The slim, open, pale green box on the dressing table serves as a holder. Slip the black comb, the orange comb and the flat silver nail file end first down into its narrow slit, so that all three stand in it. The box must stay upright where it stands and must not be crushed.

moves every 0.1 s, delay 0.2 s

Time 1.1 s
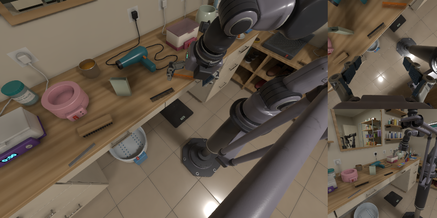C559 R519580320485595528598518494106

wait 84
R500501505498507501460
R499502510495514502460
R499503511493521504460
R499505510492525504460
R499505510492527504477
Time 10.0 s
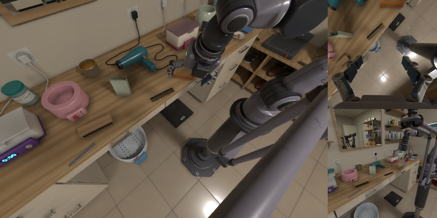C559 R518580323486596526596519480082

R499505509492528504500
R500506509492528504500
R500507510492527504500
R500507510493527503500
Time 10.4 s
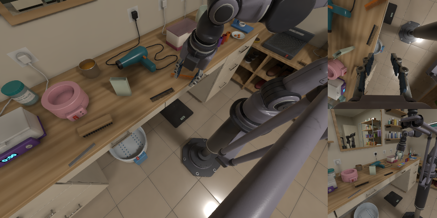C559 R518583327490598519578520441048

R499507510493528503500
R499508511492528503500
R499509511492528503500
R499509511493528502500
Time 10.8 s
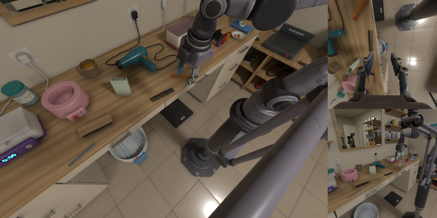C559 R518586331491599512546514413048

R499509511493527502500
R499509512493527502500
R499510512492528502500
R499511512492528501500
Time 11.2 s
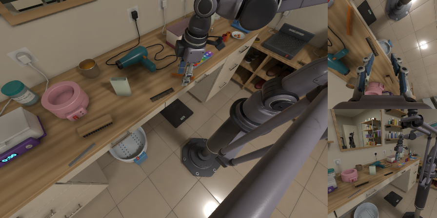C559 R517589335491599505511506401048

R499511512492528501500
R499510512493528501500
R499511512492528501500
R499511511492527500500
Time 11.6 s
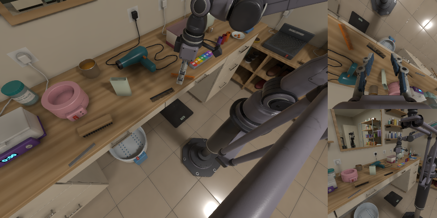C559 R517594341489599496464492407048

R498511512492527500500
R498511511492528500500
R499512511492528500500
R499512511491527499500
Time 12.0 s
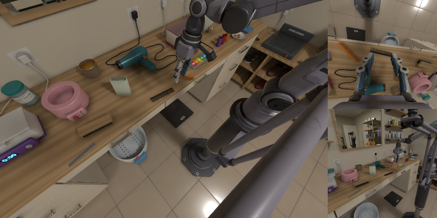C559 R516599345486599490434483427048

R498511511491527499500
R498511511491528499500
R499511510491527499500
R499511510491527499500
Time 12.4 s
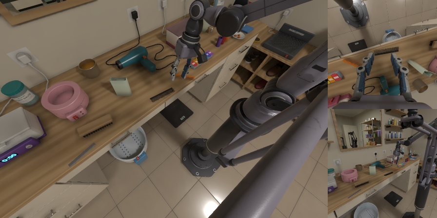C559 R516604350482597484410477462048

R499511509490527499500
R499511509490527499500
R498511508490527499500
R498511508489527499500
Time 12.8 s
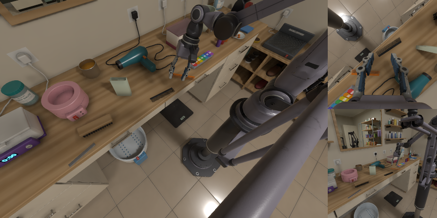C559 R515609355474594478403476510048

R498510508489527498500
R498510507489526498500
R499510506489526498500
R499510506489525499500
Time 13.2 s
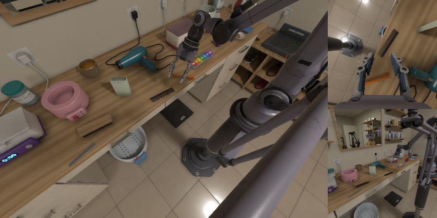C559 R514614358467591475415484551048

R498510505489522499500
R498511504491518499500
R498511503493513499500
R498507501496507499500
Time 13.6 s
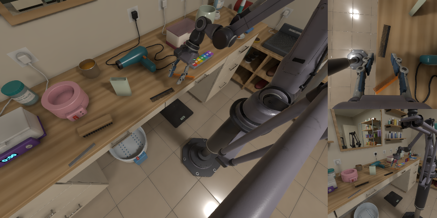C559 R513617360460588473436494576048

hold
hold
hold
hold
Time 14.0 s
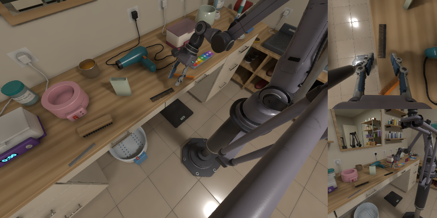C559 R513620361458587472446501584048

hold
hold
hold
hold
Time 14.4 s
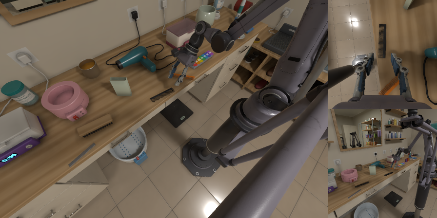C559 R513620361458587473446500584048

hold
hold
hold
hold
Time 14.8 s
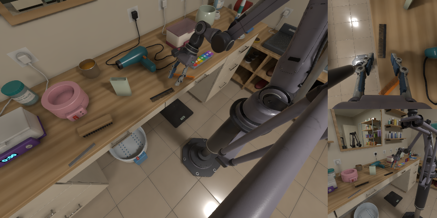C559 R513620361458587473445500584048

hold
hold
R498511498500501500500
R495521496
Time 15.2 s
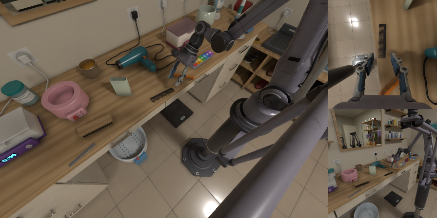C559 R513620361458587473445500584048

R494525496500501500500
R496524496
R498520498
R499516499
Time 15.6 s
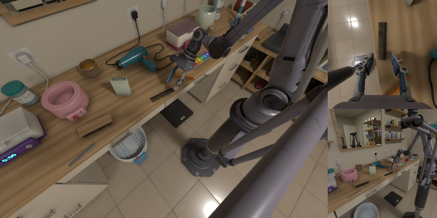C559 R511629359458587473447500585048

R500512500
R500508500
hold
R501501500
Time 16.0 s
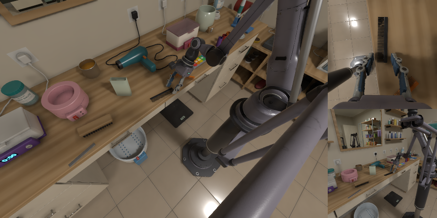C559 R511635359458587473447500585048

hold
R500501500500501500471
hold
hold
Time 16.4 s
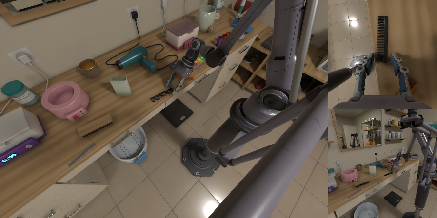C559 R511636359458587473447500585048

hold
hold
hold
hold
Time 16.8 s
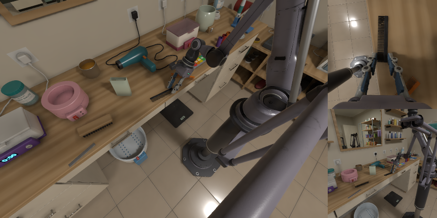C559 R511635359457586473447500585029

hold
hold
hold
hold
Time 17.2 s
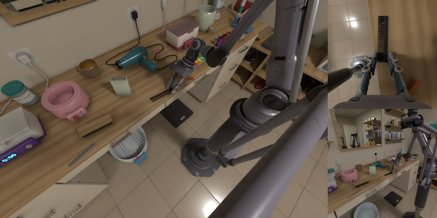C559 R511635359457586473447500585029

hold
hold
hold
hold
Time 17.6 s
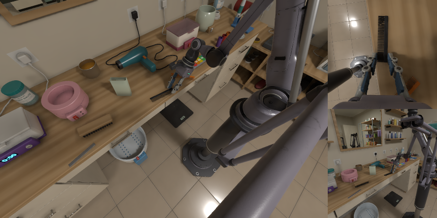C559 R511635359457587473447500585029

hold
hold
hold
hold
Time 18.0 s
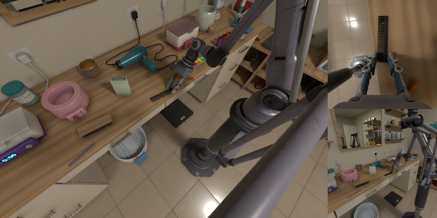C559 R511635359457587473447500585029

hold
hold
R500489500
R500474500501499500500
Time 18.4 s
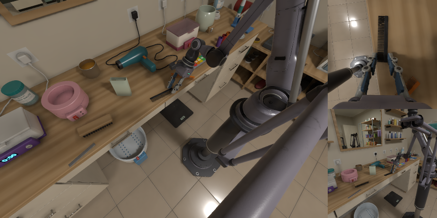C559 R511635359457587473447500585029

R496460498502498498500
R490452496503496496500
R484451494506492492500
R479453492510488489500
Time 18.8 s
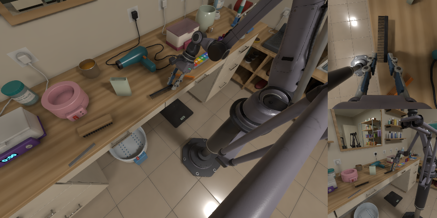C559 R510626359459588474446500584029

R473455491513485487500
R469457490514484486500
R466460490515484487500
R463463490516485488500
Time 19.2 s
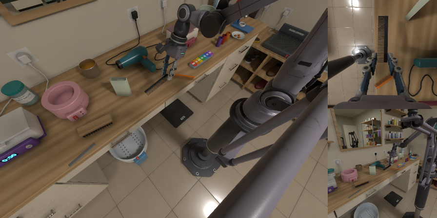C559 R500603356481597483431499572029

R460466490516485489500
R458468489517484489500
R457470489518484489500
R456472489519484490500
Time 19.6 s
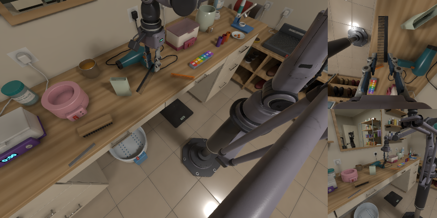C559 R484588352501600505416498554029

R456475490520485492500
R456478491521484492500
R457481492522484493500
R460485493522484494500
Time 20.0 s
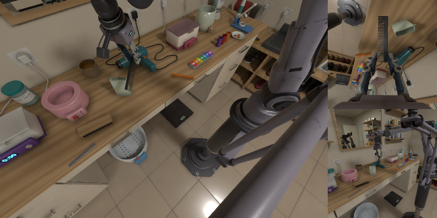C559 R466576347511594534406499533029

R465490494521485496500
R471494495519486497500
R477501498515489499500
R483505500511493500500
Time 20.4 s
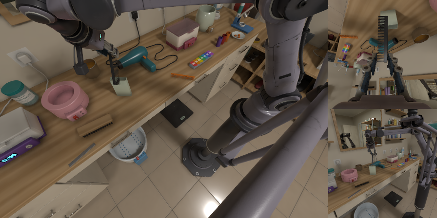C559 R450570345507577563401500511029

R490505500506496500500
hold
hold
hold
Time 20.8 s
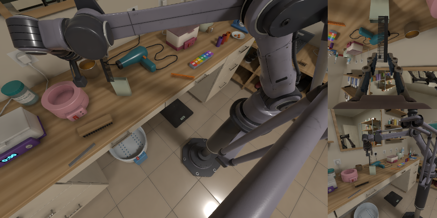C559 R443572344501568573400500501029

hold
hold
hold
hold
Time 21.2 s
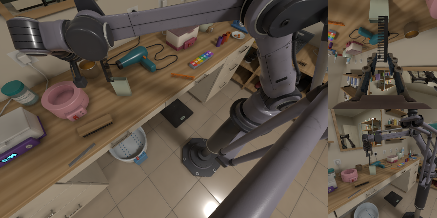C559 R443572344501568573400500501029

hold
hold
hold
hold
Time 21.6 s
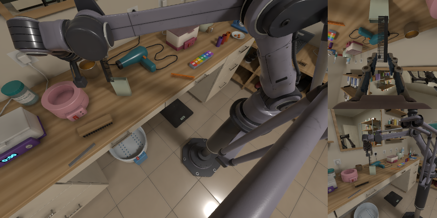C559 R443572344501568573400500501029

hold
hold
hold
hold
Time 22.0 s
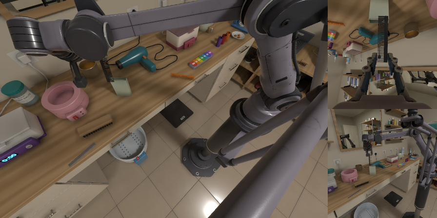C559 R443572344501568573400500501029

hold
hold
hold
hold
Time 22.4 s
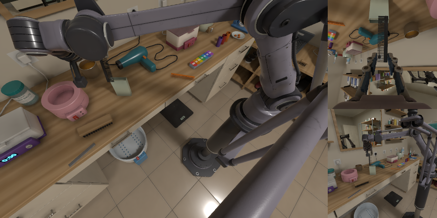C559 R443572344501568573400500501029

hold
hold
hold
hold
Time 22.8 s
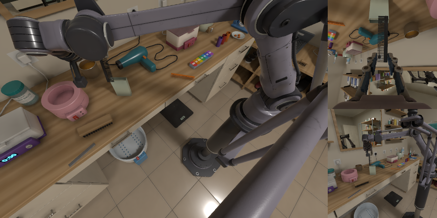C559 R443572344501568573400500501029

hold
hold
hold
hold
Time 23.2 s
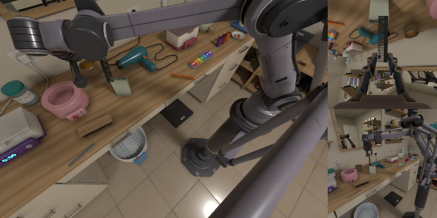C559 R443572344501568573400500501029

hold
hold
hold
hold
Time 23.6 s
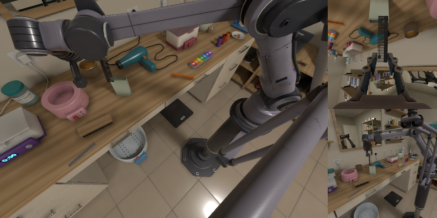C559 R443572344501568573400500501029

hold
hold
hold
hold
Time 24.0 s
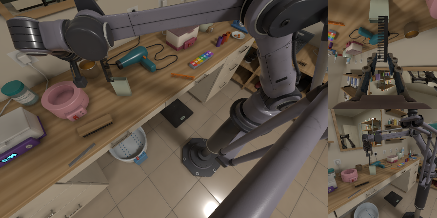C559 R443572344501568573400500501029

hold
hold
hold
hold
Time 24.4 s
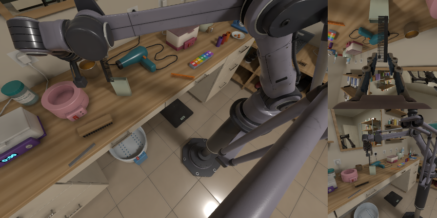C559 R443572344501568573400500501029

hold
hold
hold
hold
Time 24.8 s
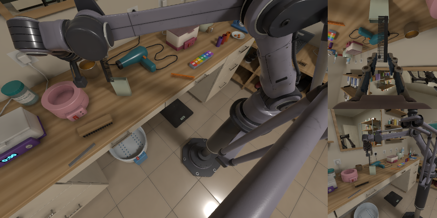C559 R443572344501568573400500501029

hold
hold
hold
hold
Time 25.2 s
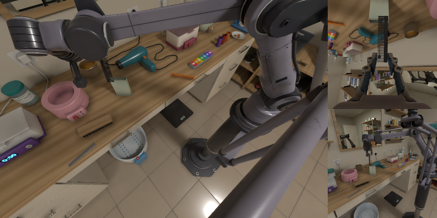C559 R443572344501568573400500501029

hold
hold
hold
hold
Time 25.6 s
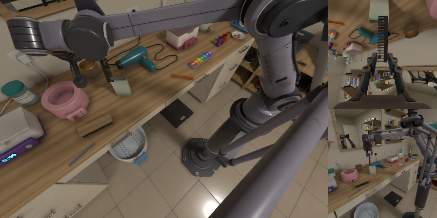C559 R443572344501568573400500501029

hold
hold
hold
hold
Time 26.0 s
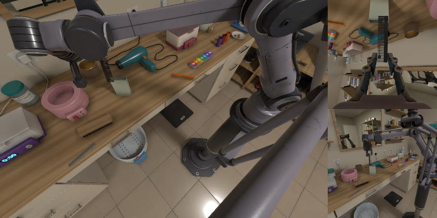C559 R443572344501568573400500501029

hold
hold
hold
hold
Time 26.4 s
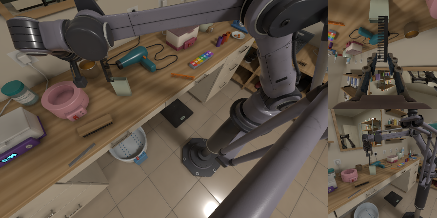C559 R443572344501568573400500501029

hold
hold
hold
hold
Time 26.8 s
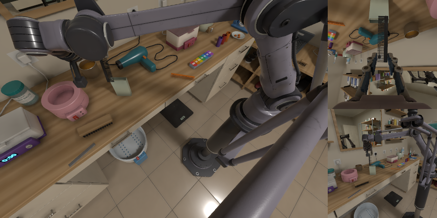C559 R443572344501568573400500501029

hold
hold
hold
hold
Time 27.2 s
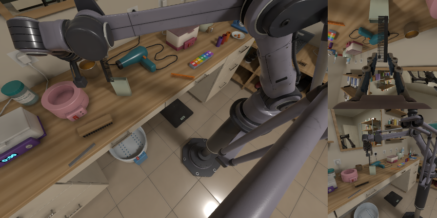C559 R443572344501568573400500501029

hold
hold
hold
hold
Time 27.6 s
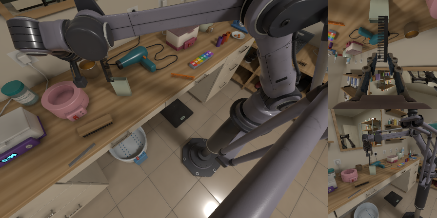C559 R443572344501568573400500501029

hold
hold
hold
hold
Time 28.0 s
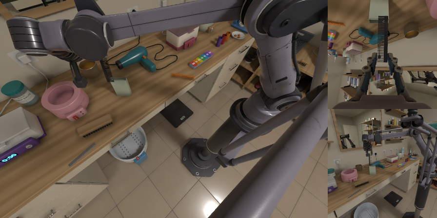C559 R443572344501568573400500501029

hold
hold
hold
hold
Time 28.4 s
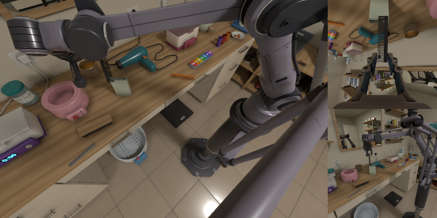C559 R443572344501568573400500501029

hold
hold
hold
hold
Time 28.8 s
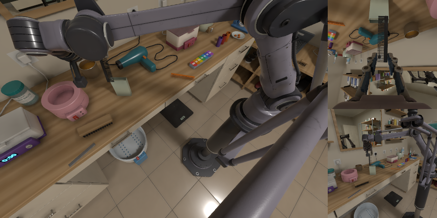C559 R443572344501568573400500501029

hold
hold
hold
hold
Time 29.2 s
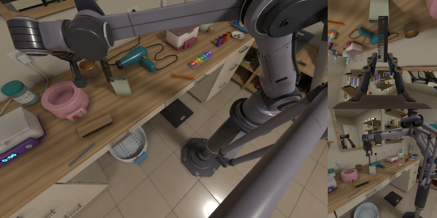C559 R443572344501568573400500501029

hold
hold
hold
hold
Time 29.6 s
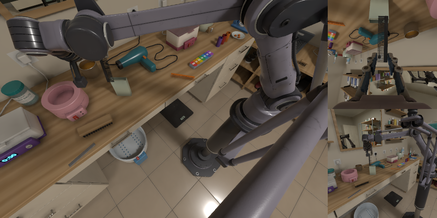C559 R443572344501568573400500501029

hold
hold
hold
hold
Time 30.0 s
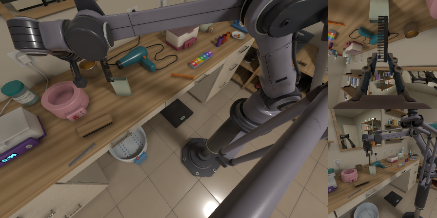C559 R443572344501568573400500501029

hold
hold
hold
hold
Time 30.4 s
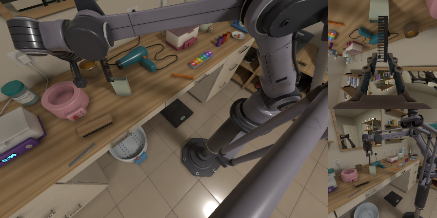C559 R443572344501568573400500501029

R500500502506500500500
R500500505511499500500
R500500505512499500500
R500501505511500499500
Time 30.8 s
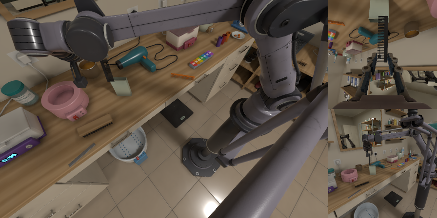C559 R443572345501566575400500501029

R500504504509500499500
R500507503506500500500
R500509501503500500500
R500510500501500500500
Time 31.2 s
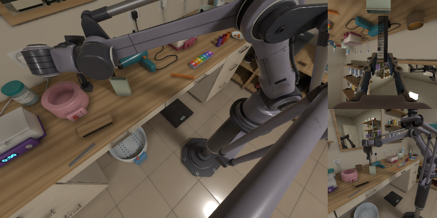C559 R444573347501552585400501500029

R500513500
R499516500
R499519500
R500522500
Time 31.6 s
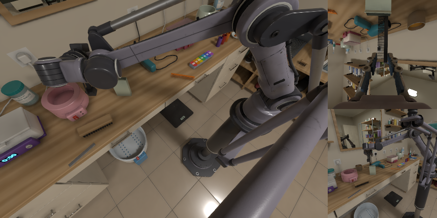C559 R443578347500550586400501500029

R500526500
R499529500
R499530500
R500529500
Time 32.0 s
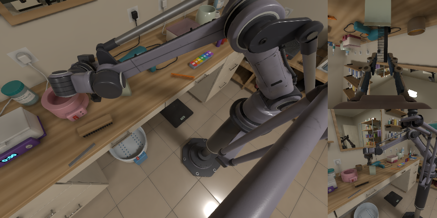C559 R443588347500550586400501500029

R500525500
R499521500
R499515500
R500509500
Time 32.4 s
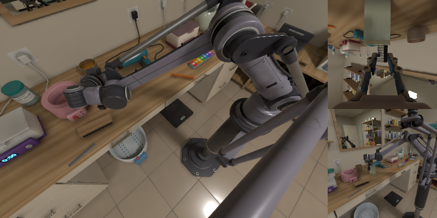C559 R443599347500550587400501500029

R500504500
hold
hold
hold
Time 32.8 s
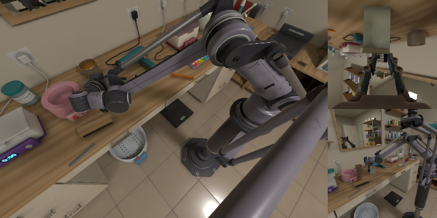C559 R443603347500550586400501500029

hold
hold
hold
hold
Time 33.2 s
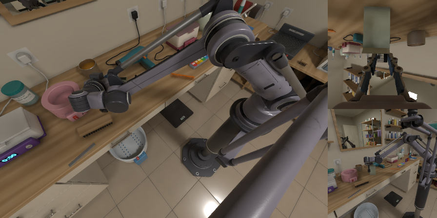C559 R443603347500550586400501500029

hold
hold
hold
hold
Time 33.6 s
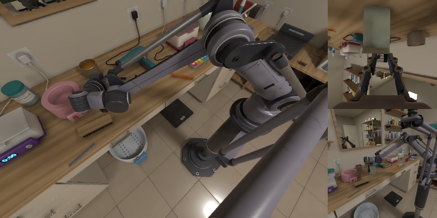C559 R443603347500550586400501500029

hold
hold
hold
hold
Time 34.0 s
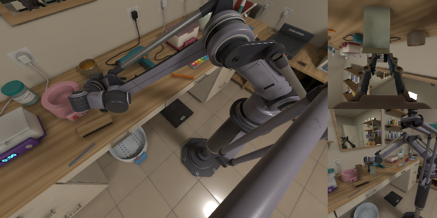C559 R443603347500550586400501500029

hold
hold
hold
hold
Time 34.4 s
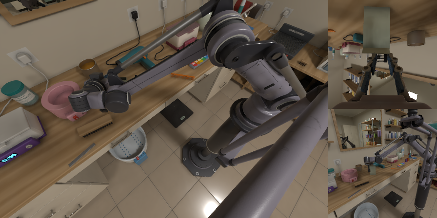C559 R443603347500550586400501500029

hold
hold
hold
hold
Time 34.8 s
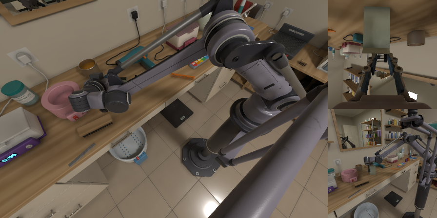C559 R443603347500550586400501500029

hold
hold
hold
hold
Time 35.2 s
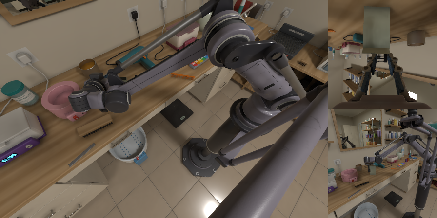C559 R443603347500550586400501500029

hold
hold
hold
hold
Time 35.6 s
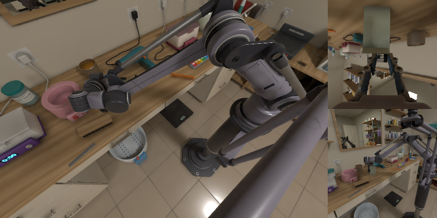C559 R443603347500550586400501500029

hold
hold
hold
hold
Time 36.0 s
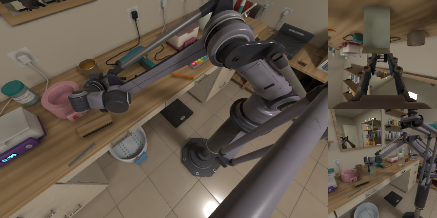C559 R443603347500550586400501500029

hold
hold
hold
hold
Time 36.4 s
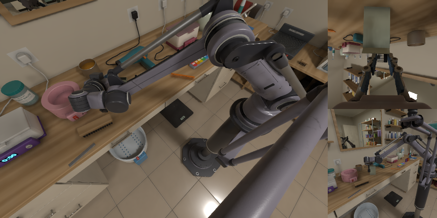C559 R443603347500550586400501500029

hold
hold
hold
hold
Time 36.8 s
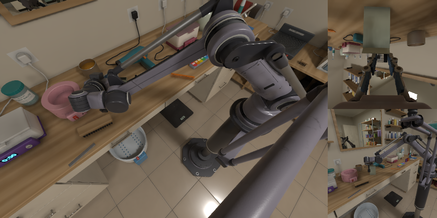C559 R443603347500550586400501500029

hold
hold
hold
hold
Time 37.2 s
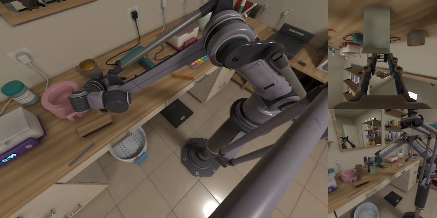C559 R443603347500550586400501500029

hold
hold
hold
hold
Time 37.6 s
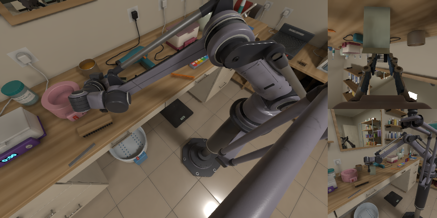C559 R443603347500550586400501500029

hold
hold
hold
hold
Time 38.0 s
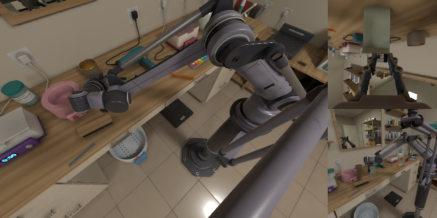C559 R443603347500550586400501500029

hold
hold
hold
hold
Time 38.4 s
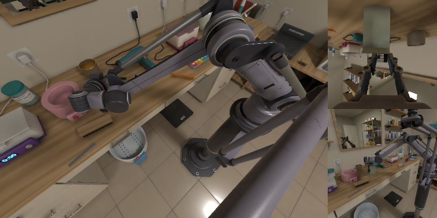C559 R443603347500550586400501500029

hold
hold
R500500500500500500514
hold
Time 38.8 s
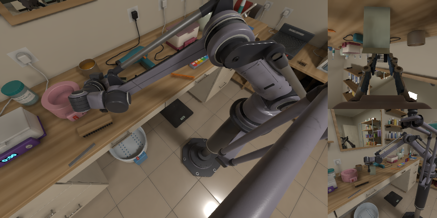C559 R443603347500550586400501500029

hold
hold
hold
R500494498
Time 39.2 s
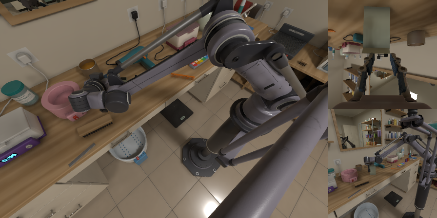C559 R443603347500550586400501500043

R501486497
R507482497499501502500
R516483498497504504500
R526488502494510508500
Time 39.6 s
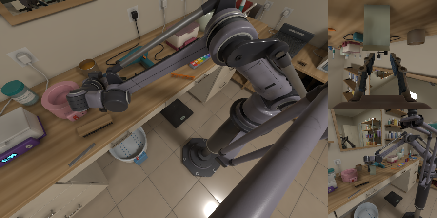C559 R443600347500551586400500500043

R532494507490516512500
R537499511488518514500
R539501512487519515505
R542503513487519515500
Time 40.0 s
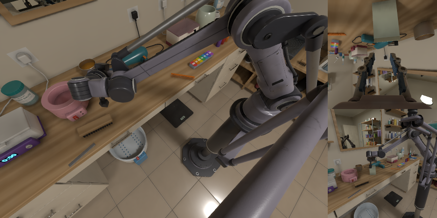C559 R455595348507560579402487518043

R545505515487519515500
R547506517487519515500
R548507518488519515500
R549509518488519514500
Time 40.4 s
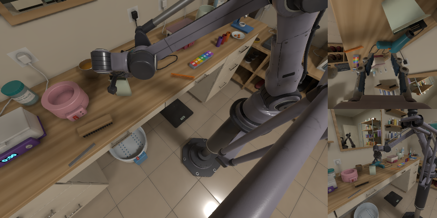C559 R474597354511576564416473548048

R549510518488518514500
R548510518488518514500
R548510519488518514500
R547511519488518514500
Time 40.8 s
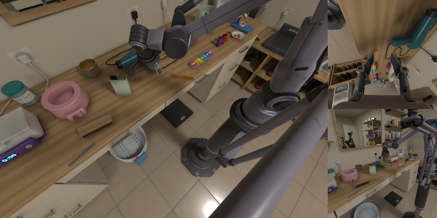C559 R495601362508588546440468573048

R547513519488518515500
R546514519488519515500
R544514518488519515500
R541514517488519515500
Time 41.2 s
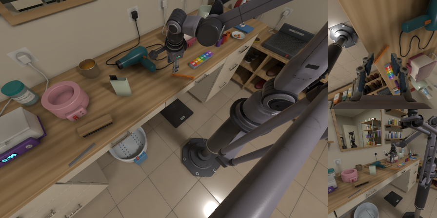C559 R515606370498596528470473591048

R538514516488519515500
R534514515489518514500
R530515513489517512500
R524517511491513509500
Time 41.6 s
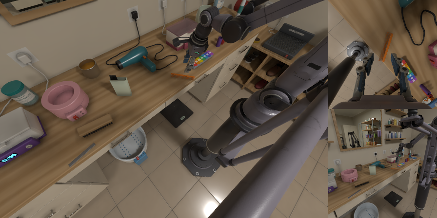C559 R532612377480597513502488599048

R518518509495508506500
R511513505
R504506501499501500500
hold
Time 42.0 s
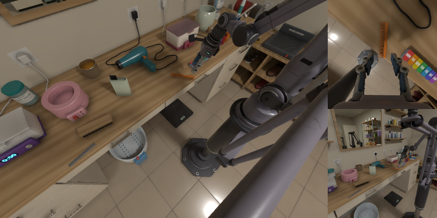C559 R541619381470595506519499598048

hold
hold
hold
hold
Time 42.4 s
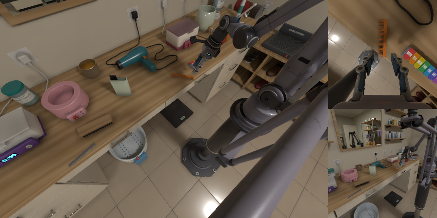C559 R542620381470595506519500598048

hold
hold
hold
hold
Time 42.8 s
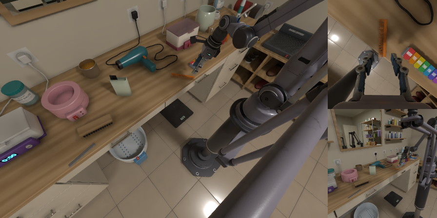C559 R542620381470595506519500598048

hold
hold
hold
hold
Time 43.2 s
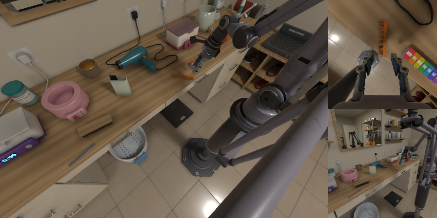C559 R542620381470595506519500598048

hold
hold
hold
hold
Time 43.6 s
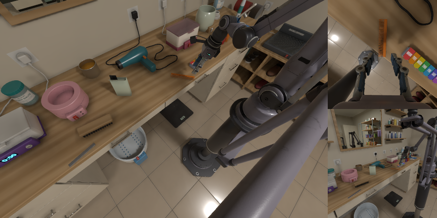C559 R542620381470595506519500598048

hold
hold
hold
hold
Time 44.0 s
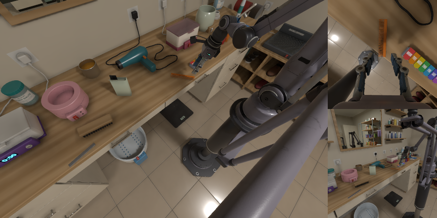C559 R542620381470595506519500598048

hold
hold
hold
hold
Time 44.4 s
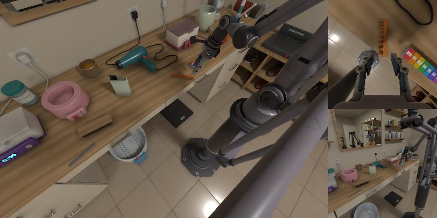C559 R542620381470595506519500598048

hold
hold
hold
hold
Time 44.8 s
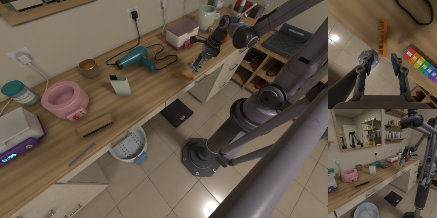C559 R542620381470595506519500598048

hold
hold
hold
hold
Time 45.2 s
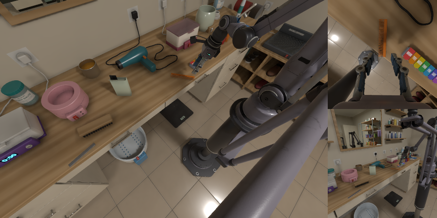C559 R542620381470595506519500598048

hold
hold
hold
hold
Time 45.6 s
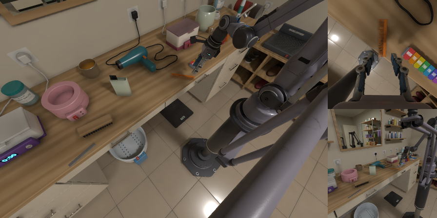C559 R542620381470595506519500598048

hold
hold
hold
hold
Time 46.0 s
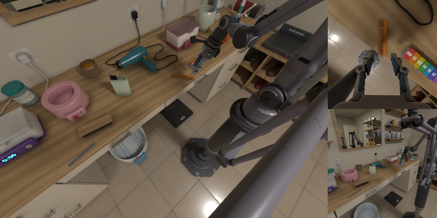C559 R542620381470595506519500598048

hold
hold
R499511500
R498523500500501499500
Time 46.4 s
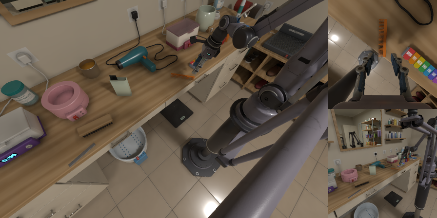C559 R542620381470595506519500598048

R497527500
R498526500500500499500
R499522500
R500517500
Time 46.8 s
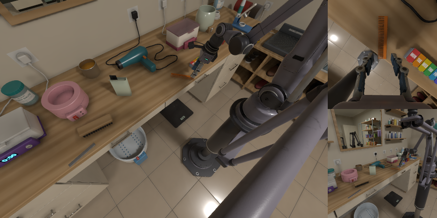C559 R541629381471595506520500598048

R500511500
R500507500
R500504500
R500503500500500499470
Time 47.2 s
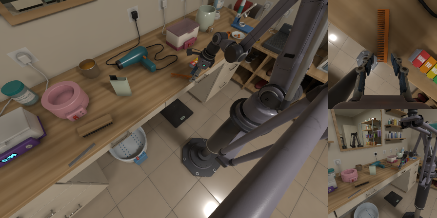C559 R540636381471596506520500598048

hold
R500502499499500500500
hold
hold
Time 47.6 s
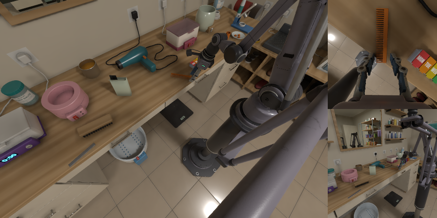C559 R541636382472596508520498598030

hold
hold
hold
hold
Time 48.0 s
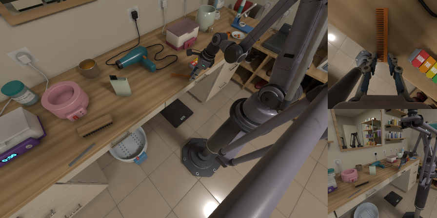C559 R541636381472596508520498598029

hold
hold
hold
hold
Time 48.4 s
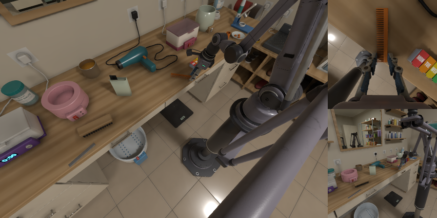C559 R541636381472596508520498598029

hold
hold
hold
hold
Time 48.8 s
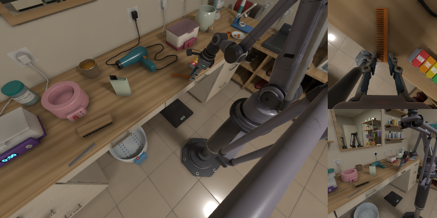C559 R541636381472596508520498598029

hold
hold
hold
hold
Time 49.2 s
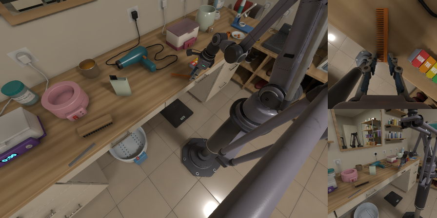C559 R541636381472596508520498598029

hold
hold
hold
hold
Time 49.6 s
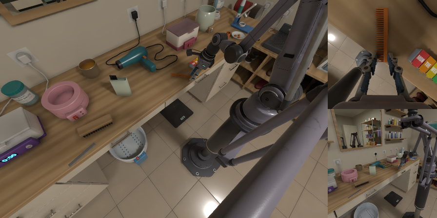C559 R541636381472596508520498598029

hold
hold
hold
hold
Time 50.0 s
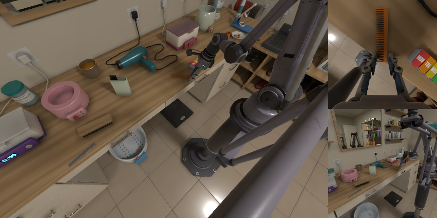C559 R541636381472596508520498598029

hold
hold
hold
hold
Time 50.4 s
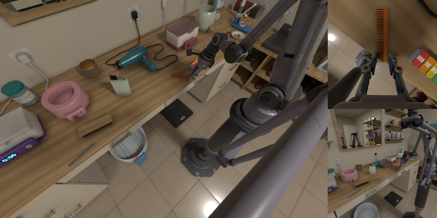C559 R541636381472596508520498598029

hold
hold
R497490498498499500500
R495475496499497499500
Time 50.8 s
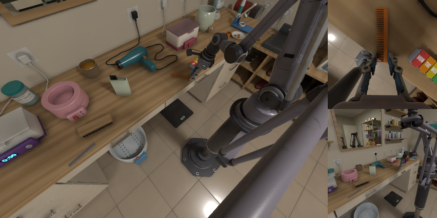C559 R541636381472596508520498598029

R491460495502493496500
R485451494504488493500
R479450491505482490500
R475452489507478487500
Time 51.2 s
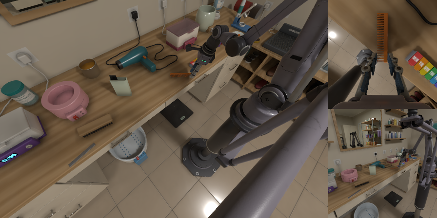C559 R538623380476597506513497599030

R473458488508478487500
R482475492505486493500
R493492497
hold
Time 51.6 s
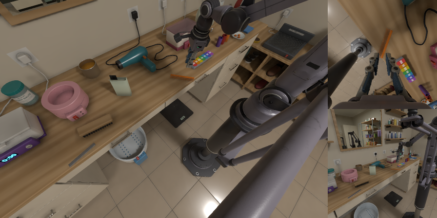C559 R528605375491599510482488598019

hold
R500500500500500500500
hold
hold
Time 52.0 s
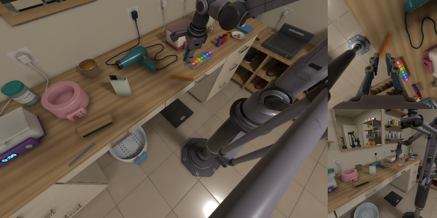C559 R527604375491599510481488597019

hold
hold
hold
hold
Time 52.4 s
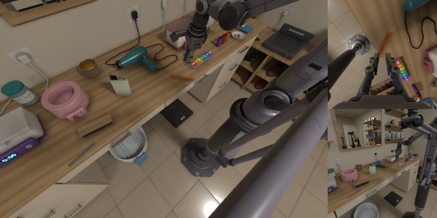C559 R527604375491599510481488597019

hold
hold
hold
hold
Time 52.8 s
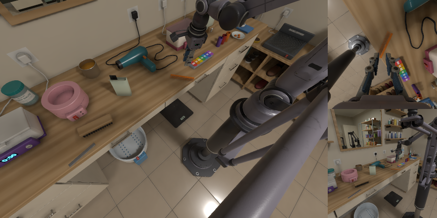C559 R527604375491599510481488597019

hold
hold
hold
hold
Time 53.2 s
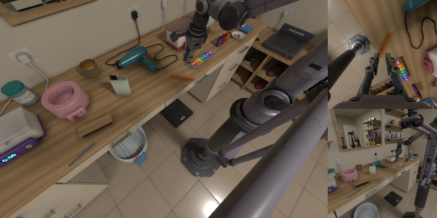C559 R527604375491599510481488597019

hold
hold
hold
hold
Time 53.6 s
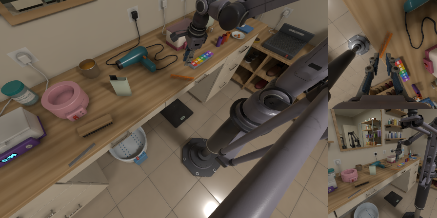C559 R527604375491599510481488597019

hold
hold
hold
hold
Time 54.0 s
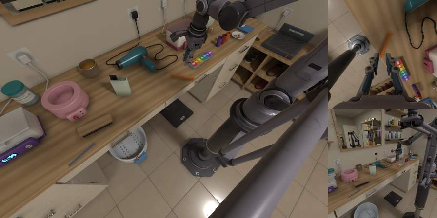C559 R527604375491599510481488597019

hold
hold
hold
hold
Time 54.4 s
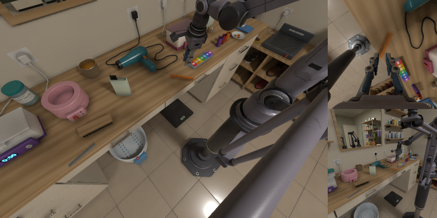C559 R527604375491599510481488597019

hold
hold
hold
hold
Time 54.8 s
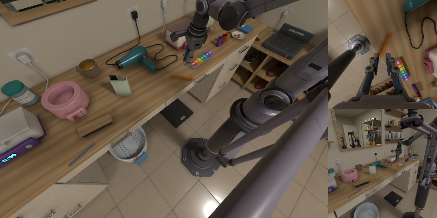C559 R527604375491599510481488597019

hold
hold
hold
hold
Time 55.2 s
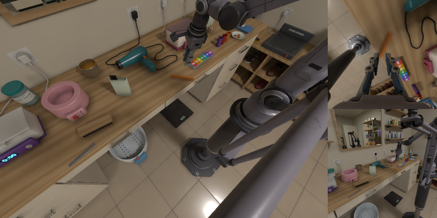C559 R527604375491599510481488597019

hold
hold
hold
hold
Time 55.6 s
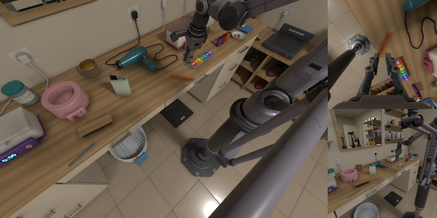C559 R527604375491599510481488597019

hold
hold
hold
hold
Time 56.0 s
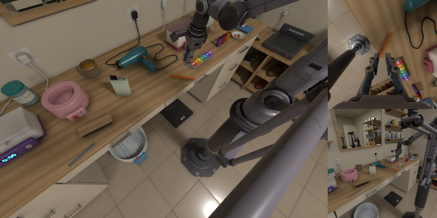C559 R527604375491599510481488597019

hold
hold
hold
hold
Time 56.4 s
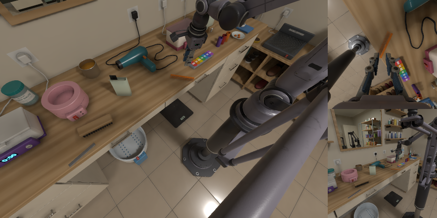C559 R527604375491599510481488597019

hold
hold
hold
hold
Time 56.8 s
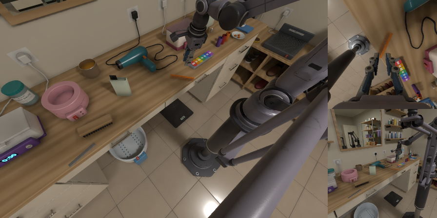C559 R527604375491599510481488597019

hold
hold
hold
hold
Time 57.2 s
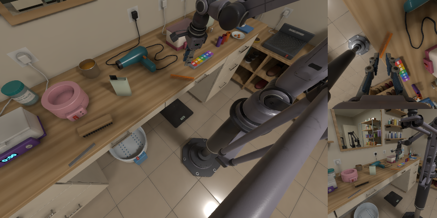C559 R527604375491599510481488597019

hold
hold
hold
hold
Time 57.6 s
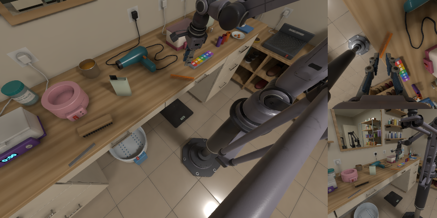C559 R527604375491599510481488597019

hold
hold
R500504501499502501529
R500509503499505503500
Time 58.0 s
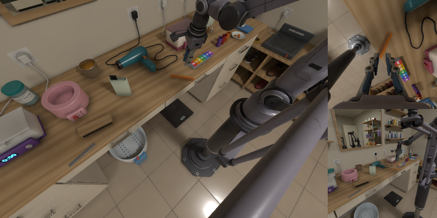C559 R527604375491599510481488597019

R500517505498508506500
R500523507496511509500
R500526508495514510500
R500527508496514511500
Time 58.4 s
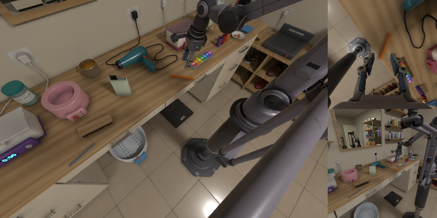C559 R527610377485599509490490599048

R500528508496514511500
R501525508496513509500
R500518506497509507500
R500512503498506504500
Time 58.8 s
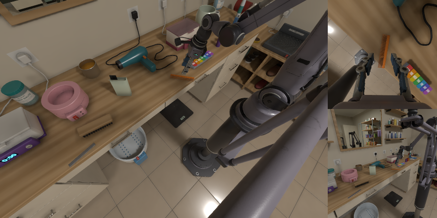C559 R527622380471596507512497599048

R501506502499503502500
hold
hold
hold
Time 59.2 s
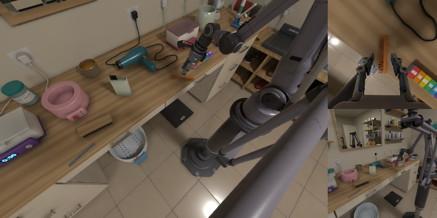C559 R527626381466594507520500598048

hold
hold
hold
hold
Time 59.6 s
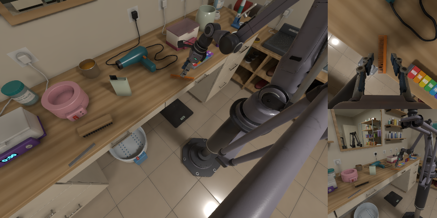C559 R527626381466594507520500598048

hold
hold
R498506500
R497512500
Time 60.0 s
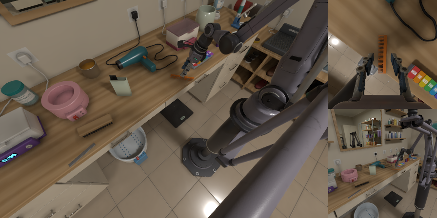C559 R527626381466594507520500598048

R497514500
R498514500
R498514500
R499514500
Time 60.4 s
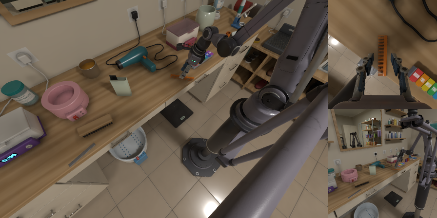C559 R526631381466594507520500598048

R500511500
R501508500
hold
R501503500500500499490
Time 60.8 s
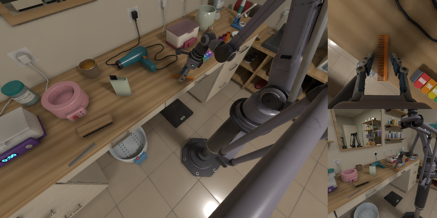C559 R526636381466594507520500598048

R501503500500500499490
R501503500500500499490
R500503501500500500490
R500503501500500500490
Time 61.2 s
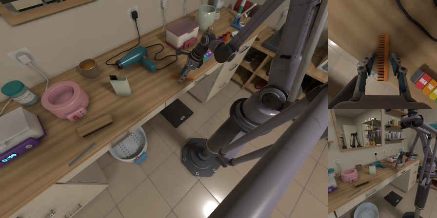C559 R526636381466594506520500598040

R500504500500500500486
hold
hold
hold
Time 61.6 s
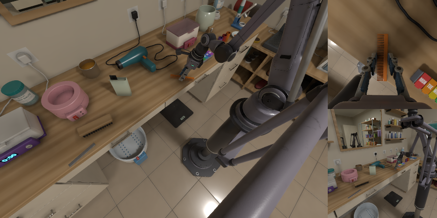C559 R526636382466594507520500598029

hold
hold
hold
hold
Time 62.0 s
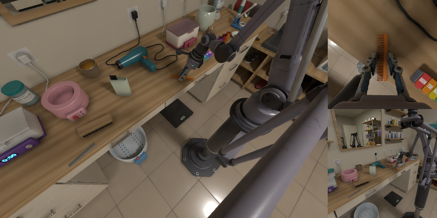C559 R526636382466594507520500598029

hold
hold
hold
hold
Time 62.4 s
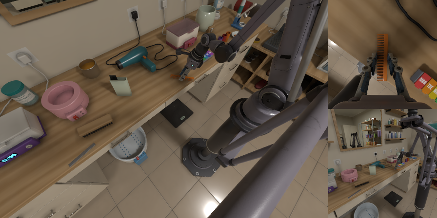C559 R526636382466594507520500598029

hold
hold
hold
hold
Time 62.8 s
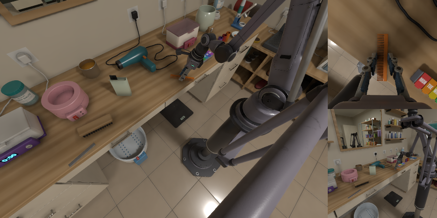C559 R526636382466594507520500598029

hold
hold
hold
hold
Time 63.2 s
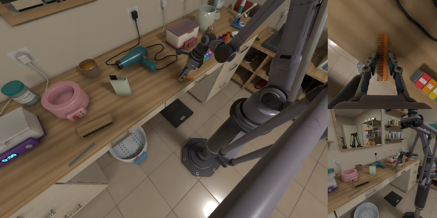C559 R526636382466594507520500598029

hold
hold
hold
hold
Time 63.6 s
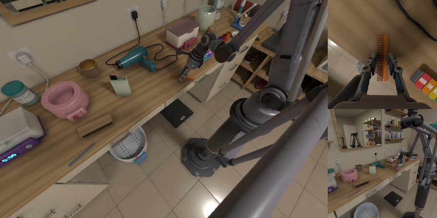C559 R526636382466594507520500598029

hold
hold
hold
hold
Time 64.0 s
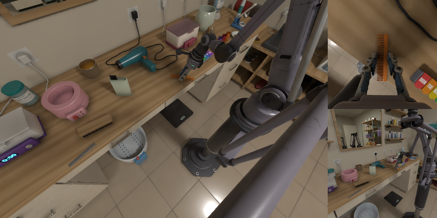C559 R526636382466594507520500598029

hold
hold
hold
hold
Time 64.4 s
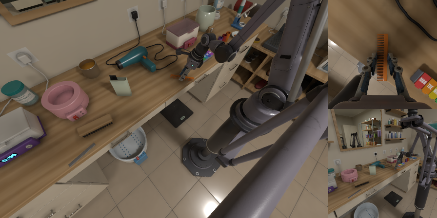C559 R526636382466594507520500598029

hold
hold
R498493500500497499500
R496484500500493499500
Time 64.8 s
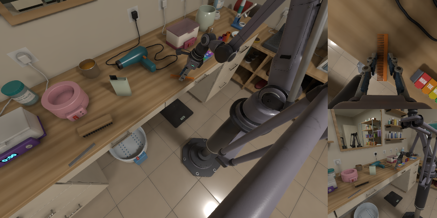C559 R526636382466594507520500598029

R490481500500488500500
R484484502500485501500
R478490504500483500500
R474496505500482500500
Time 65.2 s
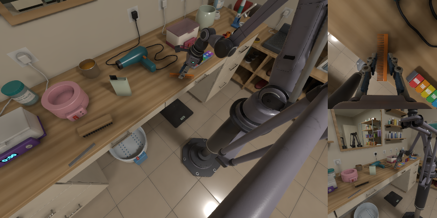C559 R524630382466594503510500599029

R472503506500483500500
R472507506500483501500
R475510505500484501500
R480512505500485500500
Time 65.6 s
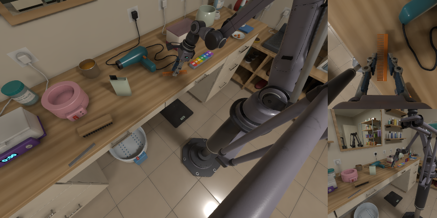C559 R513628384467594495484500599029

R486514504500488500500
R490513503500492500500
R495508501500496500500
R499503500500499500519
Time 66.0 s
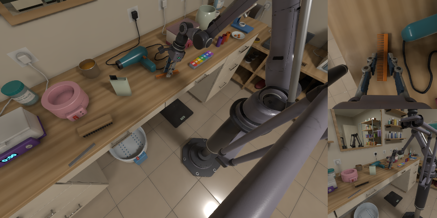C559 R504634386468594487462500592029

hold
hold
hold
R501499501500500501500
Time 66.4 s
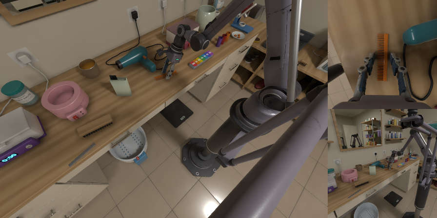C559 R503636386469594486460500592048

R508495504498500506500
R518491508495500512500
R527490511492500518500
R531491513490500521500
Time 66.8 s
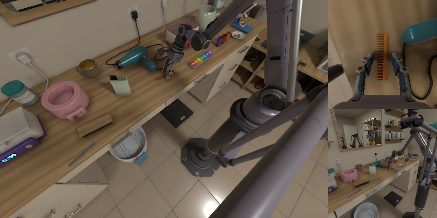C559 R504635387465593485460500592048

R528494512491500520500
R522498510493500516500
R512501505496500509500
R504501501
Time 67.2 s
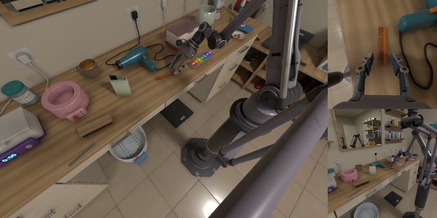C559 R517631392439574474460500592048

hold
hold
hold
hold
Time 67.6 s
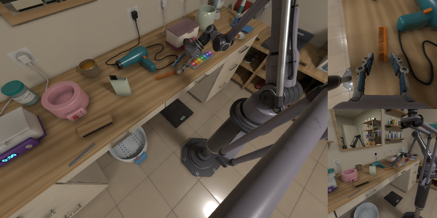C559 R519631393435571472460500592048

hold
hold
hold
hold
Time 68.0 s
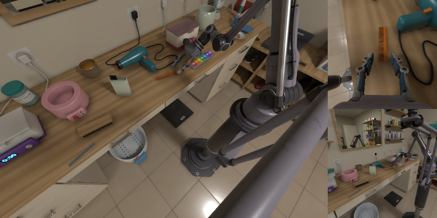C559 R519631393435571472460500592048

hold
hold
hold
hold
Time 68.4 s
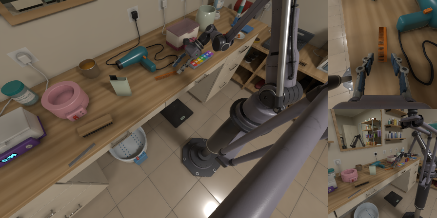C559 R519631393435571472460500592048

hold
hold
hold
hold
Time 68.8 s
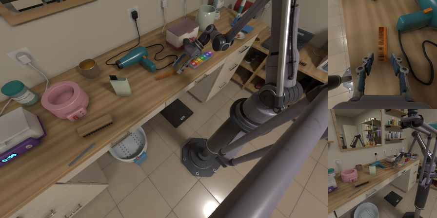C559 R519631393435571472460500592048

hold
hold
hold
hold
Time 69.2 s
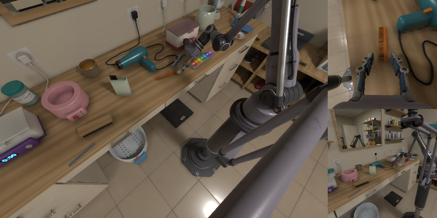C559 R519631393435571472460500592048

hold
hold
hold
hold
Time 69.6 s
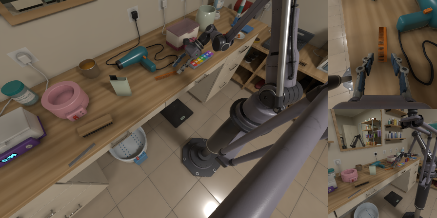C559 R519631393435571472460500592048

hold
hold
hold
hold
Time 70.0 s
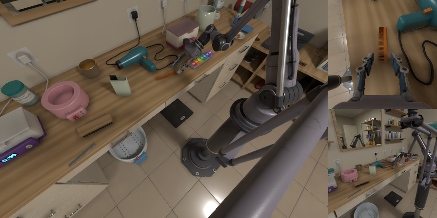C559 R519631393435571472460500592048

hold
hold
hold
hold
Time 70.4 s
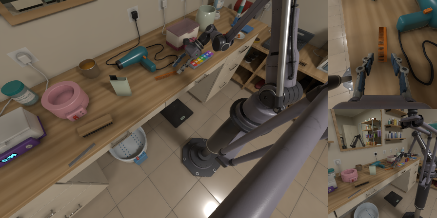C559 R519631393435571472460500592048

hold
R498504500500499500500
R496509499
R497513499
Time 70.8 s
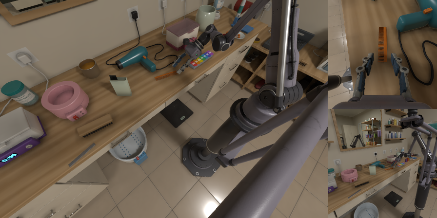C559 R519631393435571472460500592048

R499513499
R500509500
hold
R500503500500500499490
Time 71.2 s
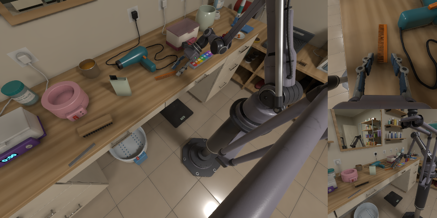C559 R518636393435570471459500591049

R500503500500500499490
R500503500500500499490
R500504499500500499490
R500504499500499499490
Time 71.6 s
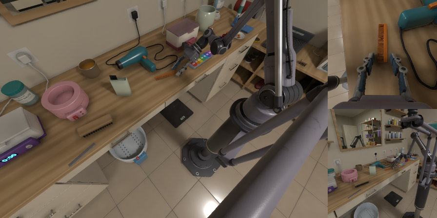C559 R518636393435570471459500591040

R500504499500499499490
R500504499500500499490
R500504500500500499490
hold
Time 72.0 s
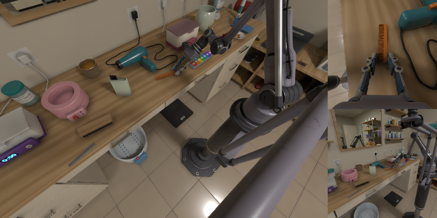C559 R518635393435570471459500591029

hold
hold
hold
hold
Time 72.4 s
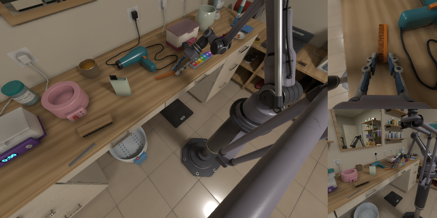C559 R518635393435570471459500591029

hold
hold
hold
hold
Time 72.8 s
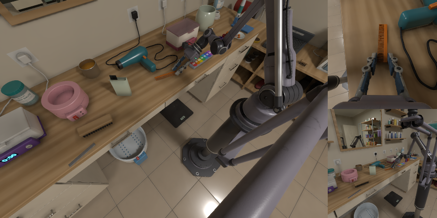C559 R518635393435570471459500591029

hold
hold
R500492497501500499500
R500477493502499498500
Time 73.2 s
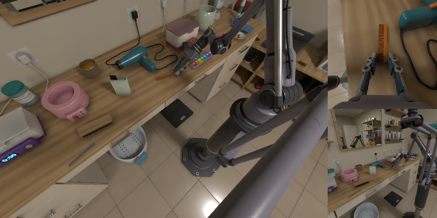C559 R518635393435570471459500591029

R498462488503498498500
R497454486506496496500
R493451484509494494500
R489452484512492493500
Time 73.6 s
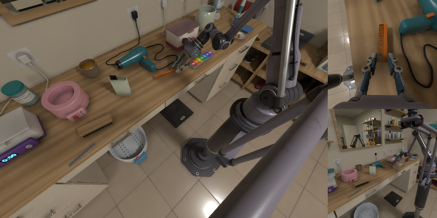C559 R518624389438573472457498590029

R485454482514491492500
R482455481515490491500
R479457480515490491500
R476459480515490491500
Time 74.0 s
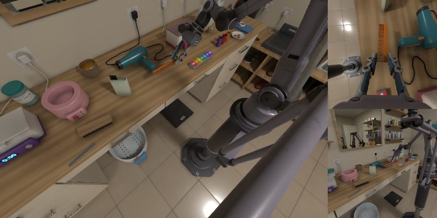C559 R513604382451585480445488583029

R472461480516490491500
R470462479516489491500
R468465478516489491500
R465468478516489490500
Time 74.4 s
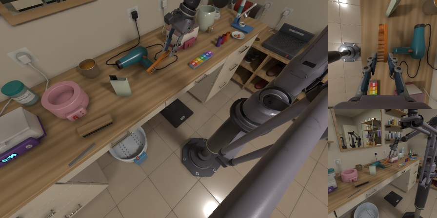C559 R502587374466594494431480570029

R463471478517489489500
R462473478517488489500
R461477478518488489500
R459480478518488489500
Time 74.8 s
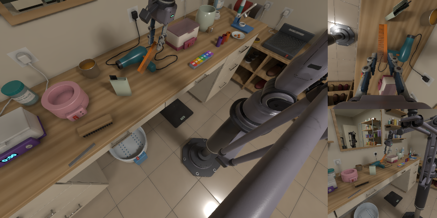C559 R489575365480597511419477554029

R459483478519487488500
R460488479520487488500
R463493481520487488500
R465498483519487487500
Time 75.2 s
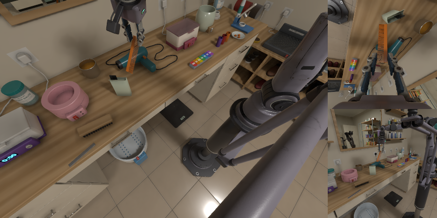C559 R472565356493593535407481531029

R470503486518488488500
R475508488517489490500
R481514491513491492500
R487517494507495495500
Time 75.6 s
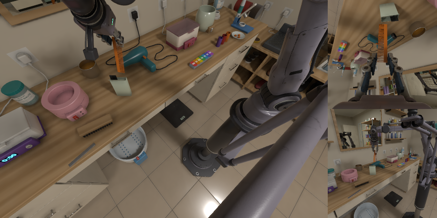C559 R456564348500578562400495507029

R493512497503498498500
hold
hold
R500500500
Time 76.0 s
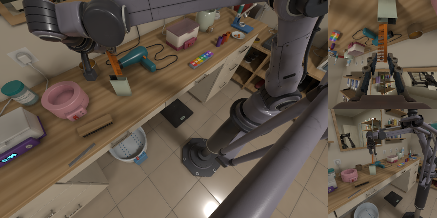C559 R451570346500571570400501500029

hold
hold
hold
hold
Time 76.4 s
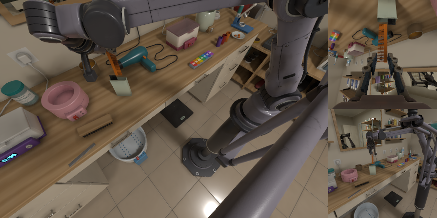C559 R451570346500572570400501500029

hold
hold
hold
hold
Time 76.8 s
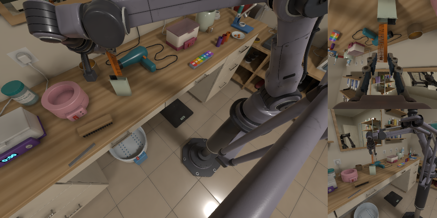C559 R451570346500572570400500500029

hold
hold
hold
hold
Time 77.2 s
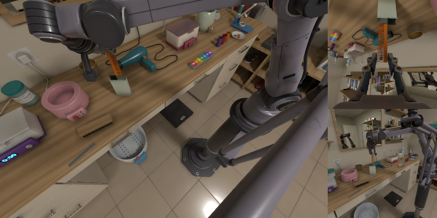C559 R451570346500572570400500500029

hold
hold
hold
hold
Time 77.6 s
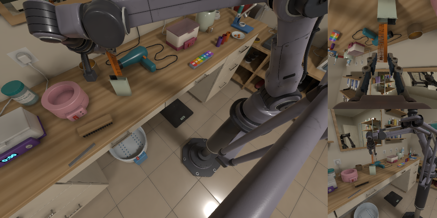C559 R451570346500572570400500500029

hold
hold
hold
hold
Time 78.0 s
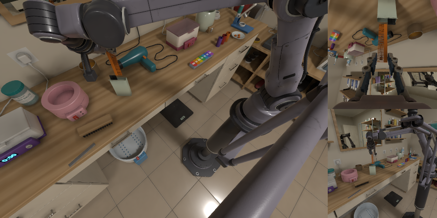C559 R451570346500572570400500500029

hold
hold
hold
hold
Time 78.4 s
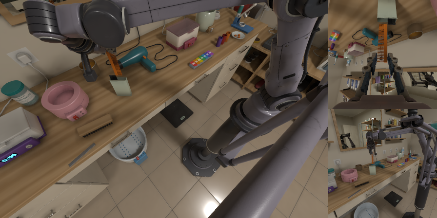C559 R451570346500572570400500500029

hold
hold
hold
hold
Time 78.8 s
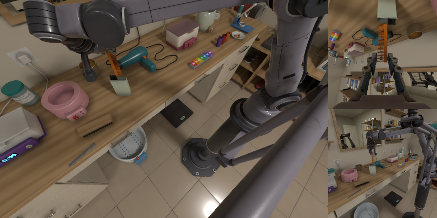C559 R451570346500572570400500500029

hold
hold
hold
hold
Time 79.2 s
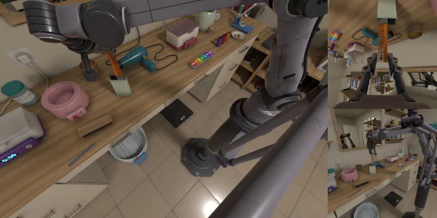C559 R451570346500572570400500500029

hold
hold
hold
hold
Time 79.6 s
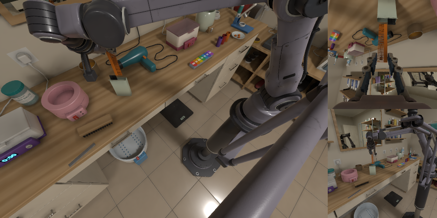C559 R451570346500572570400500500029

hold
hold
hold
hold
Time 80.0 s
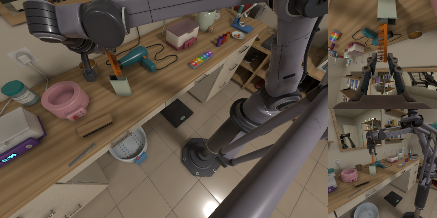C559 R451570346500572570400500500029

hold
R500504503
R501509507501500500500
R501511506
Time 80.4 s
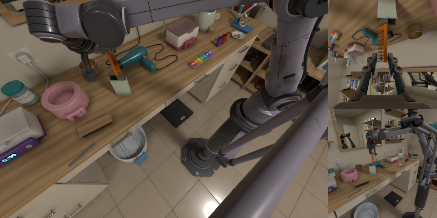C559 R451570346500572570400500500029

R500512502
R500514500
R500517500
R500519499
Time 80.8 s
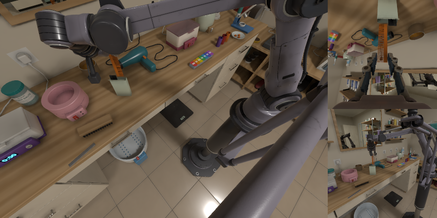C559 R451574348500571571400500500029

R500521499
R500524499
R500528499
R501530498
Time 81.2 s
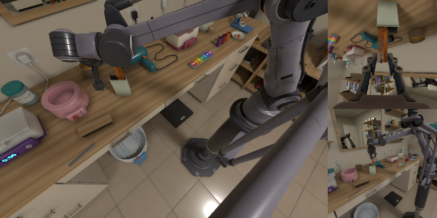C559 R451583348500571571400500500029

R501529498
R500524499
R500520499
R500514499
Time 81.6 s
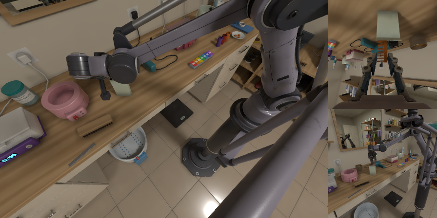C559 R452596347500571571400500500029

R500509499
hold
R500501500
hold
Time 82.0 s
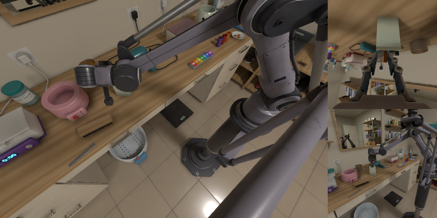C559 R452601347500571570400500500029

hold
hold
hold
hold
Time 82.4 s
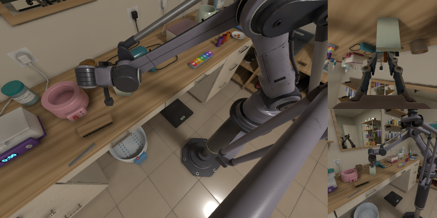C559 R452601347500571570400500500029

hold
hold
hold
hold
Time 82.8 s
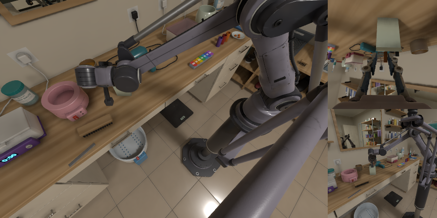C559 R452601347500571570400500500029

hold
hold
hold
hold
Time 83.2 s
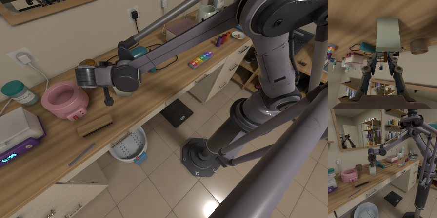C559 R452601347500571570400500500029

hold
hold
hold
hold
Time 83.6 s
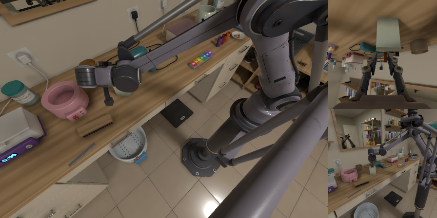C559 R452601347500571570400500500029

hold
hold
hold
hold
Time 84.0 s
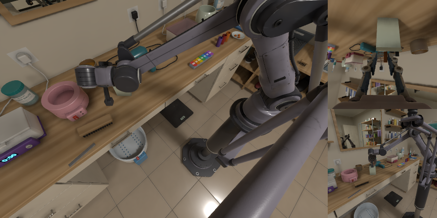C559 R452601347500571570400500500029

hold
hold
hold
hold
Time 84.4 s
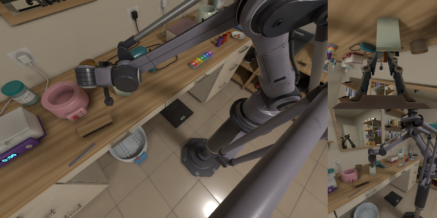C559 R452601347500571570400500500029

hold
hold
hold
hold
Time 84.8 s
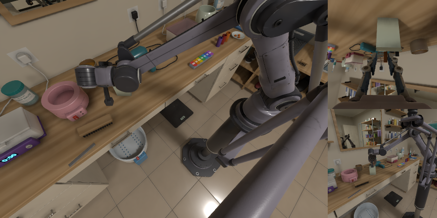C559 R452601347500571570400500500029

hold
hold
hold
R500500500500500500514
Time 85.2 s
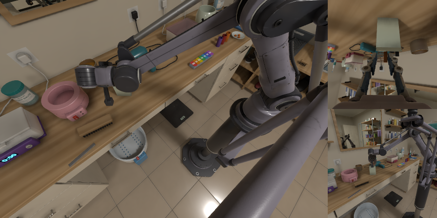C559 R452601347500571570400500500029

hold
hold
hold
R500499500
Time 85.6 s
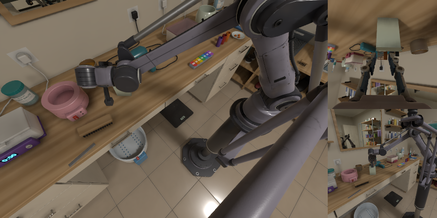C559 R452601347500571570400500500043

R500492498
R500485496499500500500
R498486490494502502500
R495493483488505505500
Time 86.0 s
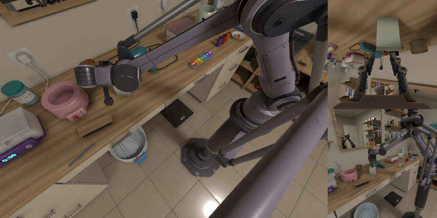C559 R452599346500571570400500500043

R492500477481507507500
R490505473476508508500
R488508468475509509500
R486510464474510510489
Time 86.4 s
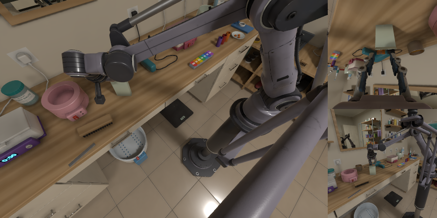C559 R449597338499584554401494508043

R484513461474509510500
R483514460474509509500
R482516458474509509500
R482517458474509510500
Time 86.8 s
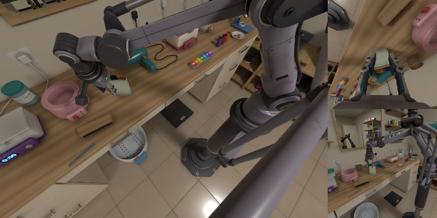C559 R443601322491598520404486526032

R482518459474509510500
R483518461474510509500
R483519463474510509500
R485518466474509510500
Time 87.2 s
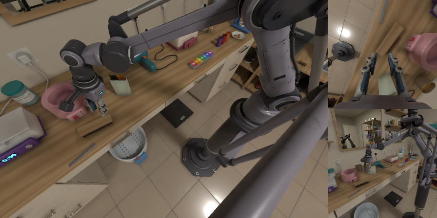C559 R436608307480597489410486542032

R487517471475508510500
R489516477478508508500
R491516482482507506500
R494515487487505505500
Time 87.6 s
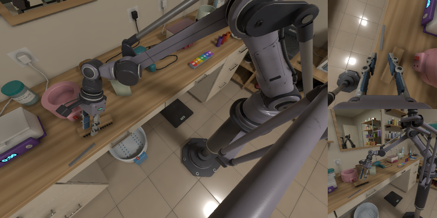C559 R429616291462581455419495559032

R497510493493502503500
hold
hold
R500500500
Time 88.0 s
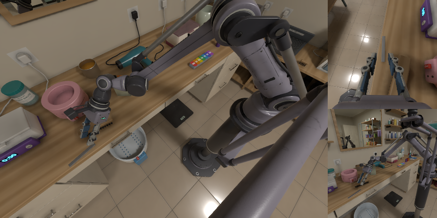C559 R427621286454571446423500564032

hold
hold
hold
hold
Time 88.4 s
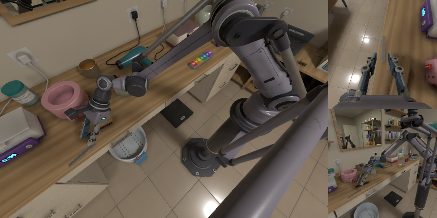C559 R427621286455571446423500564032

hold
hold
hold
hold
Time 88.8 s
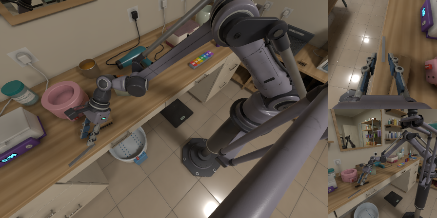C559 R427621286455571446423500564032

hold
hold
hold
hold
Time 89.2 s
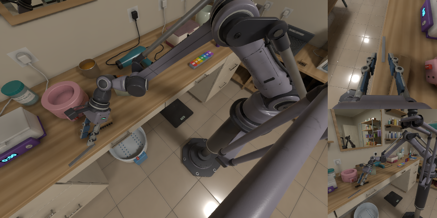C559 R427621286455571446423500564032

hold
hold
hold
hold
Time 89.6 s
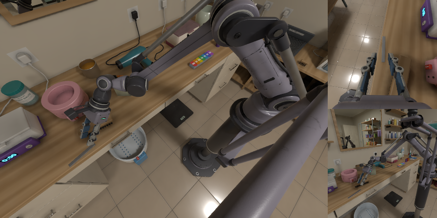C559 R427621286455571446423500564032

hold
hold
hold
hold
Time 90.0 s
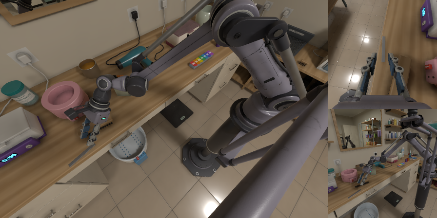C559 R427621286455571446423500564032

hold
hold
hold
hold
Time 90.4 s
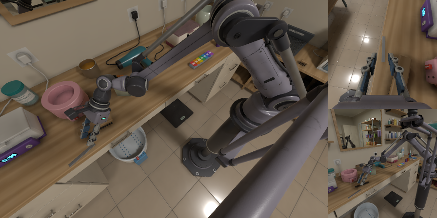C559 R427621286455571446423500564032

hold
hold
hold
hold
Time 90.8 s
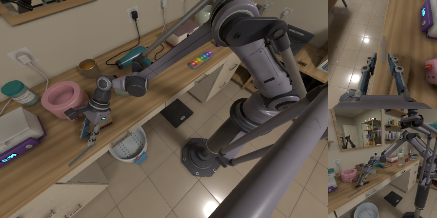C559 R427621286455571446423500564032

hold
hold
hold
hold
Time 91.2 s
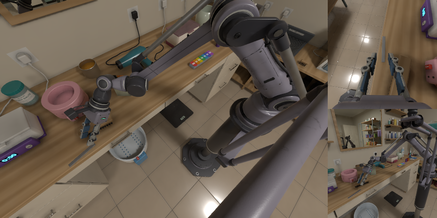C559 R427621286455571446423500564032

hold
hold
hold
hold
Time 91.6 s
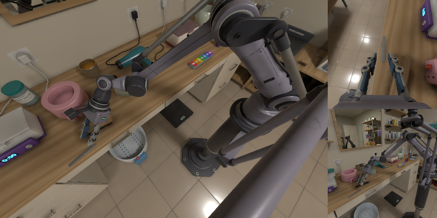C559 R427621286455571446423500564032

hold
R497511498501500499500
R493522496502501499500
R493526495502501499500
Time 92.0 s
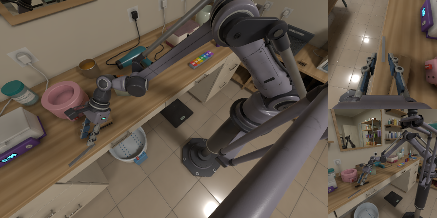C559 R427621286455571446423500564032

R495525496501501499500
R497521498
R499516499
R500512500
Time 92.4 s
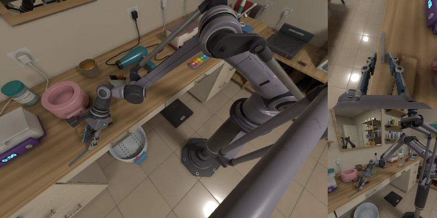C559 R424632284455573448424500565032

R500508500
R500504500
R500504500501500499490
R500504500501500499490
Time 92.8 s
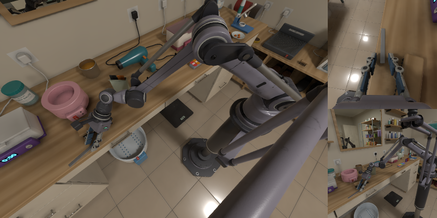C559 R424636284455572448424500565032

R500504500501500499490
R500504500501500500490
R500504500501500500490
R500504500501500499491
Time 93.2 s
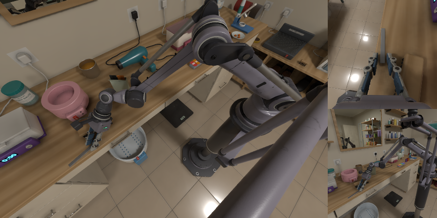C559 R424636284455573448424500565020

hold
hold
hold
hold
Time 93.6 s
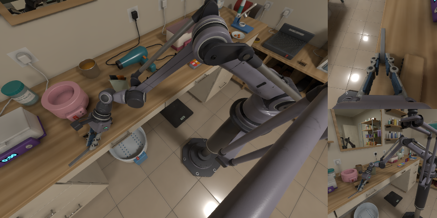C559 R424636284455573448424500565013

hold
hold
hold
hold
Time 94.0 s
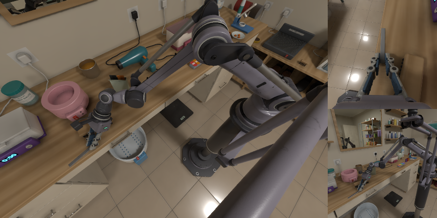C559 R424636284455573448424500565013

hold
hold
hold
hold
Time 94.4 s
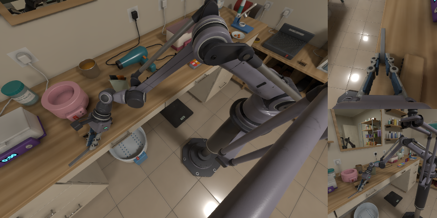C559 R424636284455573448424500565013

hold
hold
hold
hold
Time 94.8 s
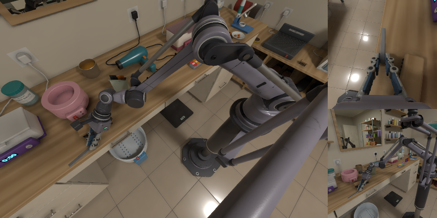C559 R424636284455573448424500565013

hold
hold
hold
hold
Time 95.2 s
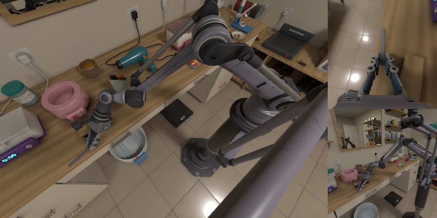C559 R424636284455573448424500565013

hold
hold
hold
hold
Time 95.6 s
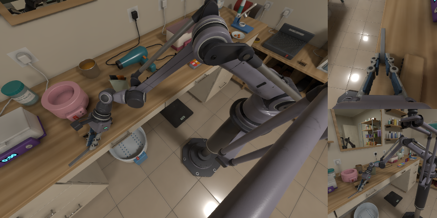C559 R424636284455573448424500565013

hold
hold
hold
hold
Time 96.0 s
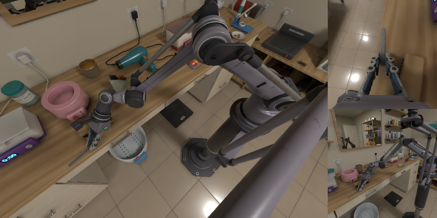C559 R424636284455573448424500565013

hold
hold
hold
hold
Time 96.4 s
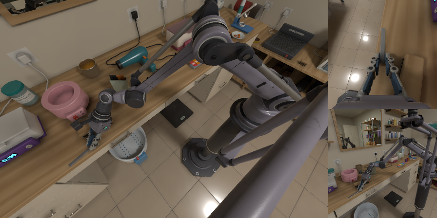C559 R424636284455573448424500565013

hold
R500490501502497501500
R500476503504493503500
R502466506507487507500
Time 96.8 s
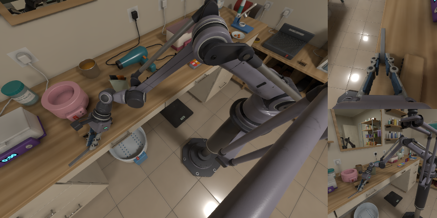C559 R424636284456573448424500565013

R503464511510481510500
R505468513512478511500
R505473514511477512500
R506475515511477512500
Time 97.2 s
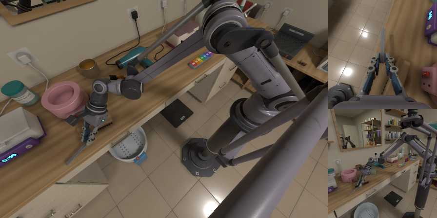C559 R425622288459575448412484546013

R506475517510477512500
R507475518510476512500
R508476521510476512500
R509476522509476513500
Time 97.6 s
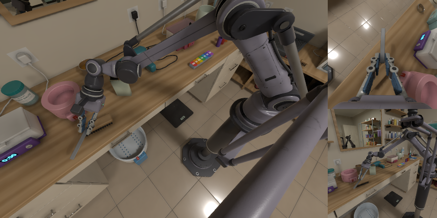C559 R427611294464576446408463510013

R509477522508477513500
R510477523508477513500
R510477525508476513500
R510478526508476513500
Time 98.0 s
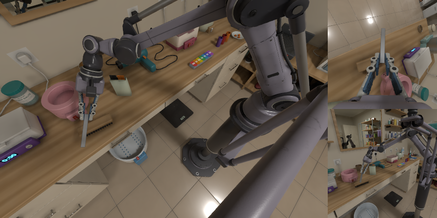C559 R431600304468577445419447473013

R511479526507476513500
R511480526506476513500
R511480527506476514500
R511481527506476514500
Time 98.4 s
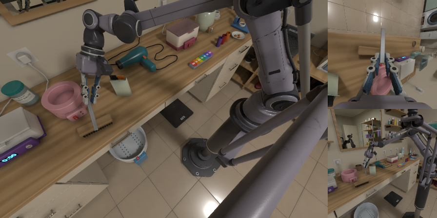C559 R435592313473578443442439445013

R511482527505476514500
R511483527505476514500
R511484526504477515500
R510485526504477515500
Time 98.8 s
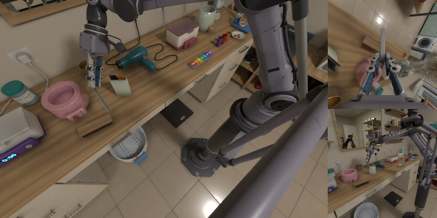C559 R440583325477577441479436426013

R510486526504477515500
R511488526503476515500
R510489524503476516500
R509490524503477516500
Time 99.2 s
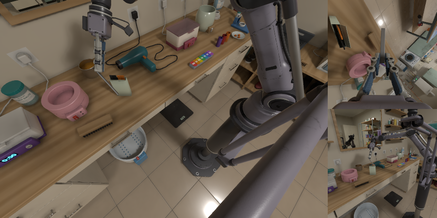C559 R446576338482576438525442422013

R509491522502477516500
R509493521501477516500
R508494520501478517500
R507496519501478517500
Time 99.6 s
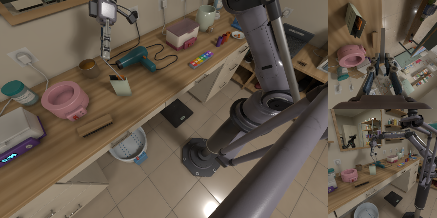C559 R450572348486574434562455436013

R507497518501478517500
R506499515501478518500
R506501514500478518500
R505504512500480517500
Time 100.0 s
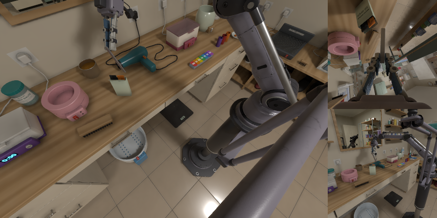C559 R452570355489572432586473457013

R504506511500482516500
R502511509500486512500
R501514506499490509500
R500510502500494505500
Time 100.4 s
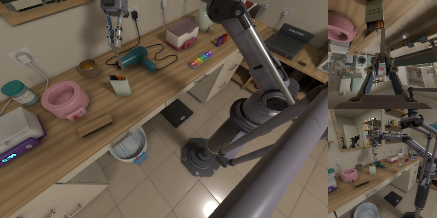C559 R455572361492569428599499488013

hold
hold
hold
hold
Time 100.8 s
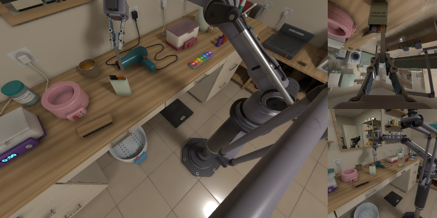C559 R455575362493569428600505495013

hold
hold
hold
hold
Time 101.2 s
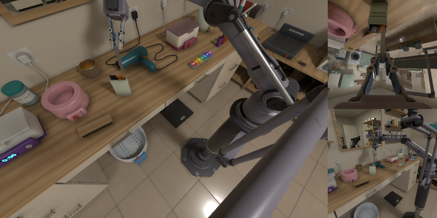C559 R455575362493569428600505495013

hold
hold
hold
hold
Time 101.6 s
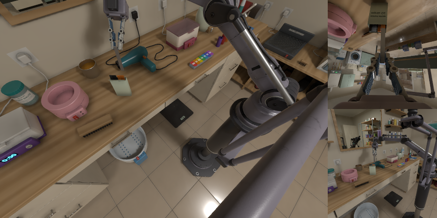C559 R455575362493569428600505495013

hold
hold
hold
hold
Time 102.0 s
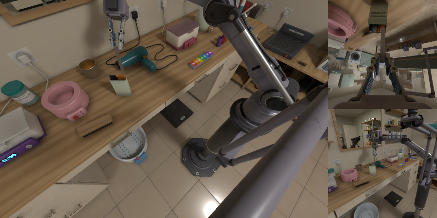C559 R455575362493569428600505495013

hold
hold
hold
hold
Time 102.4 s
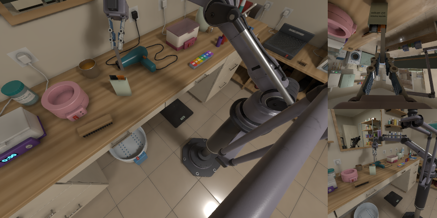C559 R455575362493569428600505495013

hold
hold
hold
hold
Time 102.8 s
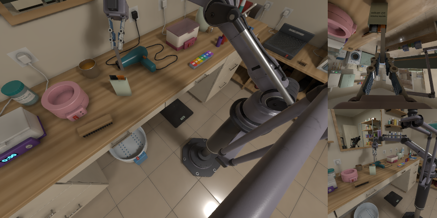C559 R455575362493569428600505495013

hold
hold
hold
hold
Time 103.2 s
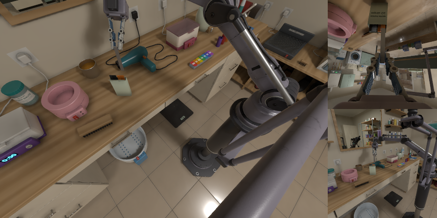C559 R455575362493569428600505495013

hold
hold
hold
hold
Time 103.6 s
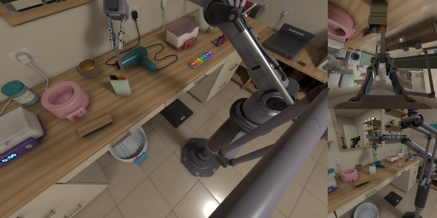C559 R455575362493569428600505495013

hold
hold
hold
hold
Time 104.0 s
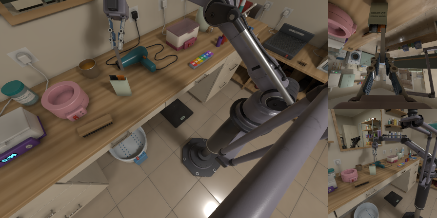C559 R455575362493569428600505495013

hold
hold
hold
hold
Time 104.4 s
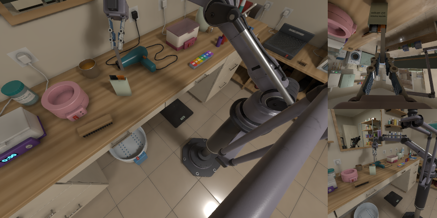C559 R455575362493569428600505495013

hold
hold
hold
R496505496499499498500
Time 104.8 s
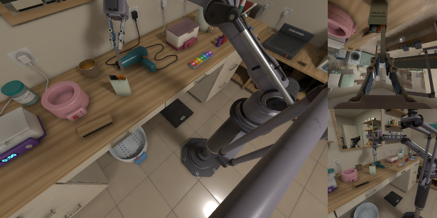C559 R455575362493569428600505495013

R493510492499499496500
R495512491
R498511494500500499500
R499509493
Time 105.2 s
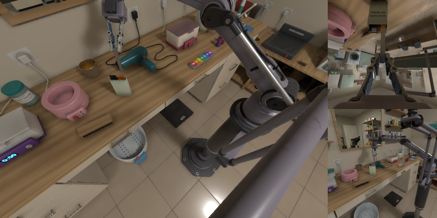C559 R453578360496568427600502496013

R500507492
R500508495
R500510499
R501512500
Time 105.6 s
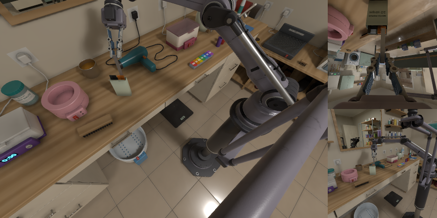C559 R453581357496568427600501496013

R501514501
R501516501
R500519501
R500521500
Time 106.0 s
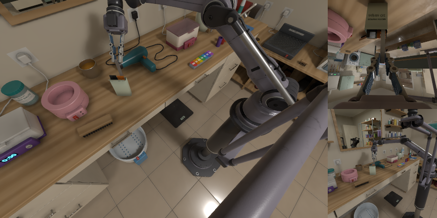C559 R453587357496568427600501496013

R500523501
R500523501
R500522501
R500520500
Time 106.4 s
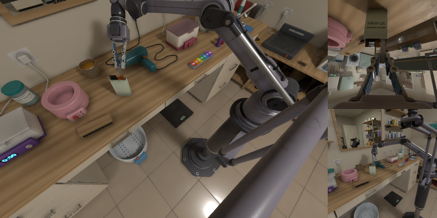C559 R453597357496568427600501496013

R500517500
R500512500
R500508500
hold
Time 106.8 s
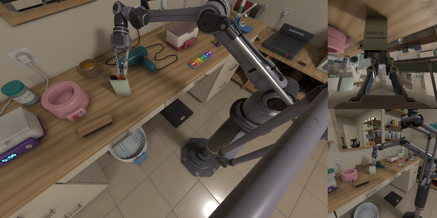C559 R453605357496568427600501496013

hold
hold
hold
hold
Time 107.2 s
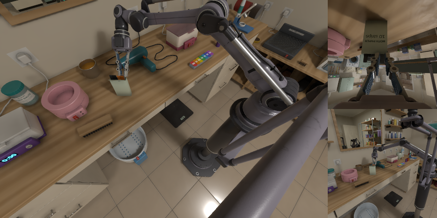C559 R453606357496568427600501496013

hold
hold
hold
hold
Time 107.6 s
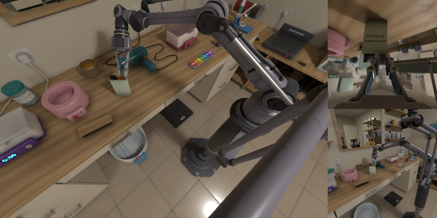C559 R453606357496568427600501496013

hold
hold
hold
hold
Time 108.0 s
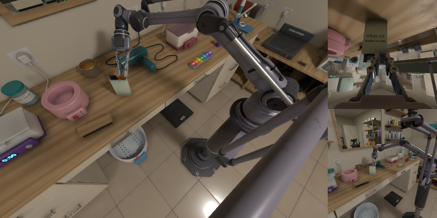C559 R453606357496568427600501496013

hold
hold
hold
hold
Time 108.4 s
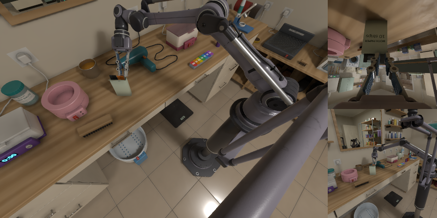C559 R453606357496568427600501496013

hold
hold
hold
hold
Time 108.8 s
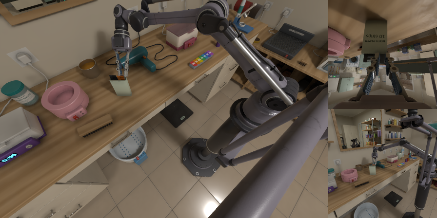C559 R453606357496568427600501496013

hold
hold
hold
hold
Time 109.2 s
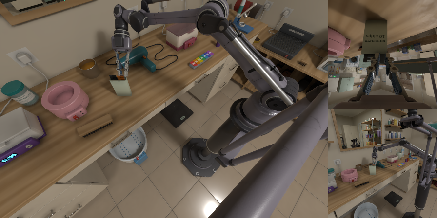C559 R453606357496568427600501496013

hold
hold
hold
hold
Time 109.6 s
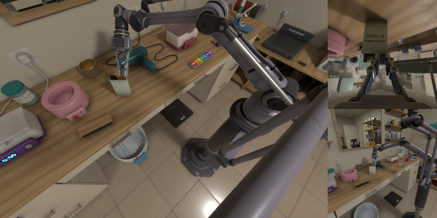C559 R453606357496568427600501496013

hold
hold
hold
hold
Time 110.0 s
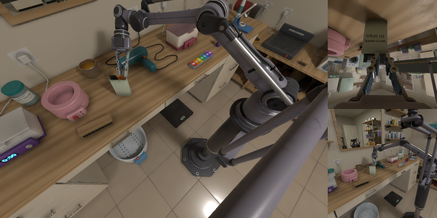C559 R453606357496568427600501496013

R500500500500500500511
hold
hold
hold
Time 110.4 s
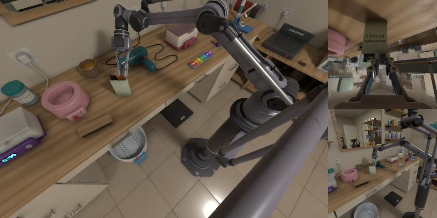C559 R453606357496568427600501496022

R500499501
R500491502
R502481504
R510469506
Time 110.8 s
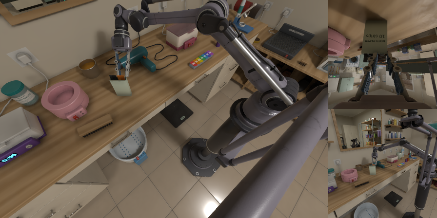C559 R453606357496568427600501496024

R519462507500500500540
R523460507500500500540
R523463506500500500540
R520470504500500500540
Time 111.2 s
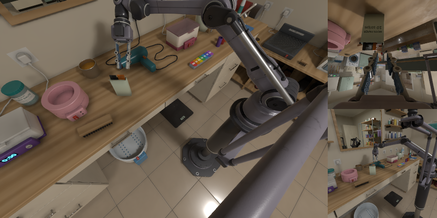C559 R458592360496569427600501496030

R516478503500500500540
R511486502500500500529
R506493501
R503497500
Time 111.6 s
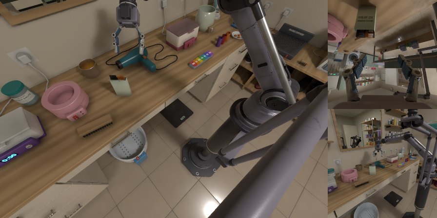C559 R466581362496569428600502496092

hold
hold
hold
hold
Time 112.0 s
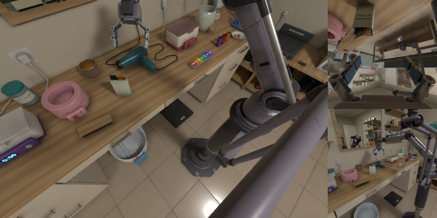C559 R467579362496569428600502496106

hold
hold
hold
hold
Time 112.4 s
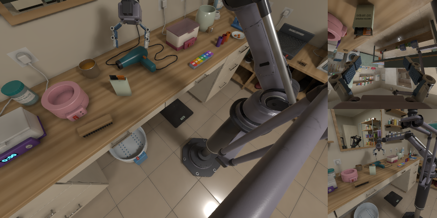C559 R467579362496569427600502496106

hold
hold
hold
hold
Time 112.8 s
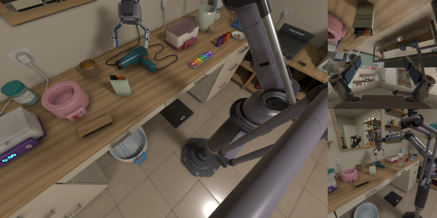C559 R467579362496569427600502496106

hold
hold
hold
hold
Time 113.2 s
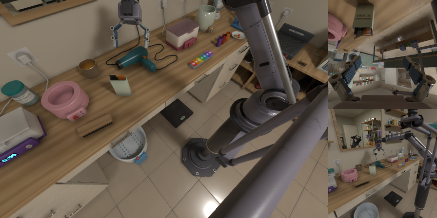C559 R467579362496569427600502496106

hold
hold
hold
hold
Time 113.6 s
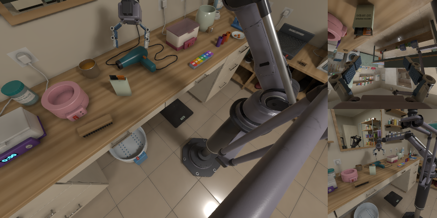C559 R467579362496569427600502496106

done
